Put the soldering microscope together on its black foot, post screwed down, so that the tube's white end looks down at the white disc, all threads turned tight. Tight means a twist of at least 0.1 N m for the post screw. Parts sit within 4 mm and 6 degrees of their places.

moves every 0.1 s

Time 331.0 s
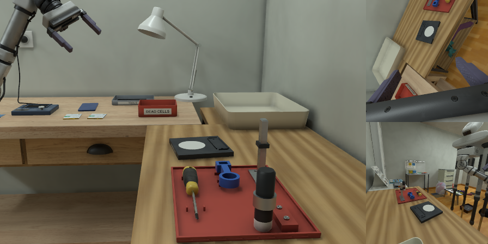C515 R426508537571567480441543432110e346547524

hold
Re505502501
Re511506502
hold
hold
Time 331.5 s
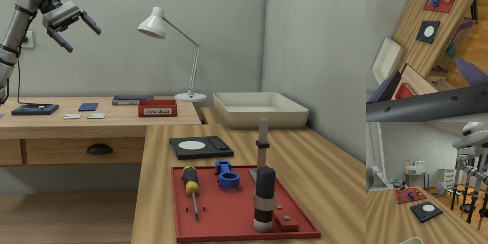C515 R426508537571567480441543432110e349548524

hold
B503498500
B513493500
B527486500
B539481500
B542479500
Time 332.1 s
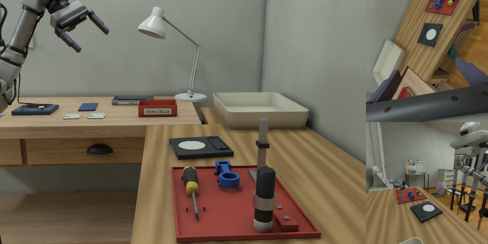C515 R436508532571567480441543432110e359548520

B536481500
B523488500
hold
hold
hold
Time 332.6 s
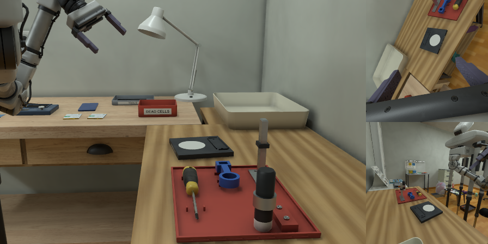C515 R447508528571567480441543431110e370548515

hold
hold
hold
hold
hold
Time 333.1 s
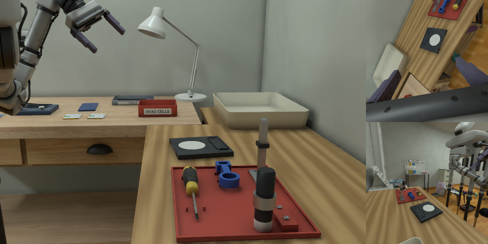C515 R446508528571567480441543432110e369548515

R511503491499497502460e491496499
R522506481498494503460e487488500
R532510473497492505460e488487502
R538512468497491505460e494482506
R540512466496490506462e499476511
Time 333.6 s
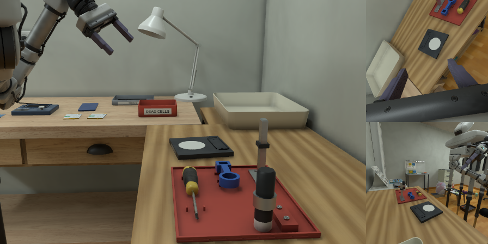C515 R459512517569571486446536424073e365543517

R540512465496490506500e509475515
R541512465496490506500
R541512465496490505500
R541512465496490505500
R540512465496490505500
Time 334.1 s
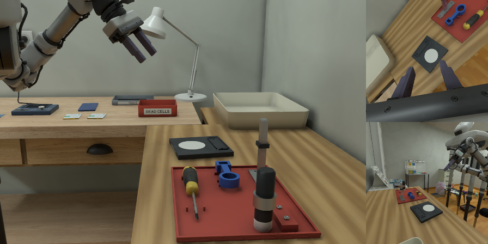C515 R480519499562578492458525413050e377530526

R540512465496490506500
R540512465496490506500
R541511465496490505500
R540511465496490505500
R540512465496490506500
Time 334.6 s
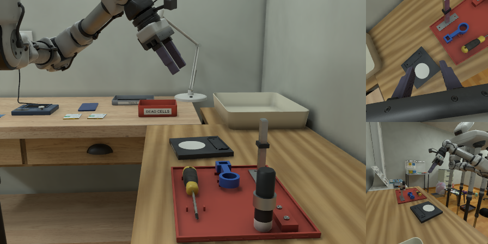C515 R501525480554584497473515405050e406516531

R540512465496490506500
R540512465496490505500
R539511465496490505500e561489482
R539511465496490506500e561492477
R540512464496490506500
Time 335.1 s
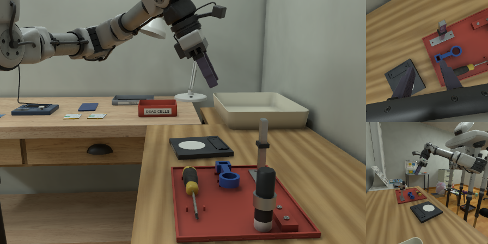C515 R522531461544590501490506401050e438508524

R540512465496490505500
R538510466497491505500
R531509472497493504500
R523507480498495503500
R512504490499497501500
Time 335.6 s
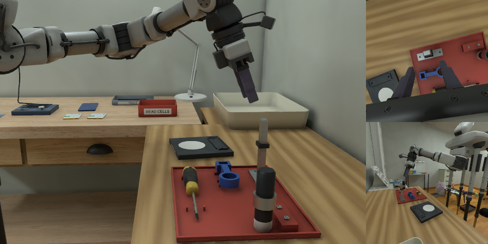C515 R538537446536593502503501400050e460506509

hold
R500500500
hold
R500502500
R502516503499500500500
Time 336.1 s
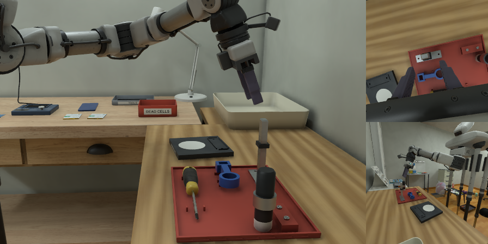C515 R540537444536593502505500400050e461506508

R505530505
R512535504
R516532502
R515525501
R511518501500500500500
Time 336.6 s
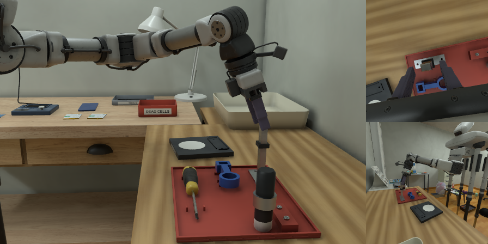C515 R545552446535593501505499400050e462514508

R505509501
R502503500
hold
R500500500500500500460
R500500500500500500460
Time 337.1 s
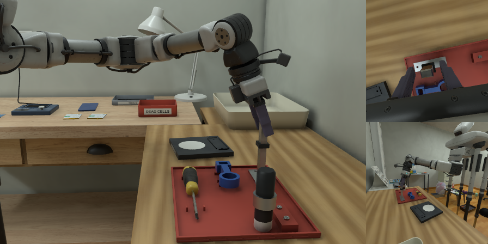C515 R547555446535594501505500400050e462515507

R500500500500500500460
R500500500500500500460
R500500500500500500467
hold
hold
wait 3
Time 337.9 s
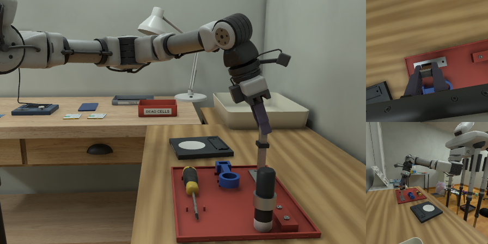C515 R547555446535594502505500400020e463515507

R500491500
R499483502
R495475512500499500500
R489473525500498500500
R485476536500498500500
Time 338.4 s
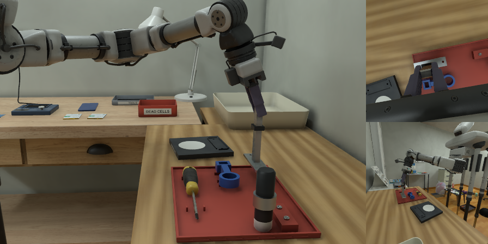C515 R545545453535594502507499400020e460510510

R482482543500498500500
R481487547500497500500
R481492548500497500500
R481496548500497500500
R480500548500497500500
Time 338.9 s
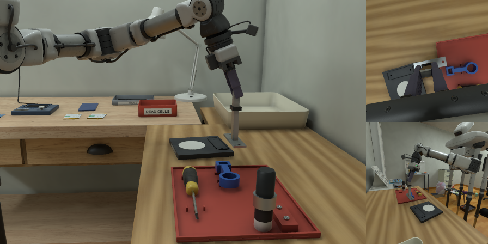C515 R535540478535593504512499401020e443509522

R480503548501497500500
R481505548500497500500
R481508546500497501500
R482510544500497501500
R485510536500497500500
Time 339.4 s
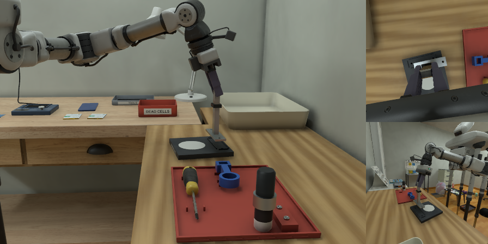C515 R525544502535594506517499401020e425513529

R489507526
R494504514
hold
hold
hold
R510504501501500500500
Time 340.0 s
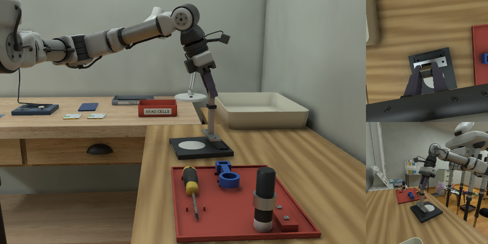C515 R523546507535594506518499402020e419515530

R519510502
R515512501
R506510500
R500508501500499499500
R499507501
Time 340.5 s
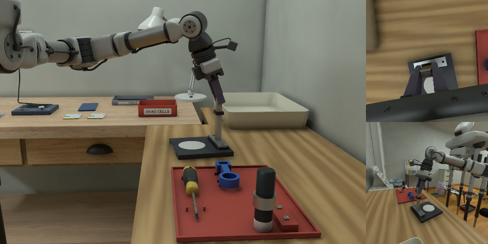C515 R529551508535593507518500402020e423516529

R500505500
hold
hold
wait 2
R501500500500500500524
hold
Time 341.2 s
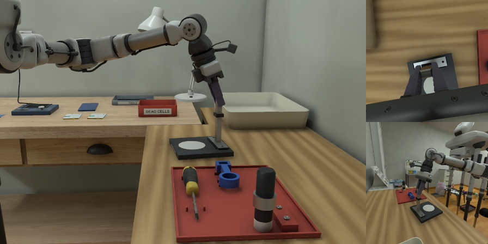C515 R529553508535593507519500402020e423517529

R501500500
hold
hold
hold
hold
hold
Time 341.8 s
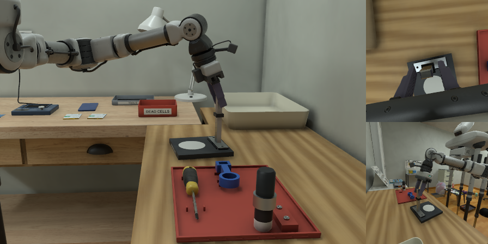C515 R529553508535593507519500402044e423517529

R496487499
R491474497500501500473
R485465487500505500500
R483465474500511501500
R483470461500517502500
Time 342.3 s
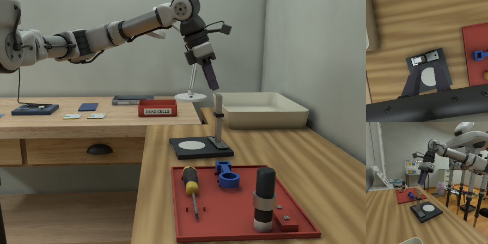C515 R523538500535594503508500400019e421511530

R487478453500521502500
R497494448501524502500
R508509447501526501500
R515520448501526501500
R517524450501525502500e535514487
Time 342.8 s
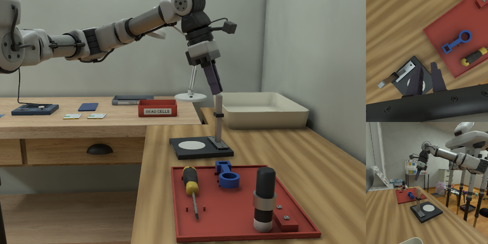C515 R523539476532594491468502405017e431510527

R518525451501525502500
R519525451501525501500
R519525451501525501500
R518525451501524501500
R517525451501524501500
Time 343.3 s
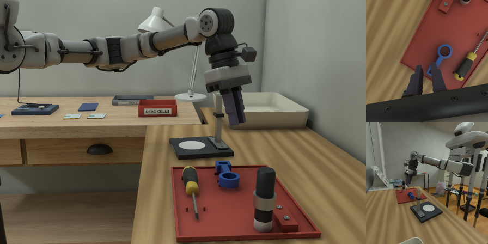C515 R533553447521596480427502432017e451515516

R517524452501525501500
R518524452501525501500
R517524452501524501500
R517524452501524501500
R516524455501524501500
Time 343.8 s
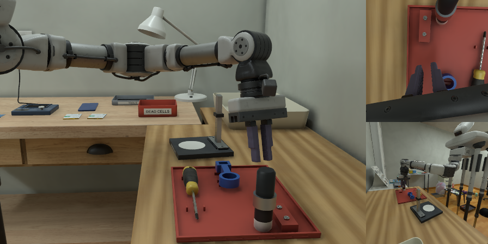C515 R542566422508597475404501472017e469519499

R514520462500520501500
R510514472500514500500
R505507485500507500500
hold
hold
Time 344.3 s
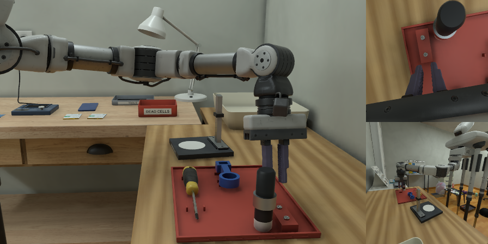C515 R546571412502597475401500489017e477521487

hold
hold
R502507491500501500500
R503513483
R502517482
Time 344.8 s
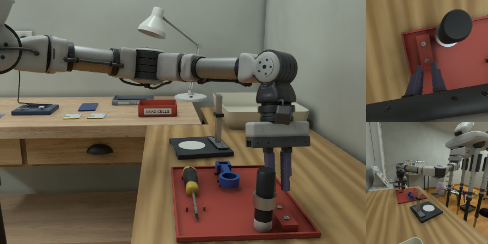C515 R546574408502597474401500490017e479522485

R502515488
R501512494500500499500
R500509498
R500508500
R500507500
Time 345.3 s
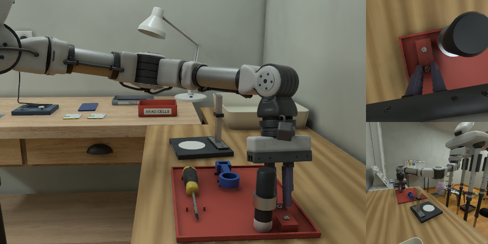C515 R546580405503597475401500490017e479525483

R500505500
hold
R500501500500500500496
hold
hold
R501501500500500500496
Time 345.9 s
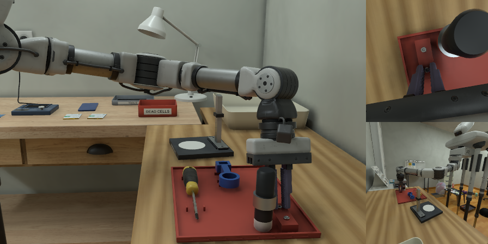C515 R546581405503597474401500490013e479525482

R501501500500500500497
R501501500500500500497
hold
hold
R500501500500500500497
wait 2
R500489500
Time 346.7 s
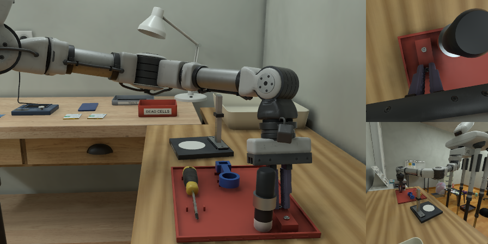C515 R546581405502597474401500490010e479525482

R499478503500499500500
R495471516500497500500
R489472531500494500500
R485474543500492500500
R482478548500491500500
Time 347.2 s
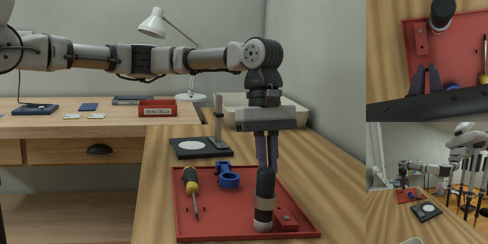C515 R542567419505597475402500480010e474519493

R482480551500490500500
R482482552500490500500
R481485552500491501500
R481487552500491501500
R481490553500490500500
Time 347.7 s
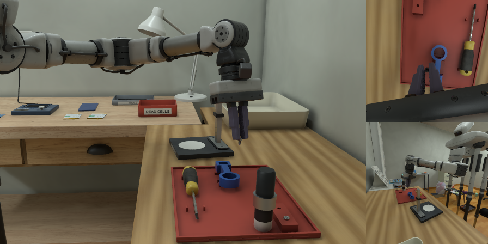C515 R533559443509597476406500465010e456516512

R481492554500490500500
R480493554500490501500
R481494554500490501500
R481496554501489501500
R481498554501489500500
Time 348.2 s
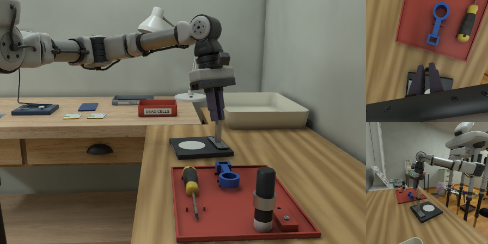C515 R522556475514597479416500446010e435515525

R480501555500490500500e462504512
R480504555500490500500e461507510
R481506554500490500500e466507507
R482509554500490501500
R486512554500490501500
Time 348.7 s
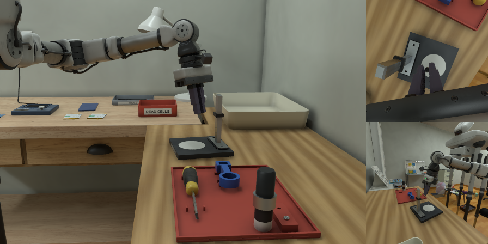C515 R513558504518597481427500431010e416518530

R492516553500489500500
R508522546500490500500
R524526537501491500500
R533528519501493500500
R532525504501495500500
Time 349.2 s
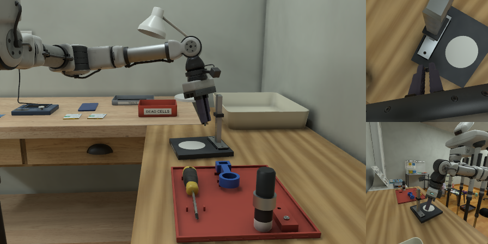C515 R521571522520597484439499421010e418522529

R524517491501497500500
R515510484
R507505488
R502501495500500499500
hold
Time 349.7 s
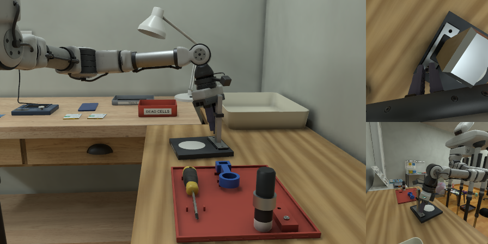C515 R527575518521597485441500420010e424524527

hold
R500502500
R499504500
R499506500
R500507500
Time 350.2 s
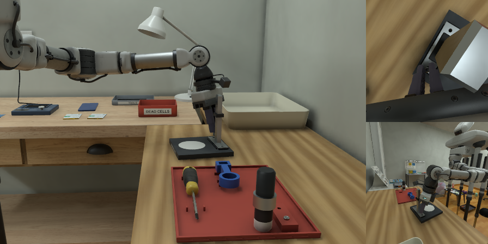C515 R526577518521597485441500420010e423524527

R500509500
R500509500
hold
hold
R500500500500500500506
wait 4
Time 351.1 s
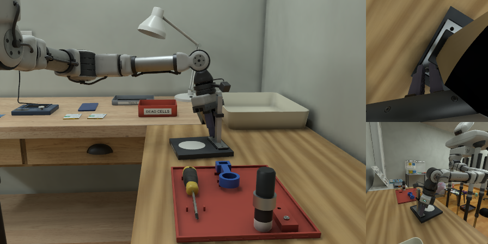C515 R526579518521597485441500420010e423526527

hold
R500500500500500500510
R500500500500500500507
hold
hold
hold
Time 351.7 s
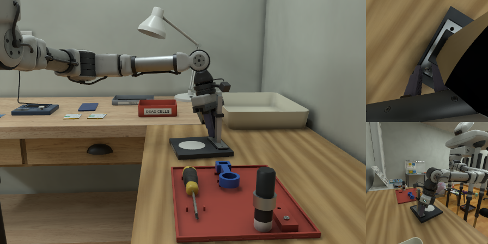C515 R526579518521597485441500420019e423526527

hold
hold
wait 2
R500494500
R500488501
R496485509
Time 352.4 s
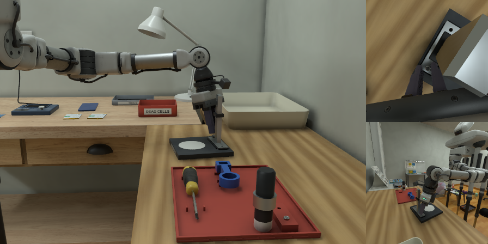C515 R526576518521597485440500420017e424525527

R490486515500501500500
R477488509500505500500
R465490495500511500500
R457493482500515500500e465507504
R458495471500518500500e468508502
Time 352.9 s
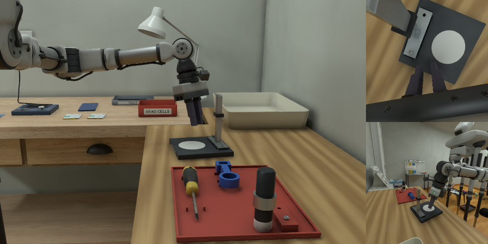C515 R513571519519597482430501428017e411524530

R466497461499522501500e478504501
R477498453499525501500
R495499449500526501500
R510500448500526500500
R519501449500525500500
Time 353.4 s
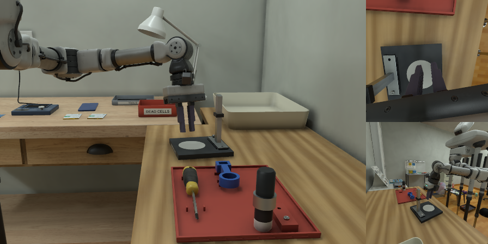C515 R504570495510597476406501465017e411524530

R523501451499524500500
R524500452500524500500
R524500452500524500500
R524501452500524500500e549500482
R524501452500524500500
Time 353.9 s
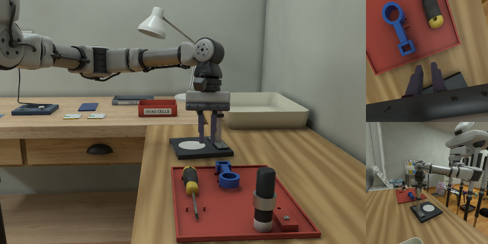C515 R517570467497597475401500513017e436523523

R524501452500524500500
R524500452500523500500
R524501453500523500500
R524500453500524500500
R524500453500524499500
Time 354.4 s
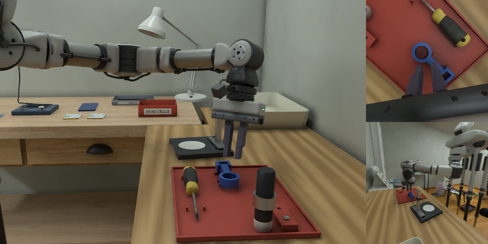C515 R530570441486597479416499554017e461520507

R524501453500523499500
R524501453500523500500
R524501453500524500500
R524500453499524499500
R524500454499523499500
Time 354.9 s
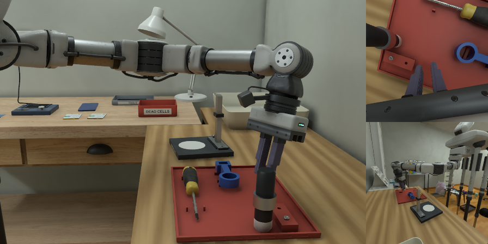C515 R542571416478597486447500585017e481516481

R525501454500523499500
R524501456501523500500
R519501463500519500500
R514500473500513499500
R508500487500507499500
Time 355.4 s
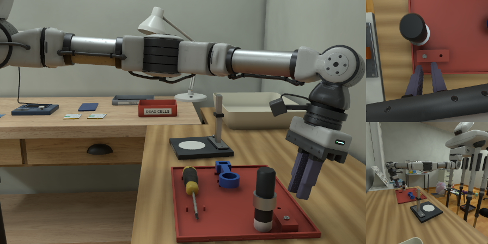C515 R552571397474597494477500597017e490513450

hold
hold
hold
R492507498
R485514496
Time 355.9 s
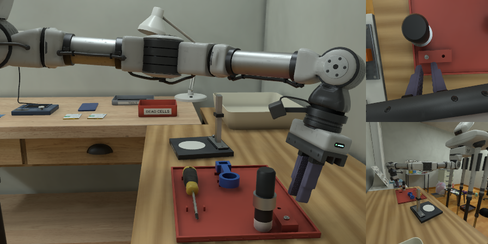C515 R550573397475597494478500598017e490513450

R484517497
R489516498
R494513499
R498509499
R500508500
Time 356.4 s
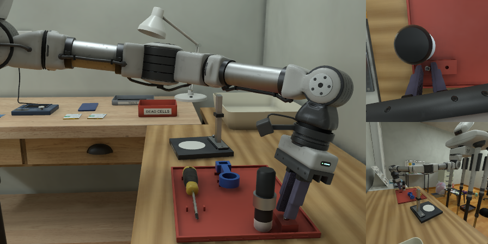C515 R546580396475597494478500598017e489517454

R500507500
R500504500
R500501500
R500501500500500499496
hold
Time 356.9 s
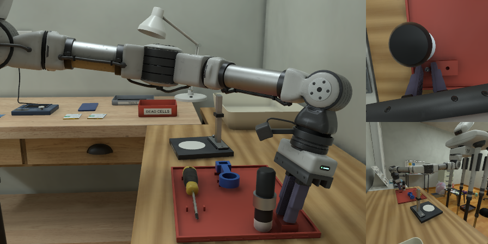C515 R546581396476597494478500598017e489518454

R500500500500500500500
R500500500500500501496
hold
R500501500500500500497
hold
hold
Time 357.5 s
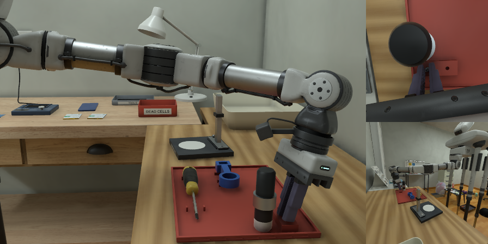C515 R546581396475597494478500598009e489518454

hold
hold
R500489500
R500479501500498500500
R502477510500486500500
R504485521500473500500
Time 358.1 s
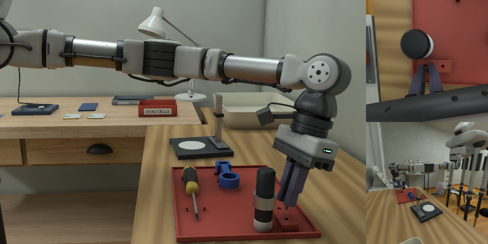C515 R547574399476597491465500594009e489515457

R506492529499464500500e490506538
R506497531499460500500
R506499533500459500500
R506500533500459500500
R506500533499458501500
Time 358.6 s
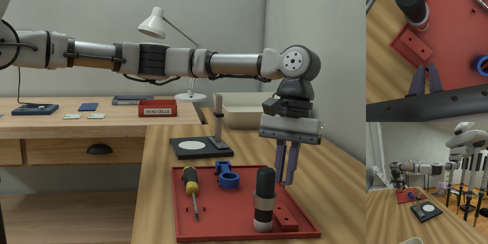C515 R550573415489597477412501547009e483518477

R506500533499458501500
R505499533500458500500
R503500534500458500500
R500500534500458500500
R498500533500458501500
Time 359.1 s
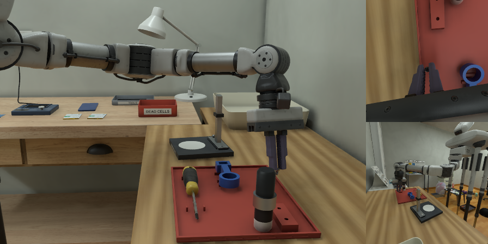C515 R552573431506597475402501479009e472520495

R497499533500458501500
R496499534500459500500
R495500534500459500500e478502522
R494500534500458500500e481503518
R493500534500458500500
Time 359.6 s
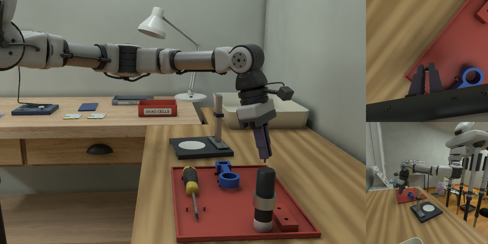C515 R549572451523597487450500413009e461520507

R491499534500458500500
R489499534499458500500
R486500533499458500500
R483500533500458501500
R482500532500458501500
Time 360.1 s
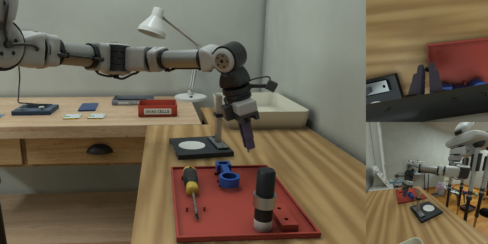C515 R542572469525597506524500403009e453520514

R481500532500458500500
R480500531500458500500e489506506
R480499531500458500500
R480500532500459500500
R483503533500466500500
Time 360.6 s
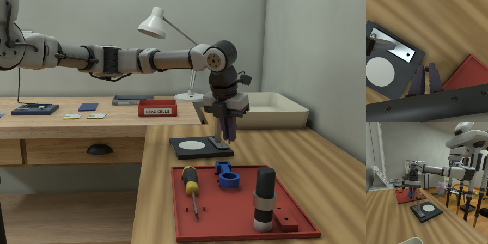C515 R532572486515597521584499446009e446522518

R487506534500475501500
R493507530500486501500
R498507523
R500504512
hold
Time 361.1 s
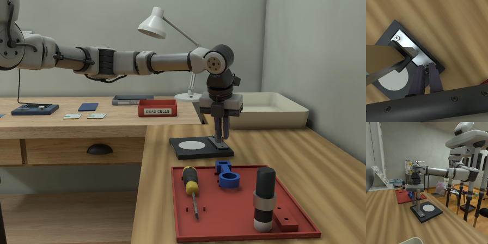C515 R530575497510597523592500461009e442523520

R500500501
hold
hold
R501502500
R501504500
R500507500
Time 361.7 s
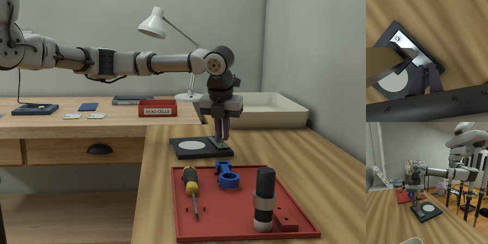C515 R530576497510597524592500461009e442524520

R500508500
R500509500
R500508500
R500505500
hold
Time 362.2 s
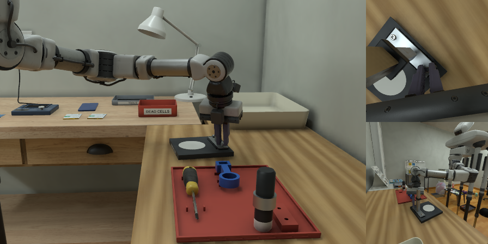C515 R530579497510597524592500461010e441525520

hold
R501500500500500499507
hold
hold
R501500500500500500500
hold
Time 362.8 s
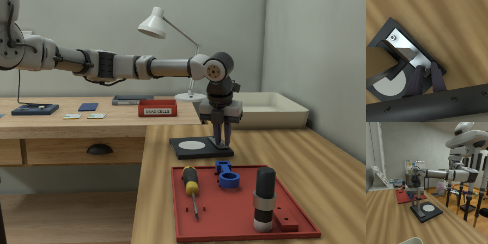C515 R530579497510597524592500461017e441525520

R500500500
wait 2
R500495500
R500489498
R500485490
R498485479498499500529
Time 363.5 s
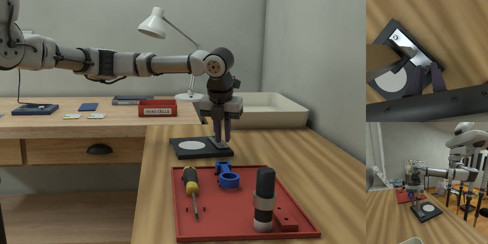C515 R530577497510597524592500461017e442524520

R491489466491496502500
R483492457483493503500
R477494453475490504500e491511502
R473496453471488505500e483516504
R471495454469487505500
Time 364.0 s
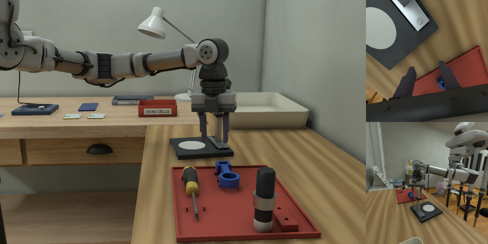C515 R521571474504600492597494476046e439528520

R471495454468487505500
R472494454468487506500
R474494456469487506500
R478495464475489505500
R484495473481492503500
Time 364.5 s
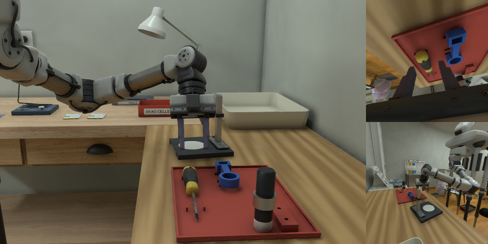C515 R506568452502582443600498501046e425549517

R492497485489496502500
R497499495
hold
hold
R501512494
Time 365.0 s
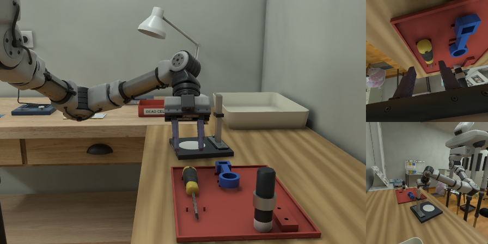C515 R504567448503576435600500505046e423553516

R502523487
R502531483
R502531483e499517489
R501525486e499514490
R500517490e500509493
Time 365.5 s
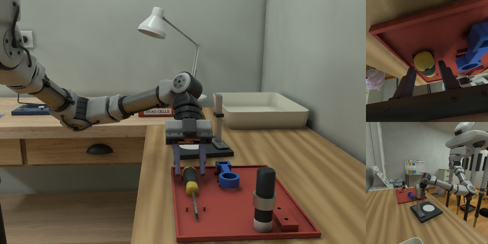C515 R505580441503576435600500505046e422560511

R500509495e500504497
Re500502499
hold
R500500501501501500494
hold
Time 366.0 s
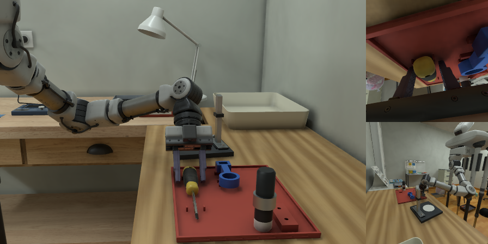C515 R505583439503577436600500504046e422561510

R500500500500500500500
hold
R500500500500500500494
hold
R500500500500500500494
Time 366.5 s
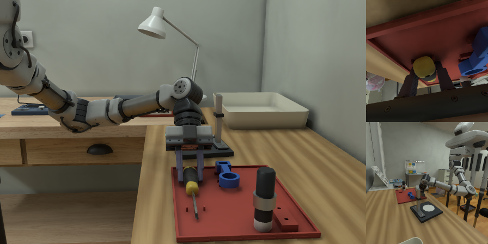C515 R505583439503577436600500504034e423561510

hold
hold
hold
R500492500
R500482502
R500472512502500500500
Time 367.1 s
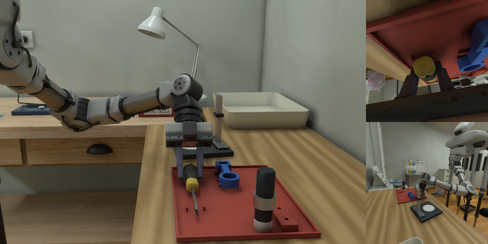C515 R505580439503577436600500504033e423559511

R499466523504499500500
R499465534505498500500
R499467541506499500500
R499468544507499501500e498473515
R499468544507499501500
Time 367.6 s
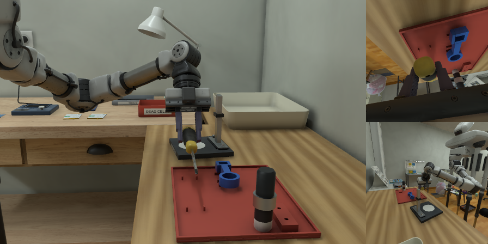C515 R505564455504582443600500506033e423546520

R499471545507498501500
R499474548508498501500e491464517
R499480551508498501500e488459517
R499485553509498501500e487457515
R498492554509498501500e486460512
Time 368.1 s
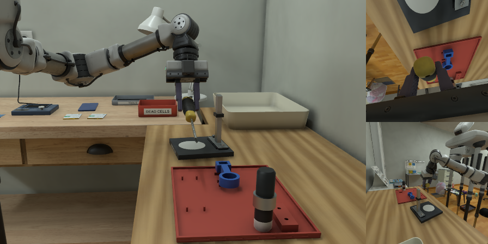C515 R505550483504590457600500510033e419527528

R498496555509498501500
R499499556509498501500
R499501556510499501500e493473504
R499501556510498501500e492470504
R498499556510498501500
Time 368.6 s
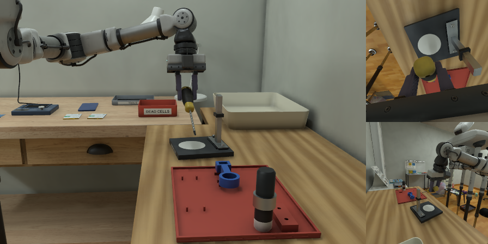C515 R504550513503596473599500513033e414511531

R499500556509498501500
R499500556509498501500
R499500556509498502500
R499500555510498502500
R499500555510498501500
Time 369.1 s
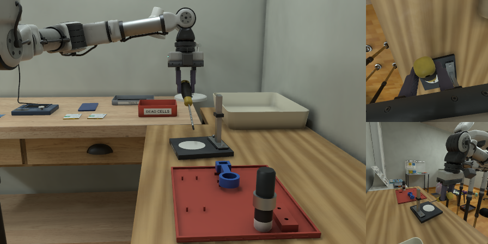C515 R504550543501599489599501516033e415504531

R499503553509498501500
R500513536507499501500
R502523516
R502522499502500500500
R503513491
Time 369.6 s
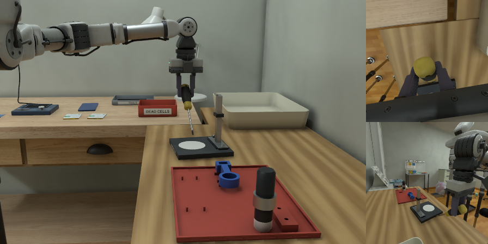C515 R504557558500600500598500518033e418505530

R502505490
R502500491
R502493489
R503486484
R504484481
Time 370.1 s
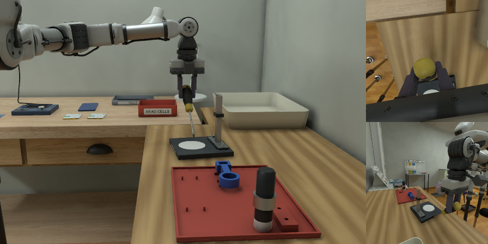C515 R505555552500600500598500518033e417504530

R504485480
R504486480499500500504e500498499
R504487480
R504489479500500500500
R505489479
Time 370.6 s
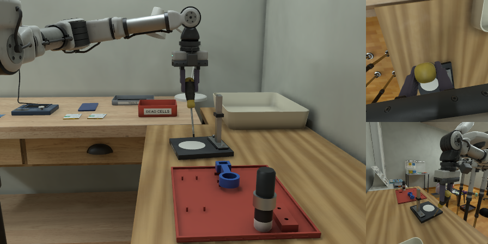C515 R507548541500600500598500518032e418502530

R504492478
R504493477
R504495476499500500500
R505496477
R505497478
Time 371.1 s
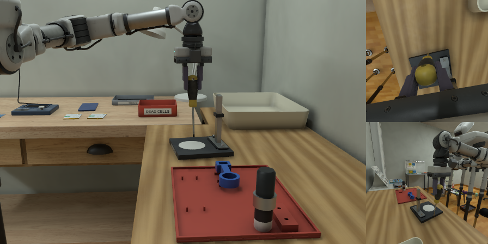C515 R509545529500600500598500518032e420500530

R504498480
R502499488
hold
R500499499
R500499499499500500504
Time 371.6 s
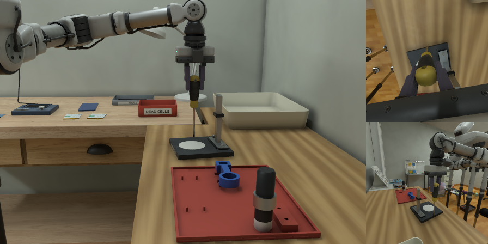C515 R510544524500600500598500518031e421500529

R500498500499500500490
R499488503
R499478503499499500500
R500473496500493500500e500474496
R502476487501487500500e500471495
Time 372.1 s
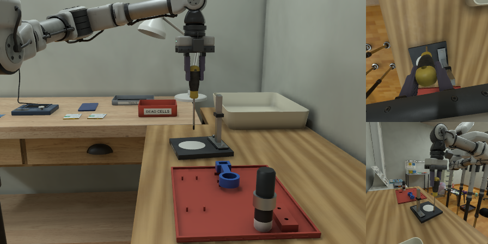C515 R510537524500600499598500522031e421494529

R503483479501482500500e503479495
R504491475500479500500
R505498474499478500500
R504501476499479500500
R503505481500483500500
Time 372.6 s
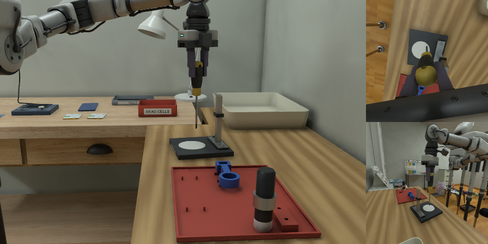C515 R512533511500600500581500558031e423487526

R502508487500488500500
R501506493500494500500
hold
hold
hold
R509500506500499500500e507496499
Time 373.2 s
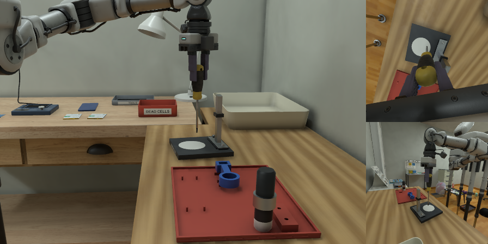C515 R512535508500600500576500564031e424487526

R518500512
R524500517500499500500
R525502519500499500500
R522501517
R517502513501499500500
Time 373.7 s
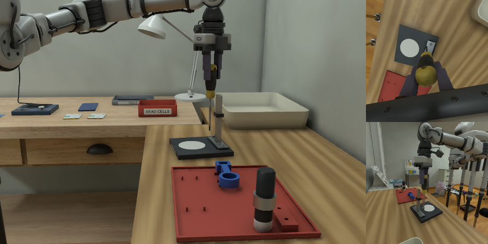C515 R523535515500600499575501566031e434487523

R509501507
hold
hold
hold
R500503500
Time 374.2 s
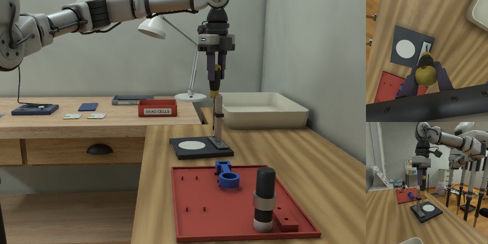C515 R526536518500600500575500566031e436487522

R500507500499500500500
R500510500
R500510500500503500500
R499507500500516500500
R499503499500530500500
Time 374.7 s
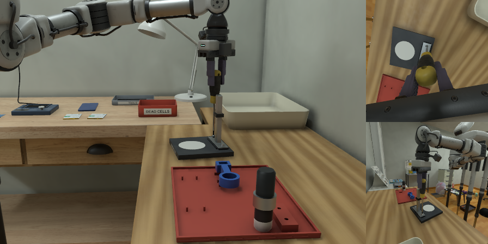C515 R526540518500600500581500559031e436490523

R499501500500538500500
R499500500501540500500
R499500500501539500500
R499500500501539500500
R499500501500540499500
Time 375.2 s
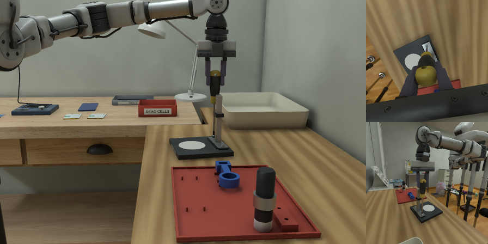C515 R525540518500600500600500492031e436491523

R499500501500540499500
R499501501500539499500
R499501500501539499500
R499501501501540499500
R500501501500541499500e498508502
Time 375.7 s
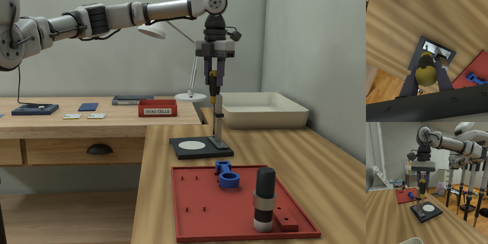C515 R524540518500600500569500428031e435493524

R500500502500548499500
R500500502500556499500
R500500502500561499500
R501500502500562499500
R501500502500561499500
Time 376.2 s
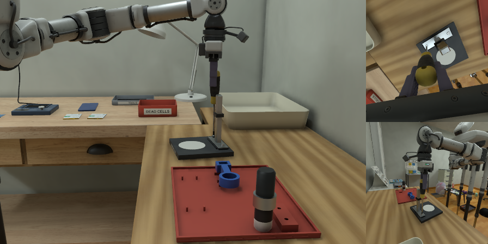C515 R524540519499600500477500403031e435495524

R502500501500561499500
R502500501500561499500
R502500501499562500500
R502500500499562500500
R502500499499561500500
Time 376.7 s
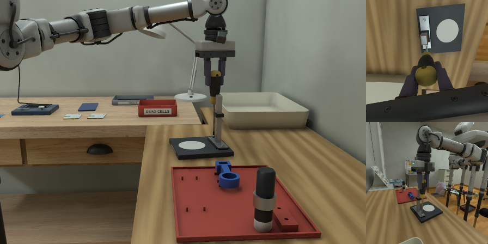C515 R525540520500600500402500479031e436496524

R502500499499561500500
R502500499499562500500
R502500498499562500500e504505499
R501500498499557500500
R501500499499536500500
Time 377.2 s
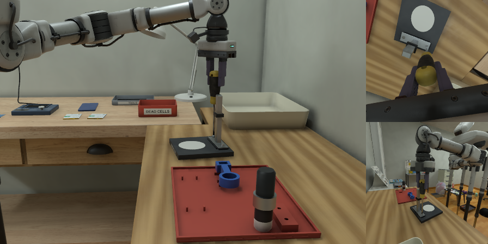C515 R526540519500600500436500577031e437497524

R500500499499514500500
hold
hold
R500496500
R500494500499496500500
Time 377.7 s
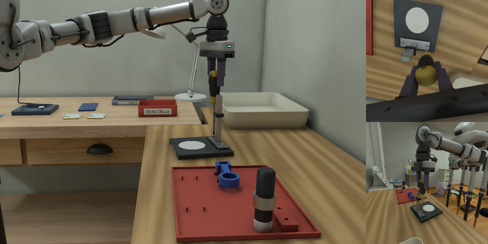C515 R526540519500600500446500584031e437497524

R500495501499475500500
R499498502500453501500
R498499502500442501500
R497499501500440500500
R497499501500439500500e495502502
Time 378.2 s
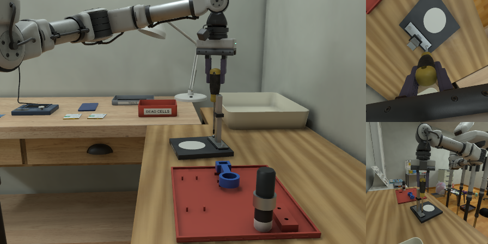C515 R526539520500600500402500522031e437495524

R498500500500439500500
R498500499499440500500
R497500499500440500500
R498499498500439500500
R499500497500439500500
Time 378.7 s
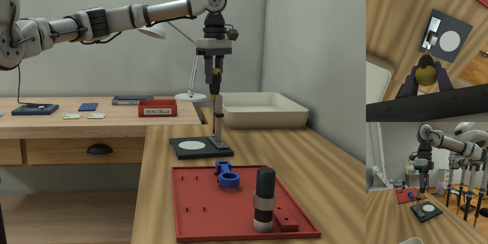C515 R524538520500600500437500423031e435495524

R499500498499439500500
R499500498500439500500
R500500498500440500500
R501500497500440500500
R501499497499439500500
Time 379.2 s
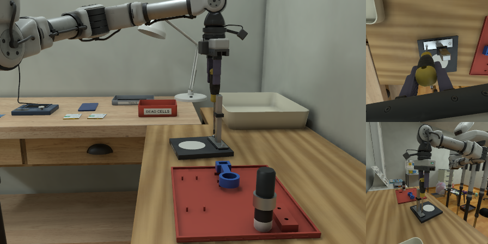C515 R524539518500600500530500405031e435493524

R501499498500439500500
R502500499500439500500
R503500498500439500500
R503499499500439500500e502498498
R502499500500440500500
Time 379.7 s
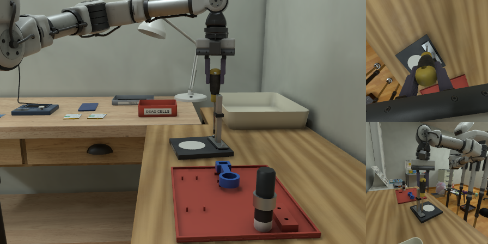C515 R525539517500600500599500485031e435490523

R502500501499440500500
R503500501499443500500
R502504500500464500500
R500508500500489500500
R499507500500512500500
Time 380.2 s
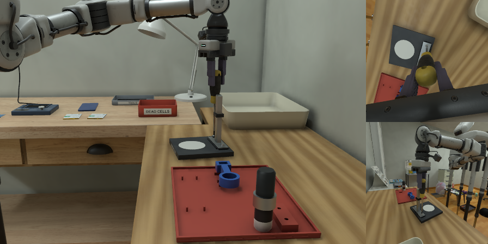C515 R526540518500600500576500565031e436489523

R499503499500529500500
R499502499500543500500
R498502500500553500500
R498502500500557500500
R497502501500558500500
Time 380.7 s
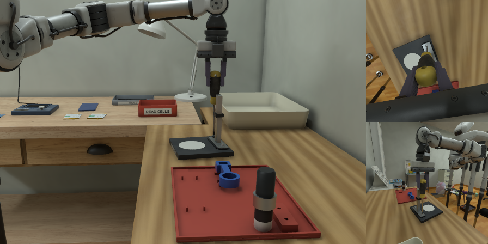C515 R525540517500600500600500494031e436491523

R498502501500559500500
R498502502500559499500
R498502502500558499500
R499502502500558499500
R500502502500559500500
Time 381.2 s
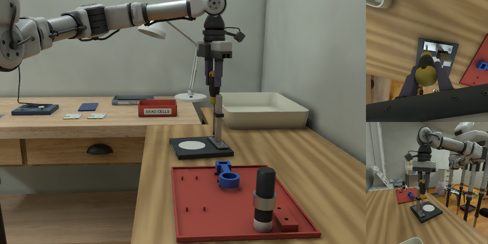C515 R524540518500600500554500416031e434493524

R500502502500559500500
R500502502500558499500
R501502503500558499500e499509502
R502502502500559500500
R502502502500559500500
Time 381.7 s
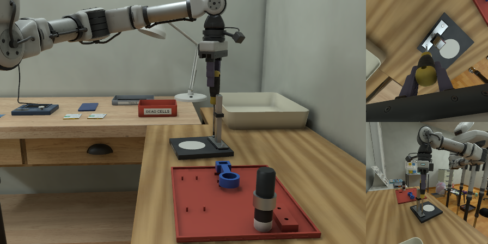C515 R524540520500600500445500417031e435495524

R502502501499559500500
R503502501499558500500
R503502500500558500500
R503502500500559500500
R502502499499559500500
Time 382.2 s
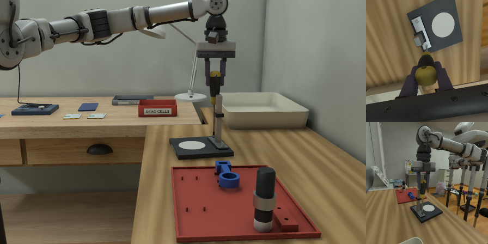C515 R525540520500600501400500507031e436496524

R502502499499558500500
R502502498500558500500
R502502498500555500500
R501502499499536500500
R500502500499514500500
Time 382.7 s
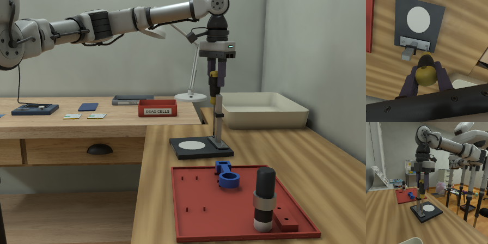C515 R526540520500600500445500583031e437497524

hold
hold
R500498499
R500494499500497500500
R500493500499476500500e502499499
R499496502499453500500e500501500
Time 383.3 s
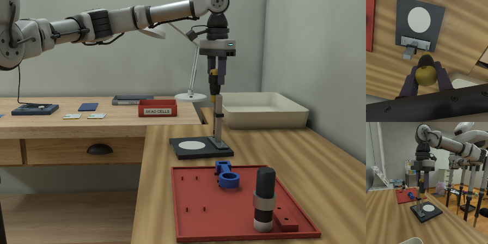C515 R526539519500600500442500581031e437496524

R498500502500442500500
R497500501500440500500
R497500501500439500500
R497499500499439500500
R498500499499440500500
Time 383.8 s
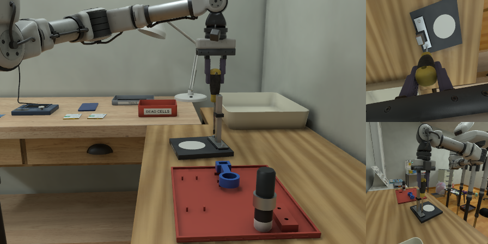C515 R525539520500600500402500478031e436495524

R498500499499440500500
R498500498500439500500
R498500498500439500500
R499499498499439500500
R499499498499439500500e500499500
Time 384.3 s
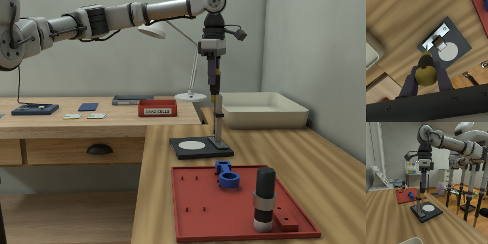C515 R524539519500600500476500403031e434493524

R500500497500439500500
R501500497500440500500
R501499498500440500500
R501500498499439500500
R502500498499439500500
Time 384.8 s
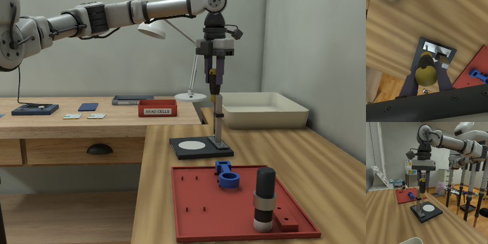C515 R524539518500600500576499435031e435491524

R502500499500439500500
R502499499500439501500
R503499499499439500500
R503500500500440500500e503496498
R502501501500444500500
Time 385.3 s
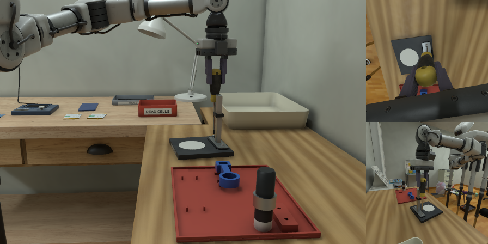C515 R526539517500600500596500529031e436488523

R502504501500464500500
R501507501500488500500
R499506500500512500500
R499503499500529500500
R498502499500543500500
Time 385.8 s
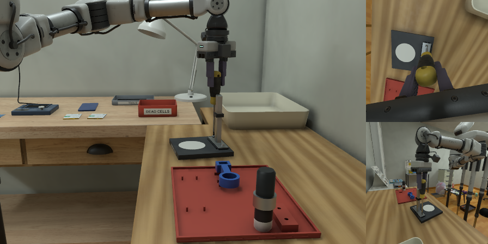C515 R526541518500600500587500549031e436488523

R498502500500553500500
R498502500500557500500
R498502501500558500500
R498502501500558499500
R498502502500559499500
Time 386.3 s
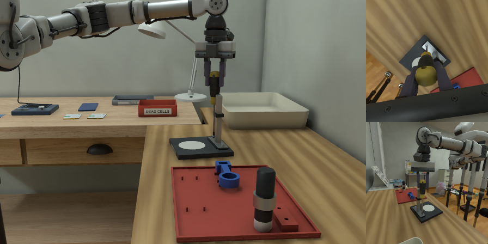C515 R525541518500600500589500454031e435491524

R499502502500559499500
R499502502500558499500
R500502502500558499500
R500502502500559499500e499509502
R501502502500559499500
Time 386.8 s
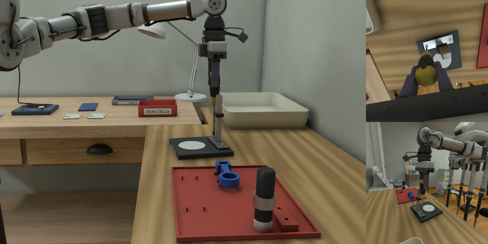C515 R524541519499600500515500401031e435493524

R501502502500558499500
R502502502500558499500
R502502502499558499500
R503502502499558500500
R503502501500559500500
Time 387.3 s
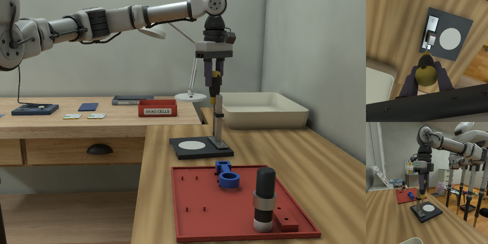C515 R525541520500600500416500446031e435495524

R503502500500559499500
R503502499500558499500
R503502499499558500500
R503502498500559500500
R503502498500559500500
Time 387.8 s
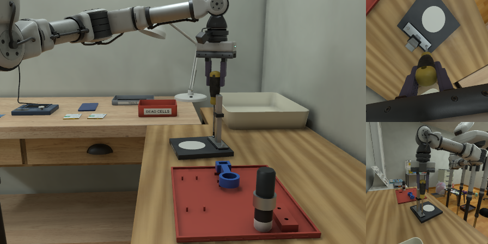C515 R526541520500600500412500547031e437496524

R502502498499554500500
R501502499499535500500
hold
hold
hold
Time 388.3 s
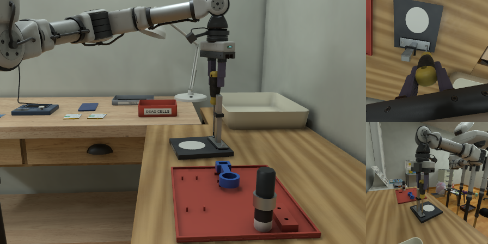C515 R526541519500600500446500584031e437496524

R500497499
R500494499499497500500
R499494500499476500500e500500500
R498497502500453500500e498502501
R498499502500442500500
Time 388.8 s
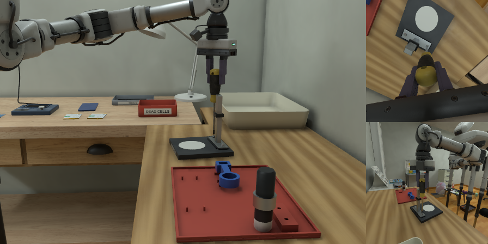C515 R526539520500600500415500552031e437496524

R498500502500440500500
R497500501500440500500
R497500500499439500500
R498499499499439500500
R498499498500439500500
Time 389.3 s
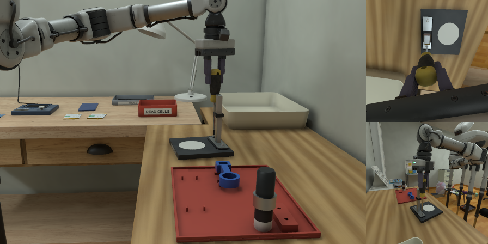C515 R525539520500600499415500448031e436495524

R498500498500440500500
R498500498500440500500
R499500498499439500500
R500500498499439500500
R500500498500439500500
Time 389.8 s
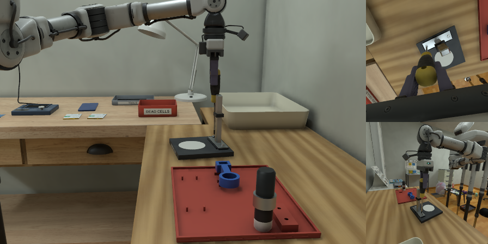C515 R524539519500600499509499400031e435493524

R500499497500439500500
R501499497500439500500
R501500498499439500500
R502500499499440500500
R502500499500440500500
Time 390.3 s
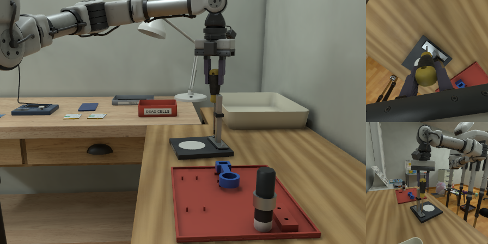C515 R525539518500600499593499463031e434489524

R503499499500439500500e503497498
R503500499500439500500
R503500500499439500500
R502500501499443500500
R501503501500464501500
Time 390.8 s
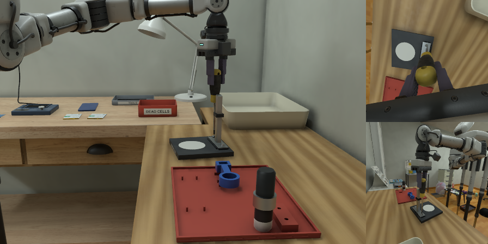C515 R526539518501600500578500562031e435487523

R500507500500489501500
R500506500500512500500
R499503500500529500500
R498502499500543500500
R498502499500553500500
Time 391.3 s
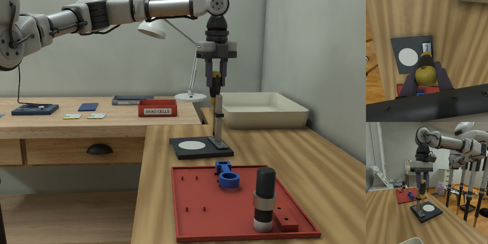C515 R526541517500600500594500534031e436488523

R498502500500557499500
R498502501500558499500
R498502501500559499500
R498502501500559499500
R499502502500558499500
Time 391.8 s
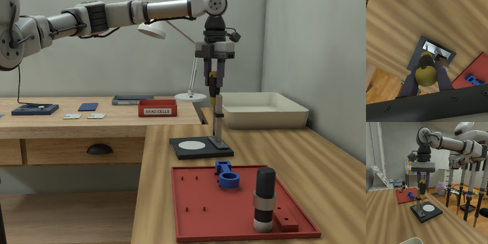C515 R524541518499600500577500436031e435491524

R500502502500558499500
R500502502500558499500
R500502502500559499500
R501502503500559499500
R502502502499558499500
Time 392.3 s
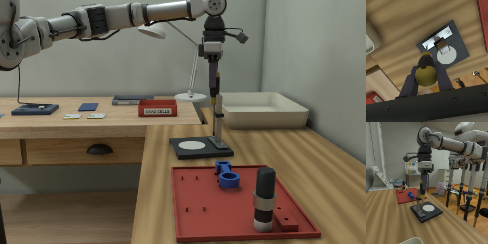C515 R524541519499600500473500404031e435493524

R502502502499558499500e501509501
R502502501499559499500
R503502501499559499500
R503502500499558500500
R503502500499558500500
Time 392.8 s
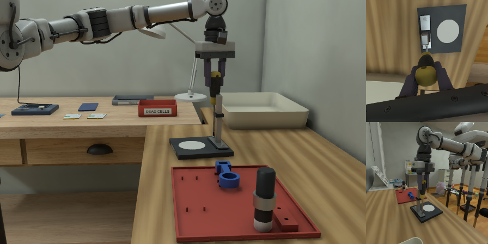C515 R525541520500600500406500465031e436495524

R503502499499559500500
R503502499499559500500
R502502498499558500500
R502502498499558500500
R502502497500555500500
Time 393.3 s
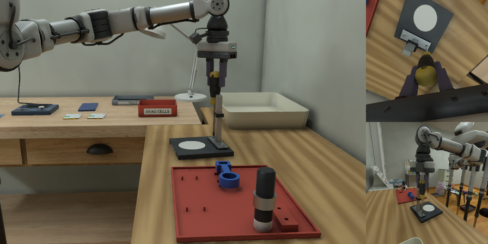C515 R526541520500600500430500571031e437496524

R501502498499535500500
R500502499499514500500
hold
hold
R500497500
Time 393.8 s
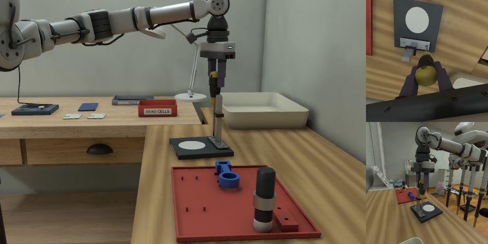C515 R527541519500600500446500584031e437496524

R500494500499496500500
R499494500499476500500
R498497501500453500500
R498499502500442500500
R497500502500440500500e499500501
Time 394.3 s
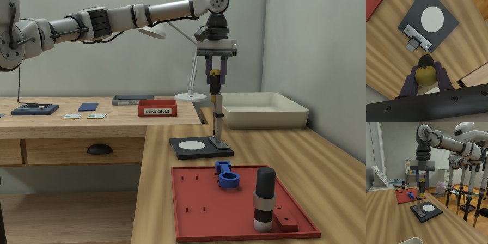C515 R526539520500600500406500533031e437495524

R497500501499440500500
R497500500499439500500
R498499499500439500500
R498500498500439500500
R498500498500440500500
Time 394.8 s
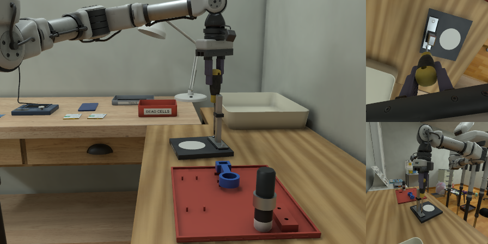C515 R525539520500600500421500438031e435494524

R498500498499440500500
R499499498499439500500
R499499498500439500500
R500500497500439500500e500498500
R501500497500439500500
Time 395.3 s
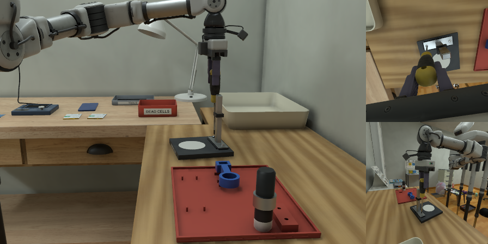C515 R524539519500600500520500402031e434491524

R501500498499439500500
R501499498499440500500
R502499499500440500500
R503500498500439500500
R503500499500439500500
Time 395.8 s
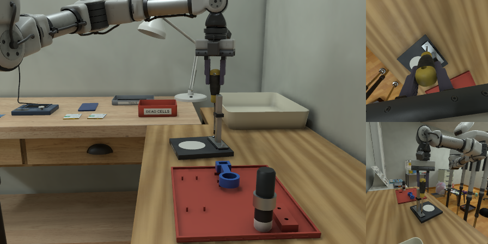C515 R525539517500600500599500485031e435488523

R502500500500439500500
R502499500499439500500
R502500501499443500500
R502504501500464500500
R501507500500489500500
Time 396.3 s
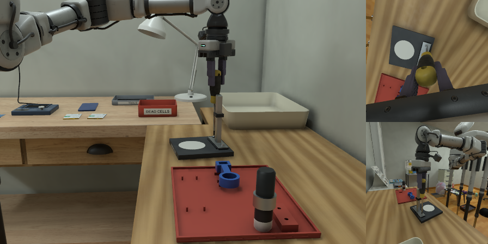C515 R526540518500600500576500566031e436485522

R499506499500512500500
R499503500500529500500
R498502500500543500500e499510503
R498502500500553500500
R498502500500557500500
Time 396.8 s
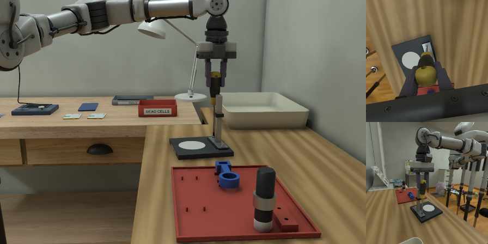C515 R525541517500600500600500504031e435488523

R498502501500558499500
R498502501500558499500
R498502502500558499500
R499502502500559499500
R499502502500559499500
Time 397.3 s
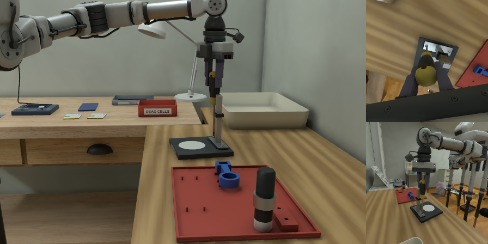C515 R524541518499600500562500421031e435491524

R500502502500558499500
R500502502500558499500
R501502502500558499500
R502502502499558499500
R502502502499559499500
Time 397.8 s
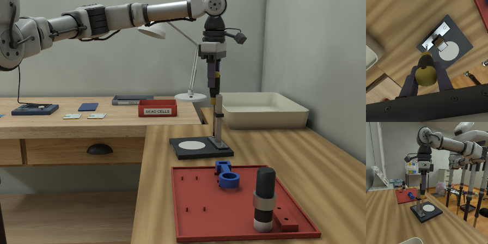C515 R524541520499600500454500411031e435493524

R502502502499559499500
R503502501499558499500
R503502500499558500500
R503502500500558500500
R503502499499559499500
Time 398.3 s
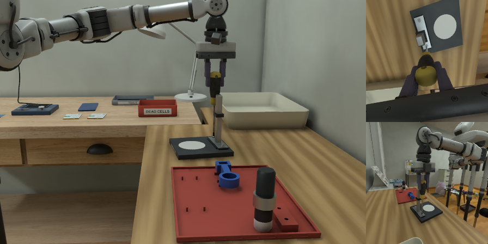C515 R525541520500600501400500496031e436494524

R503502499499559500500
R503502498499558500500
R502502498499558500500
R501502498499554500500
R501502498499535500500
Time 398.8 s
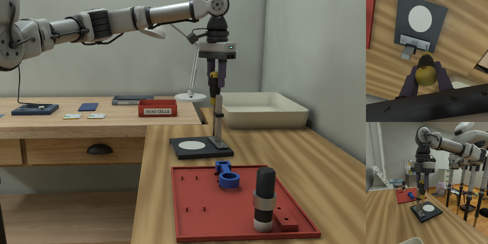C515 R526541520500600500437500577031e437496524

R500502499500514500500
R500502499
hold
R500501500
R500497500
R500494500499496500500e500502500
R499494501499476500500
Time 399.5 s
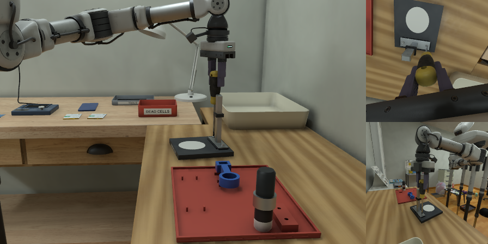C515 R527540519500600500445500583031e437496524

R498497502500454500500
R498499502500442500500
R498500501499439500500
R497500500499439500500
R497500500500440500500
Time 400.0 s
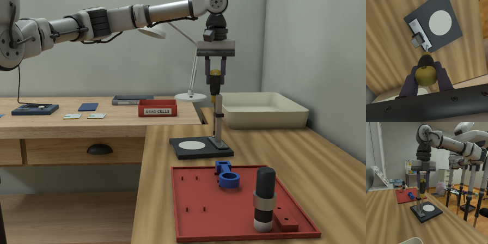C515 R526539520500600499401500511031e436495524

R498499499500440500500
R498500499499439500500
R498500498499439500500
R498500498499439500500
R499499498500439500500
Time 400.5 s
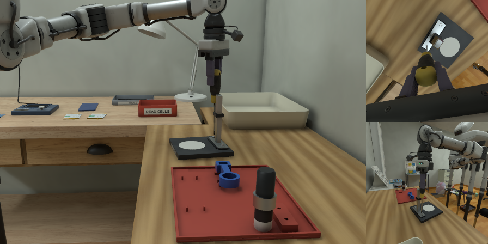C515 R524539519500600499455500411031e434492524

R499499498500439500500
R500500497500440500500
R500500497499440500500e502497499
R501500498499439500500
R502499498500439500500
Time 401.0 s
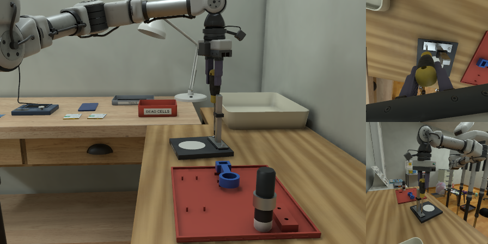C515 R524540518500600499560499420031e434490524

R502499498500439500500
R502500498500439500500
R502500500499439500500
R503500500499440500500
R503500500500440500500e503496498
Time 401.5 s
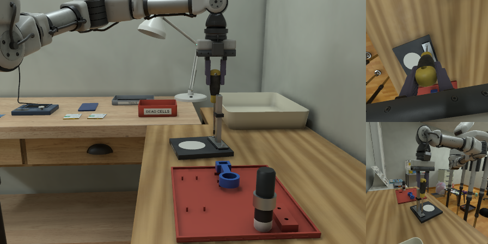C515 R525540518500600500598500517031e435486523

R503500500500443500500
R501504501500463500500
R500507501500488500500
R499506500500512500500
R499503499500529500500
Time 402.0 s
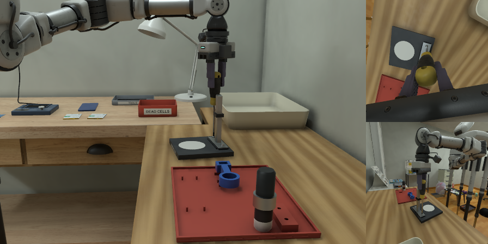C515 R526541518500600500580500560031e436486522

R499502499500545500500
R498502500500555500500
R498502500500560500500
R498502501500561500500
R498502501500561499500
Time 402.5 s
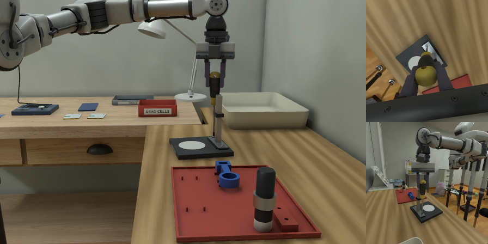C515 R525541517500600500598500481031e435488523

R498502502500561499500
R499502502500561499500
R499502502500561499500
R500502502500561499500
R500502502500558499500
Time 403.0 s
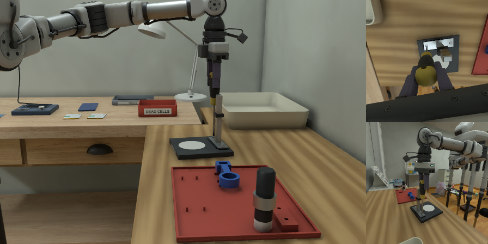C515 R524541519500600500517500401031e434491524

R501502502500537499500
R501502501499515499500
hold
hold
R501502500500515499500
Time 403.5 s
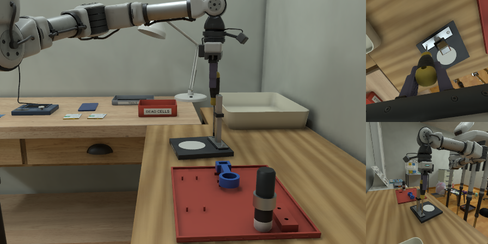C515 R524541519499600500484500401031e434492524

R501502500500530499500
R501502501500537499500
R502502501500537499500
R502502501499537500500
R502502501499535500500
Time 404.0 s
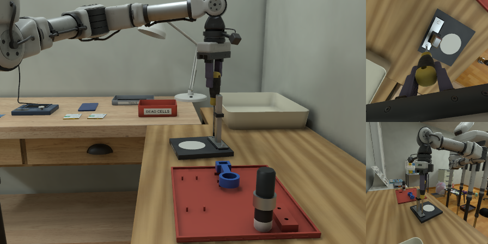C515 R524541520500600500436500423031e435493524

R501502500499523499500
hold
hold
hold
R501502499499514500500
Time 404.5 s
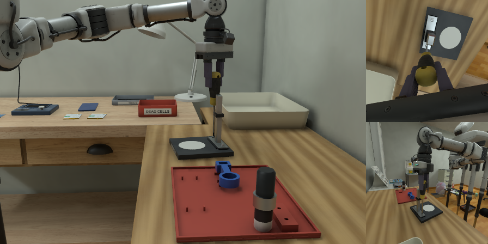C515 R524541520500600500419500442031e435493524

R502502500500526500500
R502502500499532500500
R502502500499530499500
R501502499500520499500
hold
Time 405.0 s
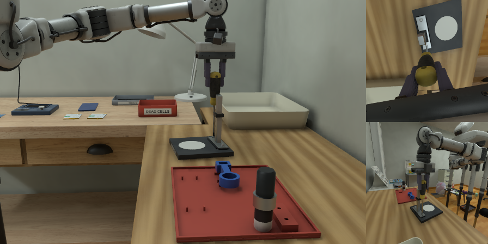C515 R525541520500600500402500481031e435494524

R501502499500504500500
hold
hold
R500492499
R498483499499500499500
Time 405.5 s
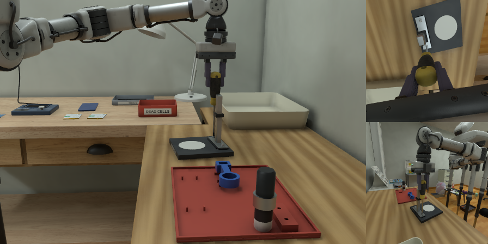C515 R525541520500600500402500482031e436494524

R484476498499489499500e486494505
R469479498500475500500e475492508
R464488498500465501500
R467491495499460501500
R478489492500458500500
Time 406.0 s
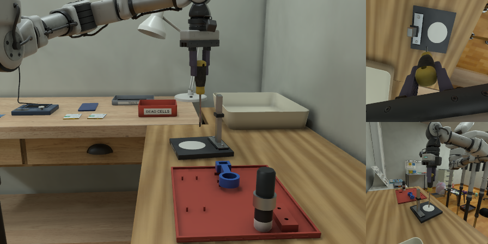C515 R514533519500600500415500447031e423490527

R491487490500458500500
R501487489499458500500
R506487488499458500500
R507488488500458500500
R507490488500458500500
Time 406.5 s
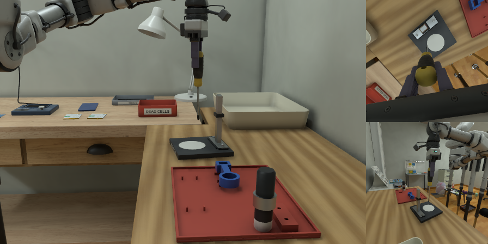C515 R511525513500600500484500401031e423482526

R507494488499458500500
R508496488499458500500
R508498488500458500500
R508500488500458500500
R507502488500458500500
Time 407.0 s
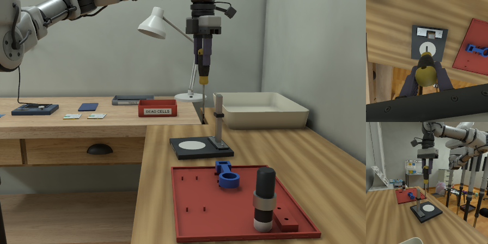C515 R515524506500600500557500418031e427476522

R507503488500458500500
R508504487500458500500
R507507488499458500500e509504499
R507510488499458500500e510512502
R507514489500458500500e509507500
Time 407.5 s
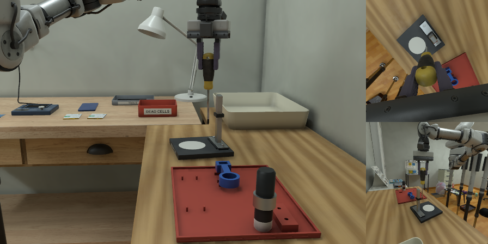C515 R519526501500600499596500473031e431475521

R508515488500458500500
R509516488500459500500
R515516491500465500500
R520514495500473500500
R520510499500484500500
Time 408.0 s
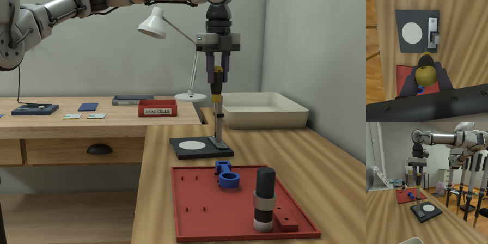C515 R525535495500600500591500541031e438475518

R515505502
R508502502
R503500501
hold
hold
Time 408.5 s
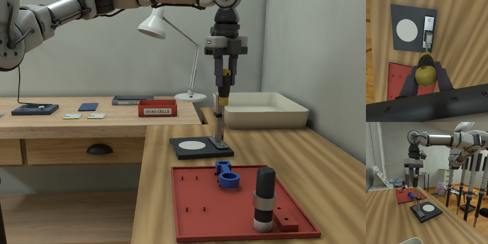C515 R530537496500600500587500550031e442476516

R500503500
R500507500
R500510500
R500510500500502500500
R499507499500516500500
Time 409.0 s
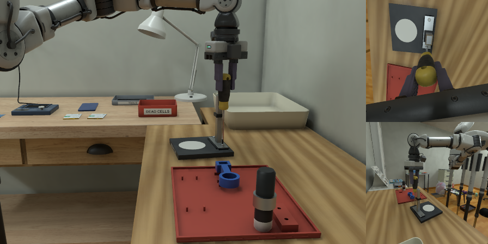C515 R530540495500600500587500549031e442478517

R499504499500531500500
R499504500500538500500
R499504501499540500500
R498504501499540500500
R498504501500540500500
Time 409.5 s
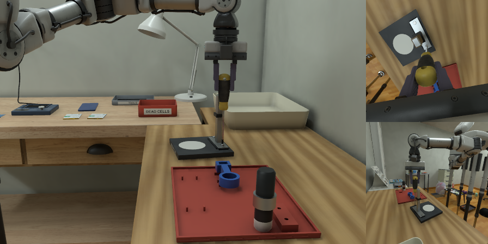C515 R529540495500600500599500487031e442481518

R499504501500540500500
R499504501500540500500
R499504501500540500500
R499504502500541499500
R499504502499541500500
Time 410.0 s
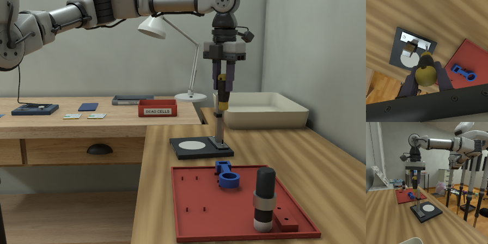C515 R529540496500600500571501429031e441484519

R500504502499542500500
R500504502500549500500
R500504503500557499500
R501504503499561499500e499515504
R501503503499561500500
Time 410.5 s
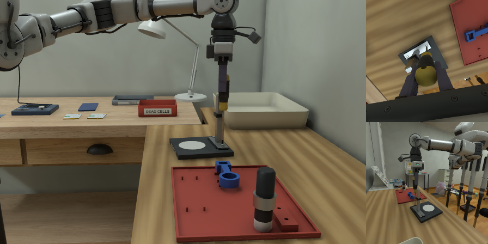C515 R528540497500600500489500401031e441489520

R502503502500562500500
R502503502500562500500
R503503501500562500500
R503503501499562500500
R503503500499562500500
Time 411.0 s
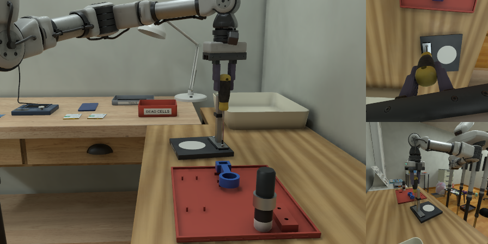C515 R529540498500600500406500466031e443492520

R503503500500562499500
R502503499500562500500
R502503498500562500500
R502503498500562500500
R502503498500558500500
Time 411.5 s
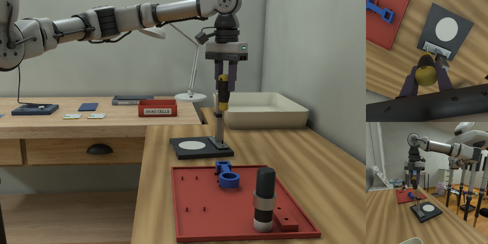C515 R530540497500600500428500570031e444495520

R501503499499537500500
hold
hold
R500503499500500500500
hold
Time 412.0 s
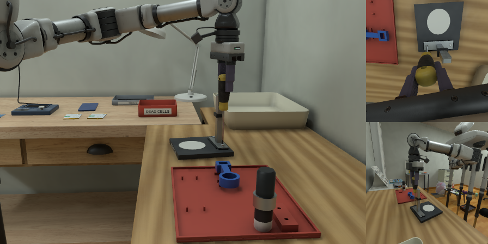C515 R531540497500600500465500593031e444495520

R500502500
R500498500
R500494500499496500500
R500493500499476500500
R499496502500453500500
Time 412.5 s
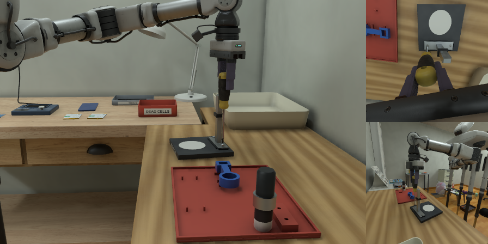C515 R531539497500600499452501588031e444494520

R498500502500442500500
R498500502499440500500
R498499501499440500500e498498501
R497499501500439501500
R497500500500439501500
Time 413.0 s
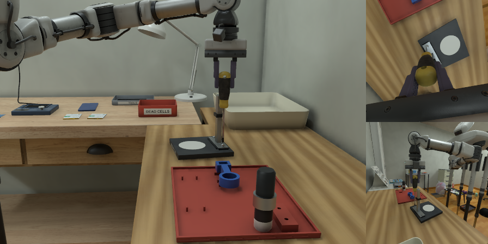C515 R530539498500600500400500499031e443492520

R498500499500439500500
R498500499500440500500
R498500498500440500500
R498500498500439500500
R499500498500439500500
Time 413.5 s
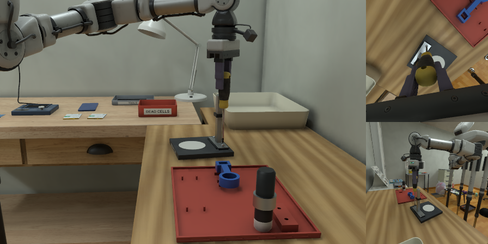C515 R528539497500600500456500410031e442488520

R500499498499439499500
R500499497499439500500
R500500498500439500500
R501500498500440500500
R501500498500440500500
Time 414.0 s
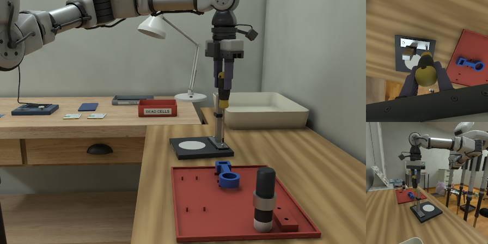C515 R529539496500600500561500421031e441483519

R502499498500439500500e502492496
R502499499500439500500
R503500499499439500500
R503499500499440500500
R502501500500444501500
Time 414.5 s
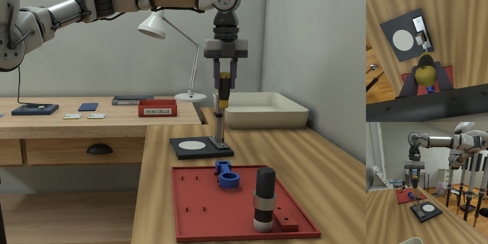C515 R530539495500600499598500519031e442478517

R501504500500464500500
R500507500500488500500
R499506500500512500500
R499503499500529500500
R499502500500543500500
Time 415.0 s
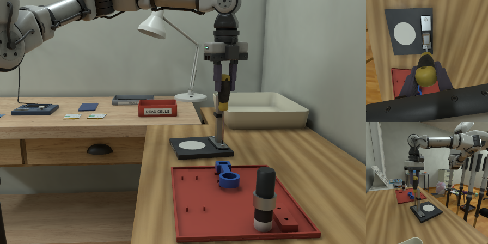C515 R530540495500600500595500531031e442477517

R498502500500553500500
R498502501500557500500
R498502501500558500500
R498502502499558500500
R499502502499559500500
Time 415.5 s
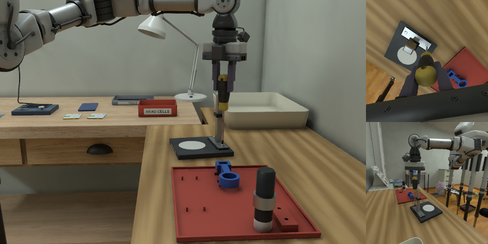C515 R529540496500600500578500437031e441482519

R499502502500559500500
R499502502500558499500
R500502502499558499500
R501502502499559500500
R501502502500559500500
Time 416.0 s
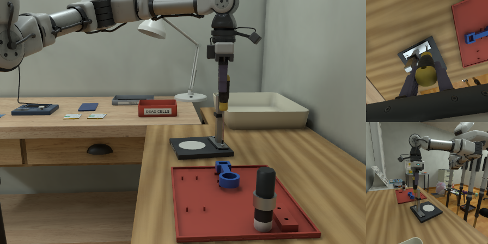C515 R528541497500600500483500401031e441487520

R501502502499558499500
R502502502499558499500
R503502501499558500500
R503502500500558500500
R502502500499559499500
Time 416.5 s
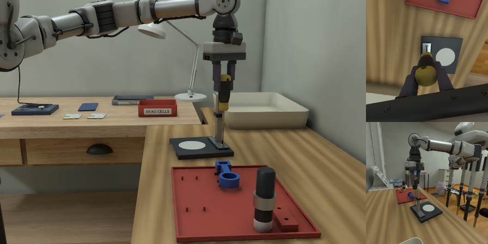C515 R529541498500600501407500465031e442491520

R502502500499559499500
R503502499499558500500
R503502498500558500500
R502502498500559500500
R502502498499559500500
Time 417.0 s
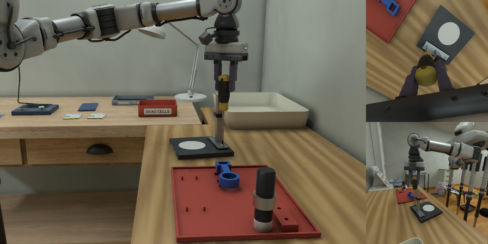C515 R530541497500600501423500564031e444493520

R501502498499555500500
R501502498499535500500
hold
R500502499499503500500
hold
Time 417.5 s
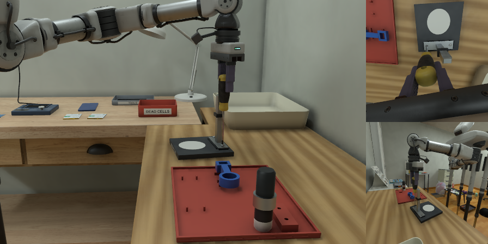C515 R531541497500600500465500594031e444495520

hold
R500498500
R500494500499496500500
R500493500499475500500
R499496501500453500500
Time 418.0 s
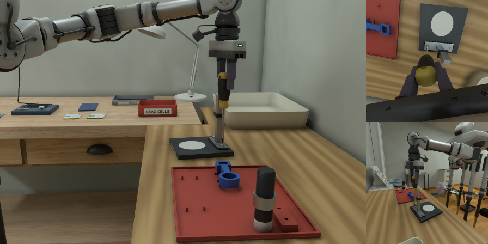C515 R531539497500600499444501583031e444494520

R498500502500442500500e498498501
R498500502500440500500
R498500501499440501500
R498499501499440501500
R497500500500439500500
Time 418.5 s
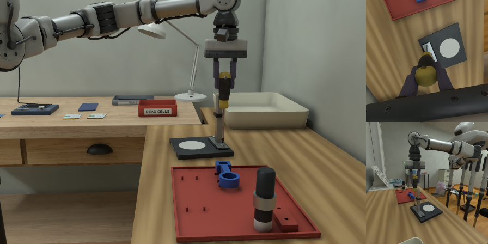C515 R530539498500600499400500499031e443491520

R497500500500439500500
R498499499500439500500
R498499498500439500500
R498500498500439500500
R499500498499440500500
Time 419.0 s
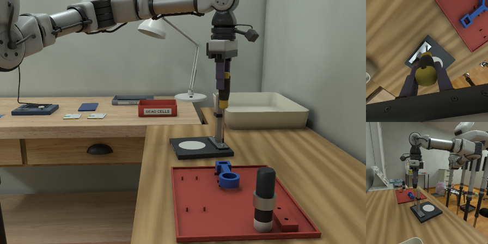C515 R528539497500600500467500406031e441487520

R500500498499440500500
R500500498500439500500
R500499497500439500500e500493498
R501499497500439500500
R502500498500439500500
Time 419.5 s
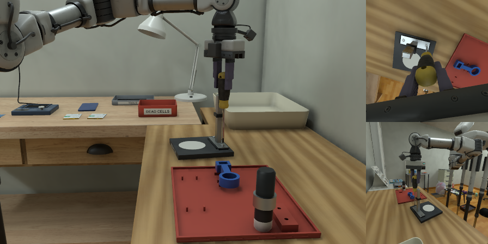C515 R529539496500600500570500428031e441483519

R502500498500440500500
R502500499499440500500
R502499499499439500500
R502500500500439501500
R503500500500444500500
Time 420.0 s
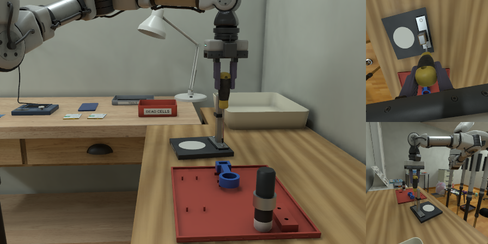C515 R530539495500600500596500529031e442477516

R502504500500464500500
R500507500500488500500
R499506500500512500500
R499503500500529500500
R498502500500543500500
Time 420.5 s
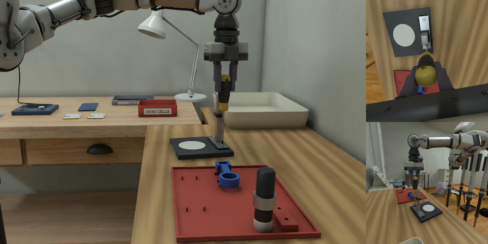C515 R530541495500600500597500523031e442477516

R498502500500553500500
R498502501500558500500
R498502501500558500500
R498502502500558500500
R499502502500558500500
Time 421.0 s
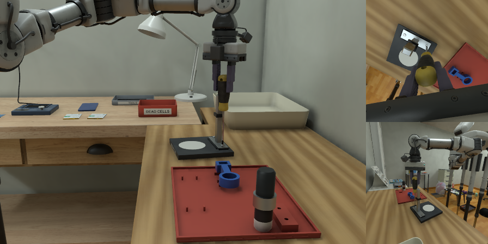C515 R529541496500600500570501429031e441482518

R499502503499558500500
R500502503499559499500
R500502502499559499500
R501502502500558499500
R501502502500558499500
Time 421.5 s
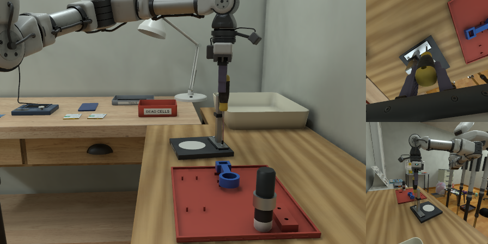C515 R528541497499600500484500401031e441486520

R502502502499558499500
R502502502499559500500
R503502501499559500500
R502502500499558499500
R502502500499558499500
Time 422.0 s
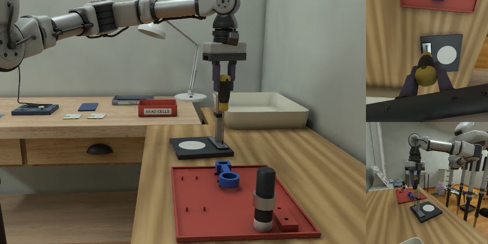C515 R529541498500600500403500475031e442490520

R503502499499559500500
R503502499499559500500
R502502498499558500500
R502502498499558500500
R502502497500559500500
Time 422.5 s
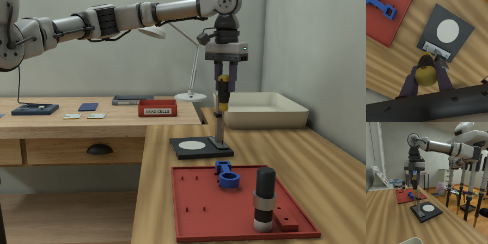C515 R531541497500600500430500572031e443493520

R501502497500555500500
R500502498499535500500
R500502500
R500502500499503500500
hold
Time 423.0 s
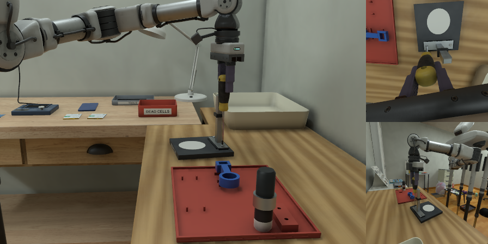C515 R531541497500600500465500594031e444494520

hold
R500498500
R500494500499496500500
R500493500499475500500
R499496502500453500500
R498499502500442501500
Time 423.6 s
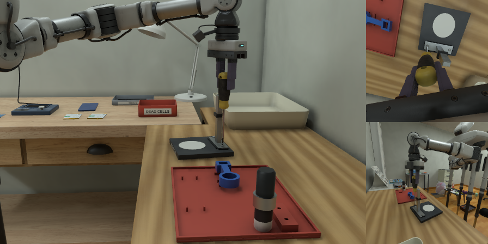C515 R531539497500600500444501583031e444493520

R498500502499440501500e497498501
R498500501499440500500
R498500501500439500500
R497500500500439500500
R498500499500439500500
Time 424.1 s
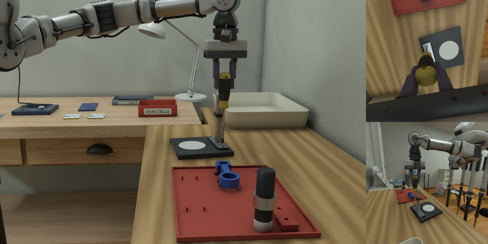C515 R529539498500600500403500477031e442490520

R498500499500440500500
R498500498500440500500
R498499498499439500500
R498499498499439500500
R499500498500439500500
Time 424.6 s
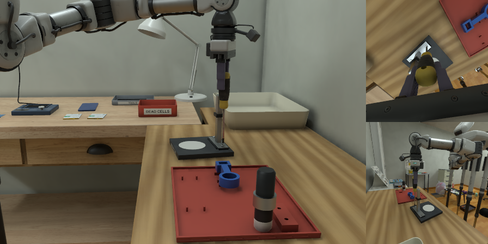C515 R528539497500600499477499403031e441486520

R500500497500439500500
R501499497500440500500
R501499498499440500500e502492497
R502499498499439500500
R502500499500439500500
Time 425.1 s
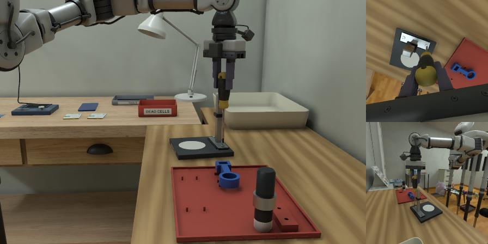C515 R529539496500600499577499436031e441481518

R502500499500439500500
R502500499500439500500
R503499499499440500500e503496497
R502500500499444500500e503506501
R501504501500464500500
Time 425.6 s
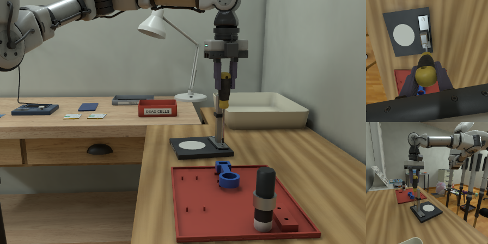C515 R530539495500600499596500529031e442478517

R500508501500488501500
R500506499500512500500
R499502499500529500500
R498502500500543500500
R498502500500553500500
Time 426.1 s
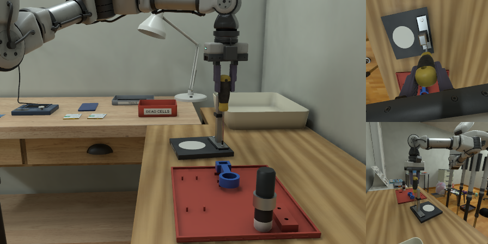C515 R530541495500600500599500514031e442480518

R498502501500557500500
R498502501500558500500
R498502502500558499500
R499502502500558499500
R500502502500558500500e499506502
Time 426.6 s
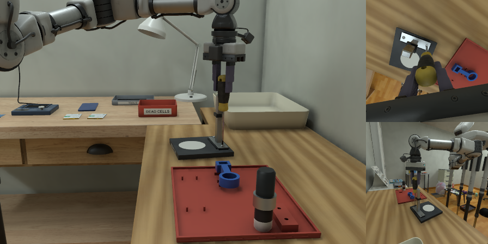C515 R528541496500600500570500428031e441485519

R500502502500558500500
R500502502499558499500
R500502503499558499500
R501502502499558499500
R502502502499558499500
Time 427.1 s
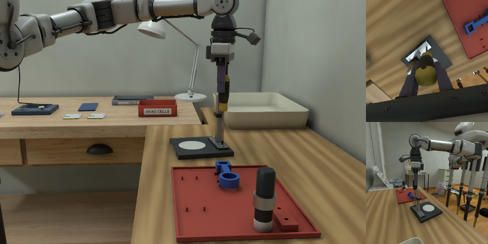C515 R528541497500600500463500407031e441488520

R502502501500558500500
R503502501499558500500
R503502500499558500500
R503502500499558500500
R502502499499558499500
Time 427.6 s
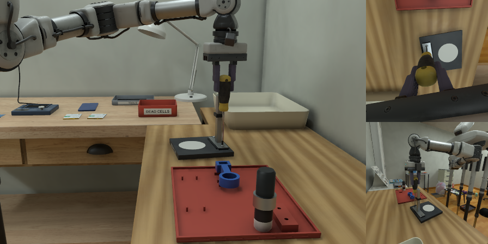C515 R529541498500600501403500476031e443492520

R502502499499558500500
R502502498499558500500
R502502498499558500500
R502502497499558500500
R501502497500554500500
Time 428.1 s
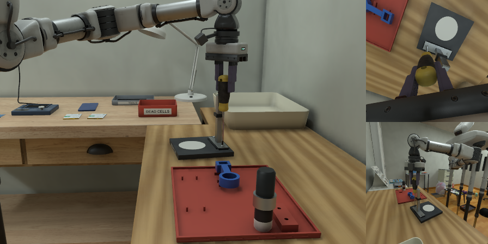C515 R531541497500600500438500579031e444494520

R501502498500535500500
hold
hold
hold
R500497500
R500494500499496500500
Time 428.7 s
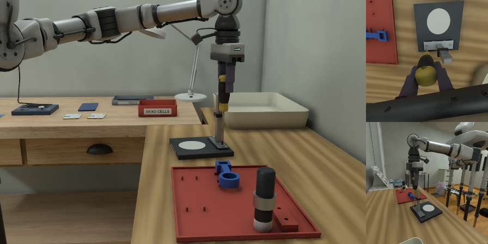C515 R531541497500600500465500594031e444495520

R499494500499476500500
R499497501500454500500
R499499502500442500500
R498499502500439500500
R497500501499439500500
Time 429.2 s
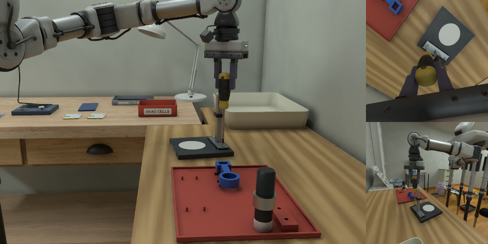C515 R530539497500600500409500542031e443492520

R497500500499440500500
R498500500499440500500
R498499500500439501500
R498500499500439501500e498496500
R498500498500439500500
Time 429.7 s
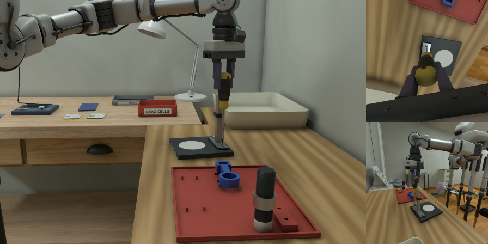C515 R529539498500600500416500446031e442489520

R498500498500439500500
R499499498500439500500
R499499498500440500500
R500500498500440500500
R501500498499439500500
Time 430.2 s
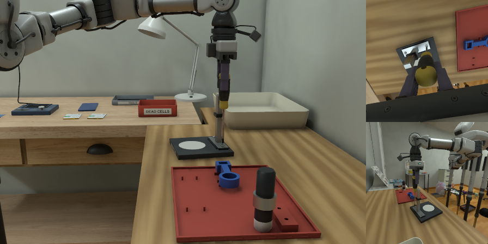C515 R528539496500600500521500402031e441484519

R501500498500439500500
R501499498500439500500
R502499498500439500500
R502500498500440500500
R502500499500440500500
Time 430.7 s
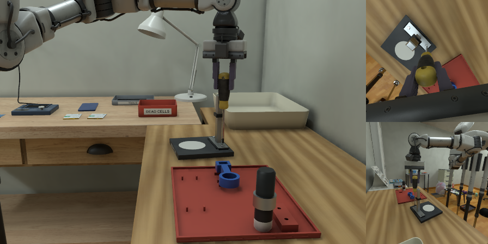C515 R529539495500600500597500475031e441478517

R503499500500439500500e501492496
R503500501500443500500e502504500
R502504500500464500500
R500508500500489500500
R499506499500512500500
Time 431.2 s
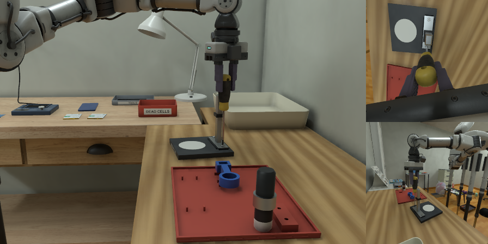C515 R530541495500600500588500548031e442478517

R499502500500529500500
R498502500500543500500
R498502500500553500500
R498502501500557500500
R498502501500558500500
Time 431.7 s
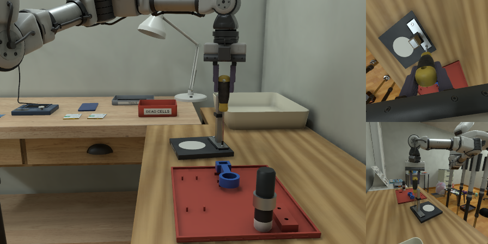C515 R529541495500600500596500473031e442482518

R498502502500558500500
R499502502500558499500
R499502503500558499500
R500502502500558499500
R500502502500558499500
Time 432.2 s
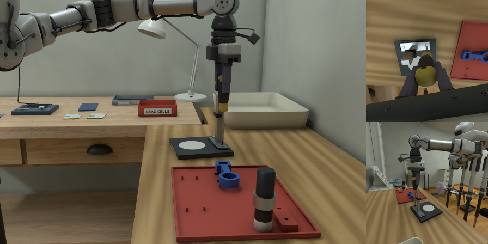C515 R528541496500600500525500403031e441487520

R501502502500558499500
R502502502499558500500
R502502502499558500500
R502502502499558499500
R502502501499558499500
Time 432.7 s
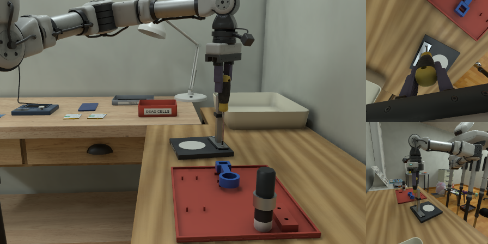C515 R529541498500600500429500430031e442490520

R503502500499558500500
R503502500499558500500
R503502499499559500500
R502502499499559499500
R502502498499558500500
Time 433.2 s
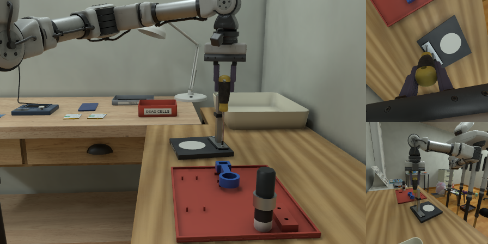C515 R530541498500600501402500517031e443493520

R502502498499558500500
R502502497500558500500
R501502497499554500500
R501502498499535500500
R500502499499514500500
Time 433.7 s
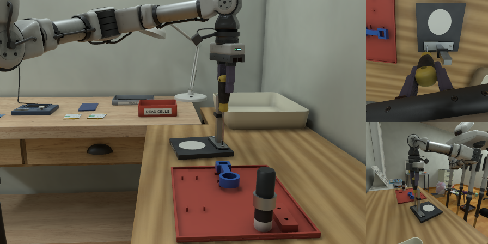C515 R531541497500600500463500593031e444495520

hold
hold
R500497499
R500494499499496501500
R500494500499476500500
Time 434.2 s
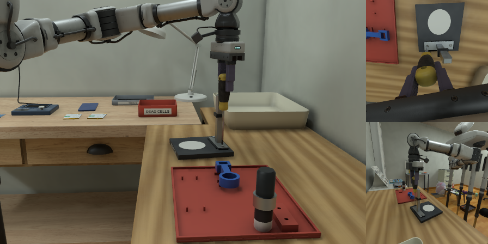C515 R531540497500600499460501592031e444495520

R499497502500453500500
R498499503500442500500
R498499502500440500500
R498500501500439500500
R498500500499439500500
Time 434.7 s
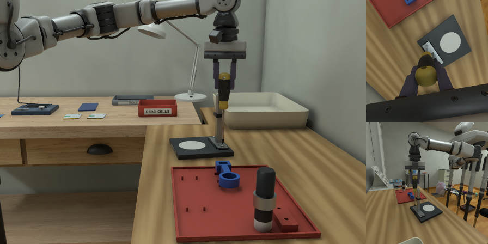C515 R530540498500600500400500510031e443491520

R498500500499439500500
R497499500500440500500
R497500499500440501500
R498500498499439500500
R499500498499439500500
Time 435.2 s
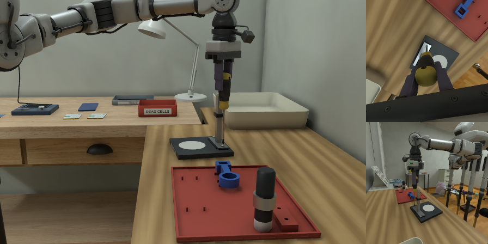C515 R529540497500600499447500415031e441488520

R499499498500439500500e500495499
R499499498500439500500
R500500497500439500500
R500500498500439500500
R501500497500440500500
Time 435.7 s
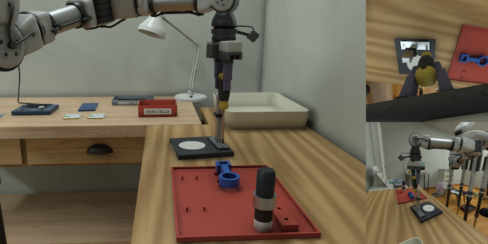C515 R528540496500600500552500415031e441484519

R502500498500440500500
R502499498499439500500
R502499499499439500500
R502499499500440500500
R503500500500440500500
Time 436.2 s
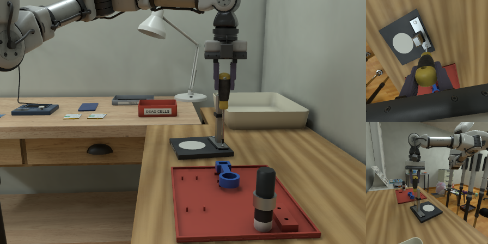C515 R530539495500600500600500508031e441478517

R502501500500443500500e501502500
R501504500500463500500
R500508500500488500500
R500505500500512500500
R499502500500529500500
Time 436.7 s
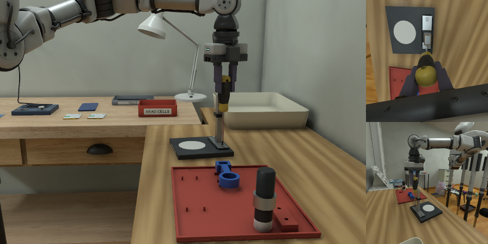C515 R530541495500600500593500537031e442479517

R498502500500545500500
R498502500500555500500
R498502501500560500500
R498502501500560500500
R498502502500560500500
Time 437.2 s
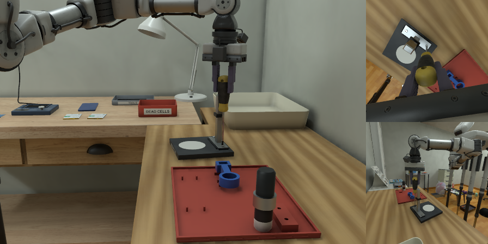C515 R529541495500600500581500442031e442483519

R499502502500561499500
R499502503500561499500
R500502503500561499500
R501502503500561499500
R501502502500557499500
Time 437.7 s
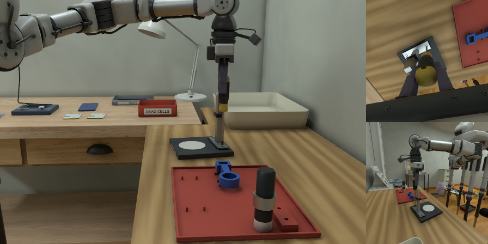C515 R528541497499600500496500400031e441488520

R501502501500536499500
R501502500499514499500
hold
hold
R501502500499515499500
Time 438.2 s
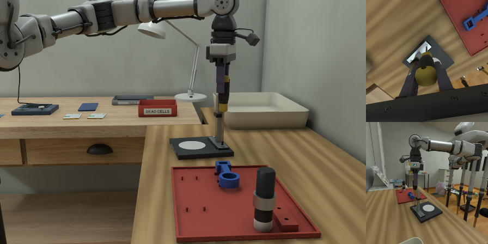C515 R528541497500600500463500407031e441489520

R502502501499530499500
R502502501499537499500
R502502500500537499500
R502502500500537499500
R502502500499535500500
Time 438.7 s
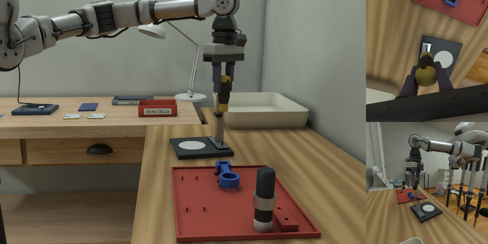C515 R529541498500600501418500442031e442491520

R502502500499523500500
R501502499499510499500
R500502499499504499500
hold
hold
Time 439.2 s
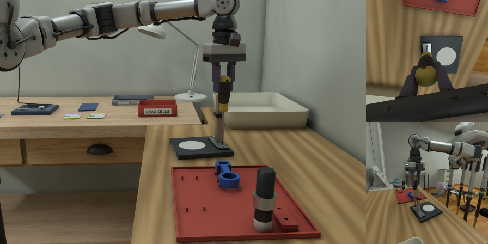C515 R529541498500600500409500459031e442491520

R500492499499501500504
R500482497500499500500
R496475488501488502500
R490479477504475504500
R488485468505466506500
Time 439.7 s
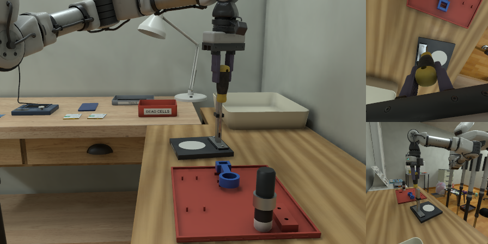C515 R527533491496600503421499439031e443486518

R487488464505461507500
R485489462505458508500
R485491461504458509500
R485494460502458510500
R486495460500458510500
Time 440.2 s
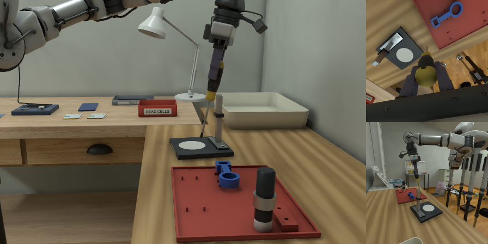C515 R519528471477597500485497401031e450477511

R486497460499459510500
R486498458498459509500
R487501458498458509500
R488502458497458509500
R489507458495458509500e494508508
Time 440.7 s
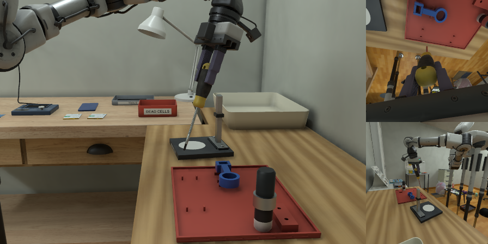C515 R511529449470592476557497418031e452474509

R489512458494458508500e490514513
R490518458492458506500
R492522458491458505500
R493525459491459504500
R494527461491461503500
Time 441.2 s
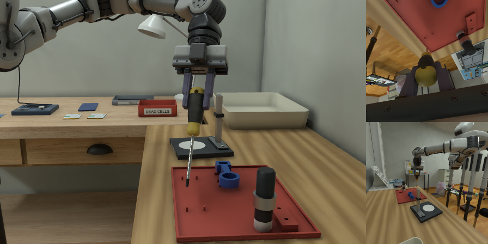C515 R506540426490584447598499480031e445478515

R495527472493470502500
R497526484496482501500
R499523494498492500500
R500521500
R500518509499500500500
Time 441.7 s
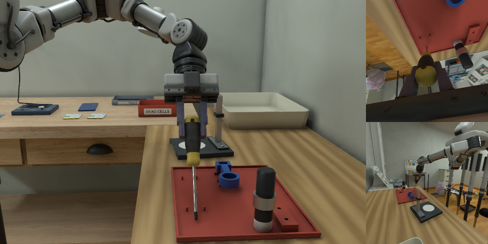C515 R505552421502581441600500504031e442478517

R499516516499500500500
R499517519499500500500
R499519518500500500504
R500520516499500500500
R500521515e493519508
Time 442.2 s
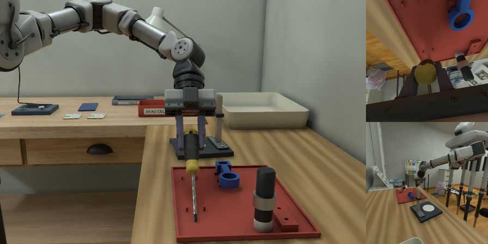C515 R505561430502579439600500504032e438486521

R500521514499500500500e494519507
R499522513e494515506
R499523511499500500500
R500524510
R500524508499500500500
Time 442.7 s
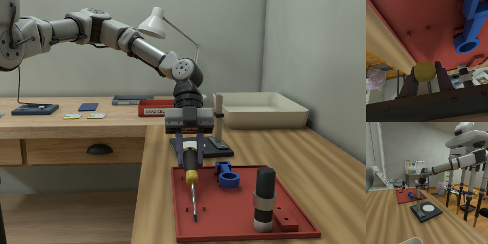C515 R505573436502577437600500504032e435496524

R500524506
R500522505499500499500
R500520503
R500513502
hold
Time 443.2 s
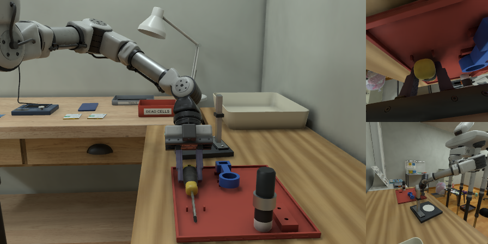C515 R505582438503576435600500504032e435504525

hold
hold
R500500500500500500514
hold
hold
hold
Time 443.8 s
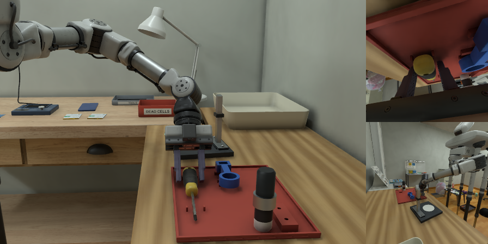C515 R505583438503576435600500503046e435504525

hold
hold
hold
hold
R500486505
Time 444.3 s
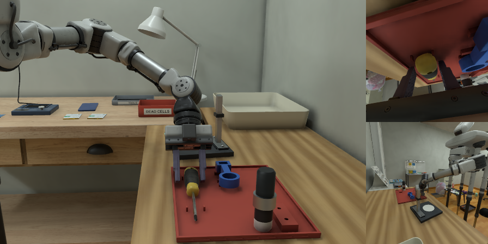C515 R505582438503576435600500503046e435504525

R500471510501500501494
R504461510506500501500
R509462506511500501500e508458491
R514474502517500501500e521452481
R517488500522500501500e532452472
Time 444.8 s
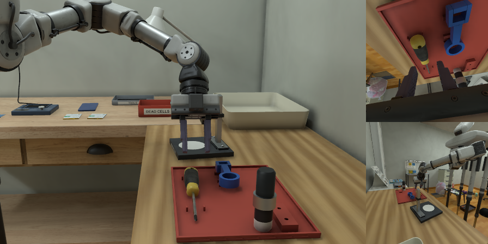C515 R508566442502585448600500504040e437486522

R520496498524500501494e536464469
R520499499524499501500e536481471
R520500499524499501500e535493473
R520499500524500501500e535497472
R520499499524500501500e536503470
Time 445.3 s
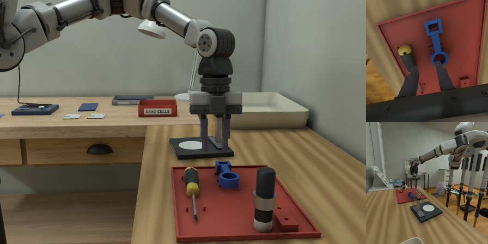C515 R518565441500599489600500504034e456476506

R519498500523499501500e534502468
R516498499519499501500e528504472
R511498500515500501500e520507480
R505499500508500500500e511506490
Re503502497
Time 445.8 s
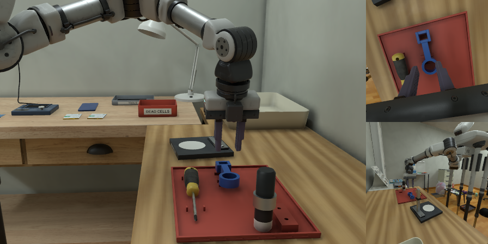C515 R526564441499598519600500505034e469479494

hold
hold
R501513505
R501526511500500501500
R500534514
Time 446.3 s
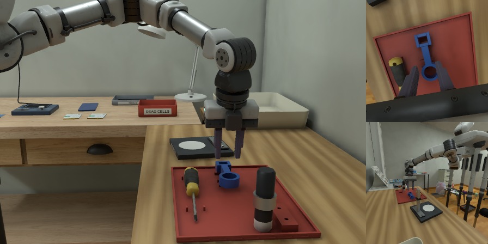C515 R526569443499598519600500505034e469481495

R500534513
R500529511
R500520508
R500510504
hold
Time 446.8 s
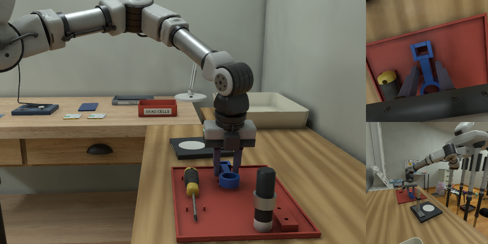C515 R526582448498598519600501505034e470488497

hold
R500500500500500500466
hold
hold
hold
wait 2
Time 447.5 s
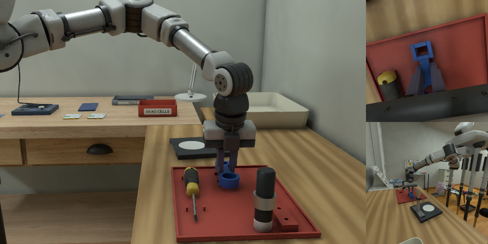C515 R526582448498598519600501505015e470488497

hold
hold
R500491499
R499482501500501500500
R497472512500509500500
R494467525500517500500
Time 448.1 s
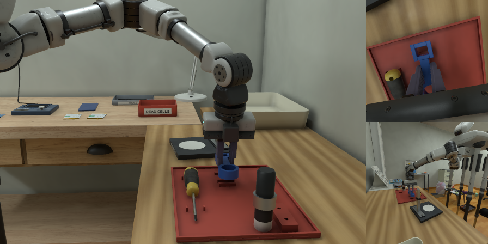C515 R525576450500598519600500500015e467484498

R489466535500525500500e464479528
R485468540500529500500e457493536
R480471542501531500500e451497537
R476473541501532500500e447501535
R473473539500532500500e443506533
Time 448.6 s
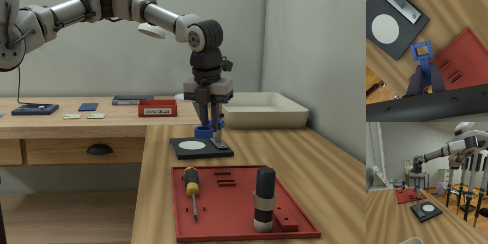C515 R517559470510598517587500450015e444479516

R472475539500532501500e441504528
R479475542500532500500e445501520
R489474545501533500500e453502514
R499475546500532500500
R505477545500530501500
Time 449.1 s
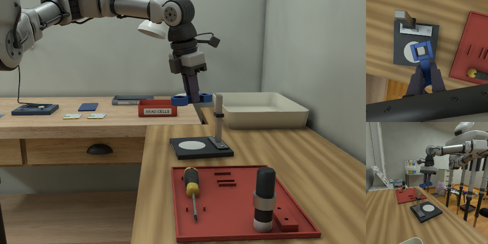C515 R509545492518598508545500410015e417481527

R507481538500525500500
R506486528501519500500
R504493515501510500500
hold
R500500501500501500500
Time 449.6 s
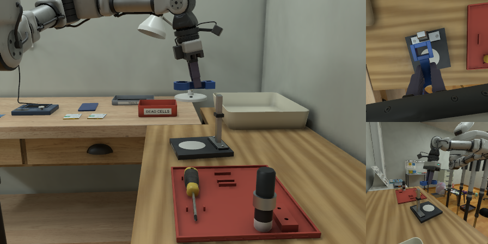C515 R511539505519598503518500402015e413483528

R500500500
hold
R502500500
R509502501
R516504502501500499500
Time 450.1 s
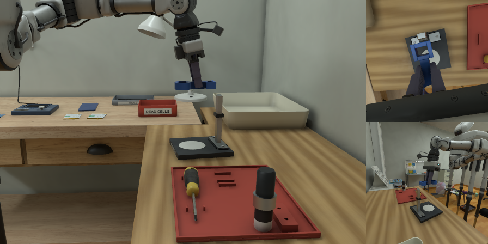C515 R512539505519598503518500402015e414484528

R519506502501500498500
R516506502
R510508501
R503509501
R500510500
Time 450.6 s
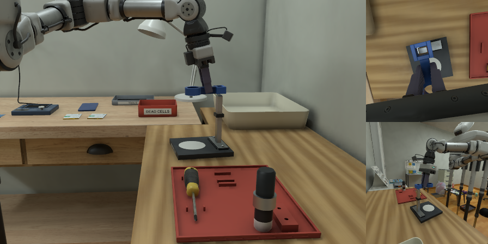C515 R519543506521598504518500402015e419486528

R500509500
hold
R500502500
hold
hold
R500509500
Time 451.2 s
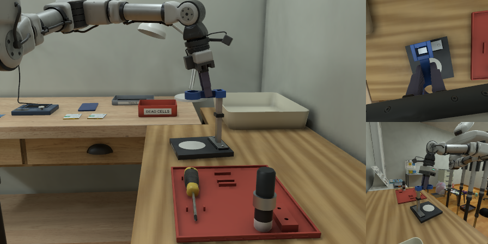C515 R519546506521598504518500402015e419487528

R500518500
R500524500
R500523500
R500518500
R500511500500500500519
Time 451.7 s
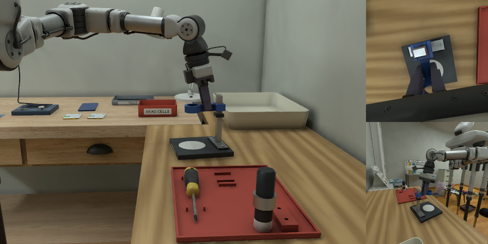C515 R519556506521598504518500402015e420492529

R500505500
hold
hold
hold
hold
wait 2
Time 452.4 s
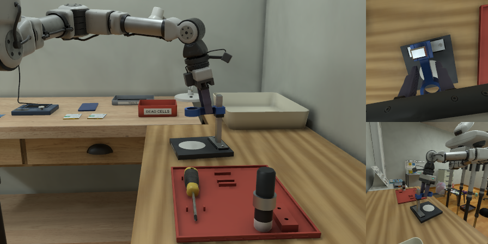C515 R519558506521598504518500402034e420492529

R497486500
R495473497500500500526
R496470484500501499500
R500478469500502499500
R506488458500502499500
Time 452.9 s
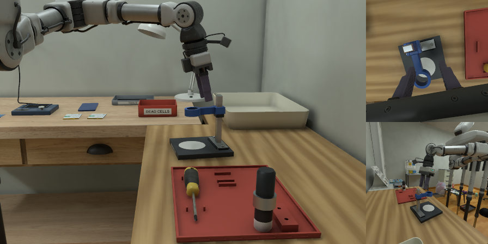C515 R518546497522597504516500401055e419486528

R509496451500502498500
R510499448500503498500
R509500448500503498500
R510500448500503498500
R510500448500503498500
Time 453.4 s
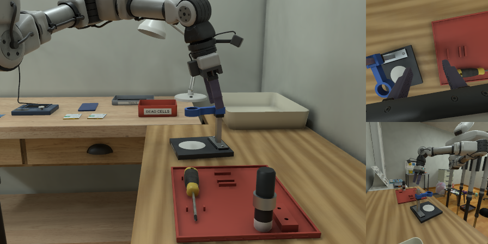C515 R522546473526597503512500401060e433483523

R510500448500503498500
R509500448500503498500
R509500448500503498500
R510500448500503498500
R510500448499503498500
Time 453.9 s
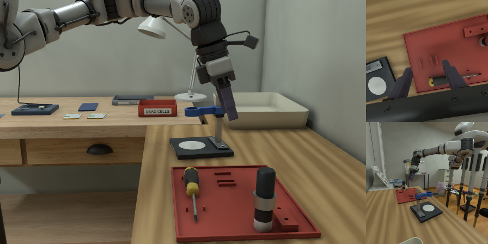C515 R528546442529596502506500400060e451481512

R510500448499503498500e534502473
R510499448500503498500e534502470
R509500448500503498500
R509502448500503498500
R510506449500503498500
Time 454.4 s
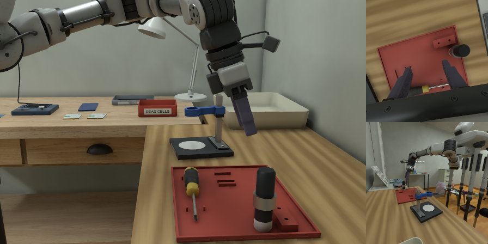C515 R532546417532595500501500400060e468481496

R509510449
R509514452500502498500
R507514462500502498500
R505512474499502499500
R502507487
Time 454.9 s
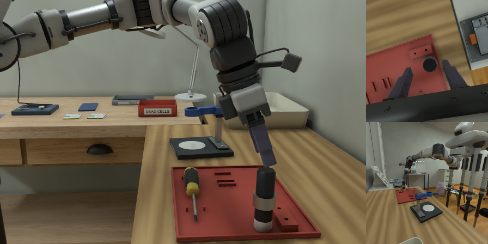C515 R536552396534594499497500400060e480485478

hold
R500500500
hold
R500502500
R502512500
R503523500501500499500
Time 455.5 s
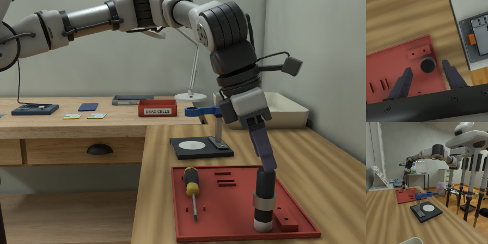C515 R536555394534594499497500400060e481486478

R503526500
R503522500
R502513500
hold
hold
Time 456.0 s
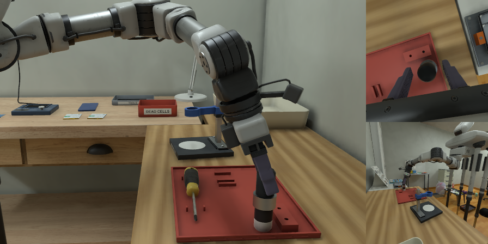C515 R537564394535594499497501400060e482491477

R500499500500500500460
R500499500500500500460
R500500500500500500460
hold
R500500500500500500460
R500500500500500500467
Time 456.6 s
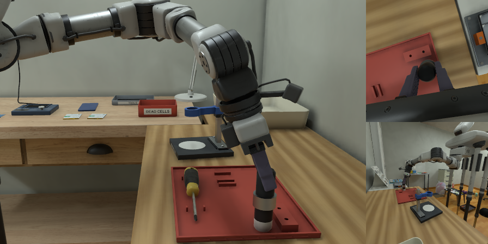C515 R537564394535594499497500400031e482491477

hold
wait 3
R500492500
R500482502
R497470511500499500500
R493461521500497500500
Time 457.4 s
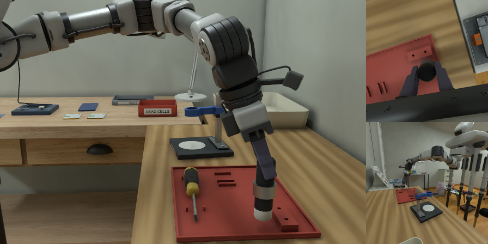C515 R537559395535594499497501400031e481487478

R489458530500495500500
R487459535500494500500
R487460539500494501500e474482530
R487460540500494501500e476496532
R486463542500494500500e475499531
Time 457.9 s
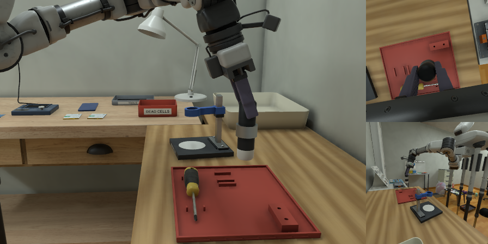C515 R531535415535594503507500400031e469478494

R486467544500494500500
R484474548500493500500
R483481552500492500500
R483490554500491501500
R482496554500491501500
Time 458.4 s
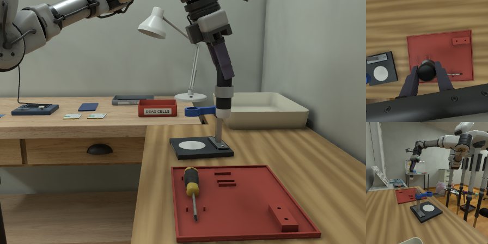C515 R523523440534594507521499402031e450475510

R482499555501492500500
R482500556501492500500
R482502555500492500500
R482504555500491500500
R482506555500491500500
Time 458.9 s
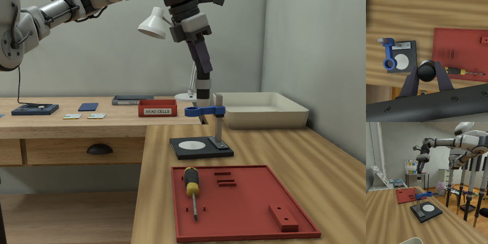C515 R513524470533594512535499406031e427478523

R482507555500492501500e460513514
R482508554500492501500e461515512
R483509552501492500500
R485508543501493500500
R489506532500495500500
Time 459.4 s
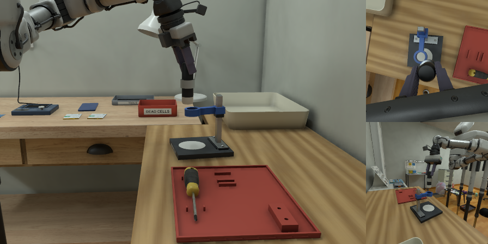C515 R504528497531594517548500412031e407485529

R494503517
hold
hold
hold
hold
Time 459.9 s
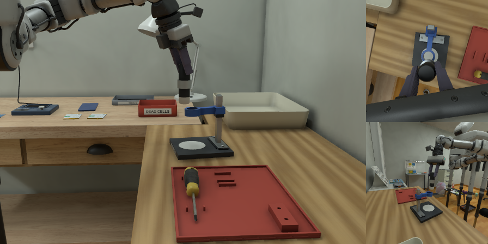C515 R503529501530594517550500413031e404486530

R507501504
R514502508501499500500
R515505508
R512507506
R506510504500500499500
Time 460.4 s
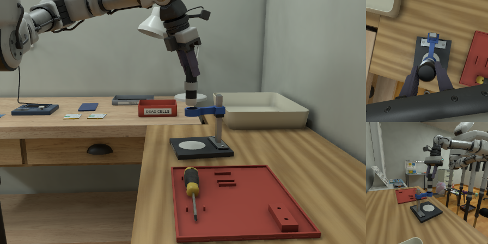C515 R508531504530594518551501414031e408486529

R502511501
R500512500
R500512500
R500507500
hold
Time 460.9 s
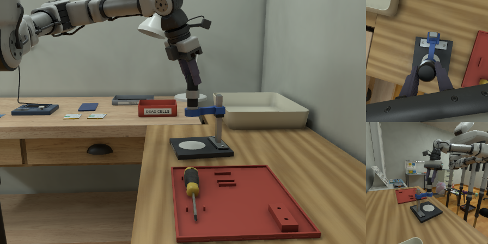C515 R509536504531593518551500414031e408489530

R500500500
hold
R500502500
R500510500
R501518500
R501519500
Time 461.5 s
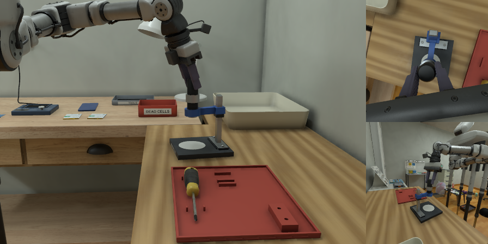C515 R509541505531593518551500414031e408491530

R500516500500500500524
R500509500
hold
hold
hold
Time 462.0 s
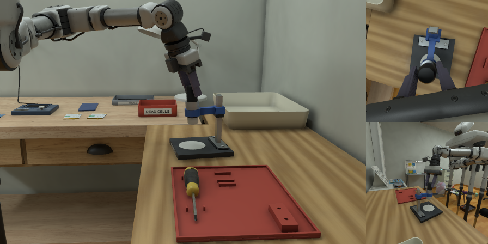C515 R509545504531593518551500414043e408493531

hold
hold
hold
hold
R495484497
R489468493
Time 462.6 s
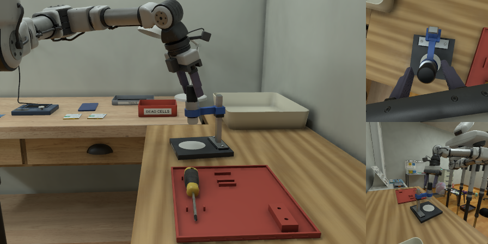C515 R509543504531593518551500414055e408492531

R482463489
R478467487
R475472485
R472476484
R476481486
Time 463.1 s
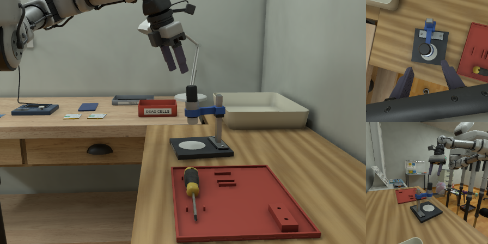C515 R497526497531593518551500414055e399483529

R483487490
R492494495
R497498498
hold
hold
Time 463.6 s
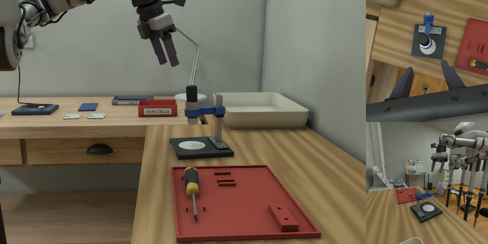C515 R492522494531593518551500414055e396482528

hold
hold
hold
hold
hold
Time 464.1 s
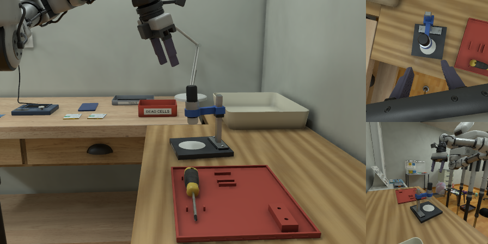C515 R492522494531593518551500414055e396482528

hold
hold
hold
hold
hold
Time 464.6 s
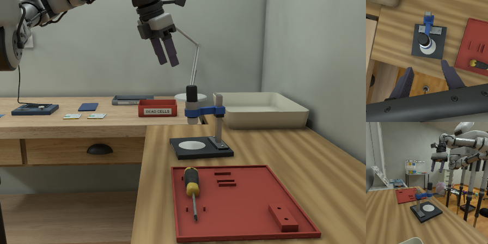C515 R492522494531593518551500414055e396482528

done
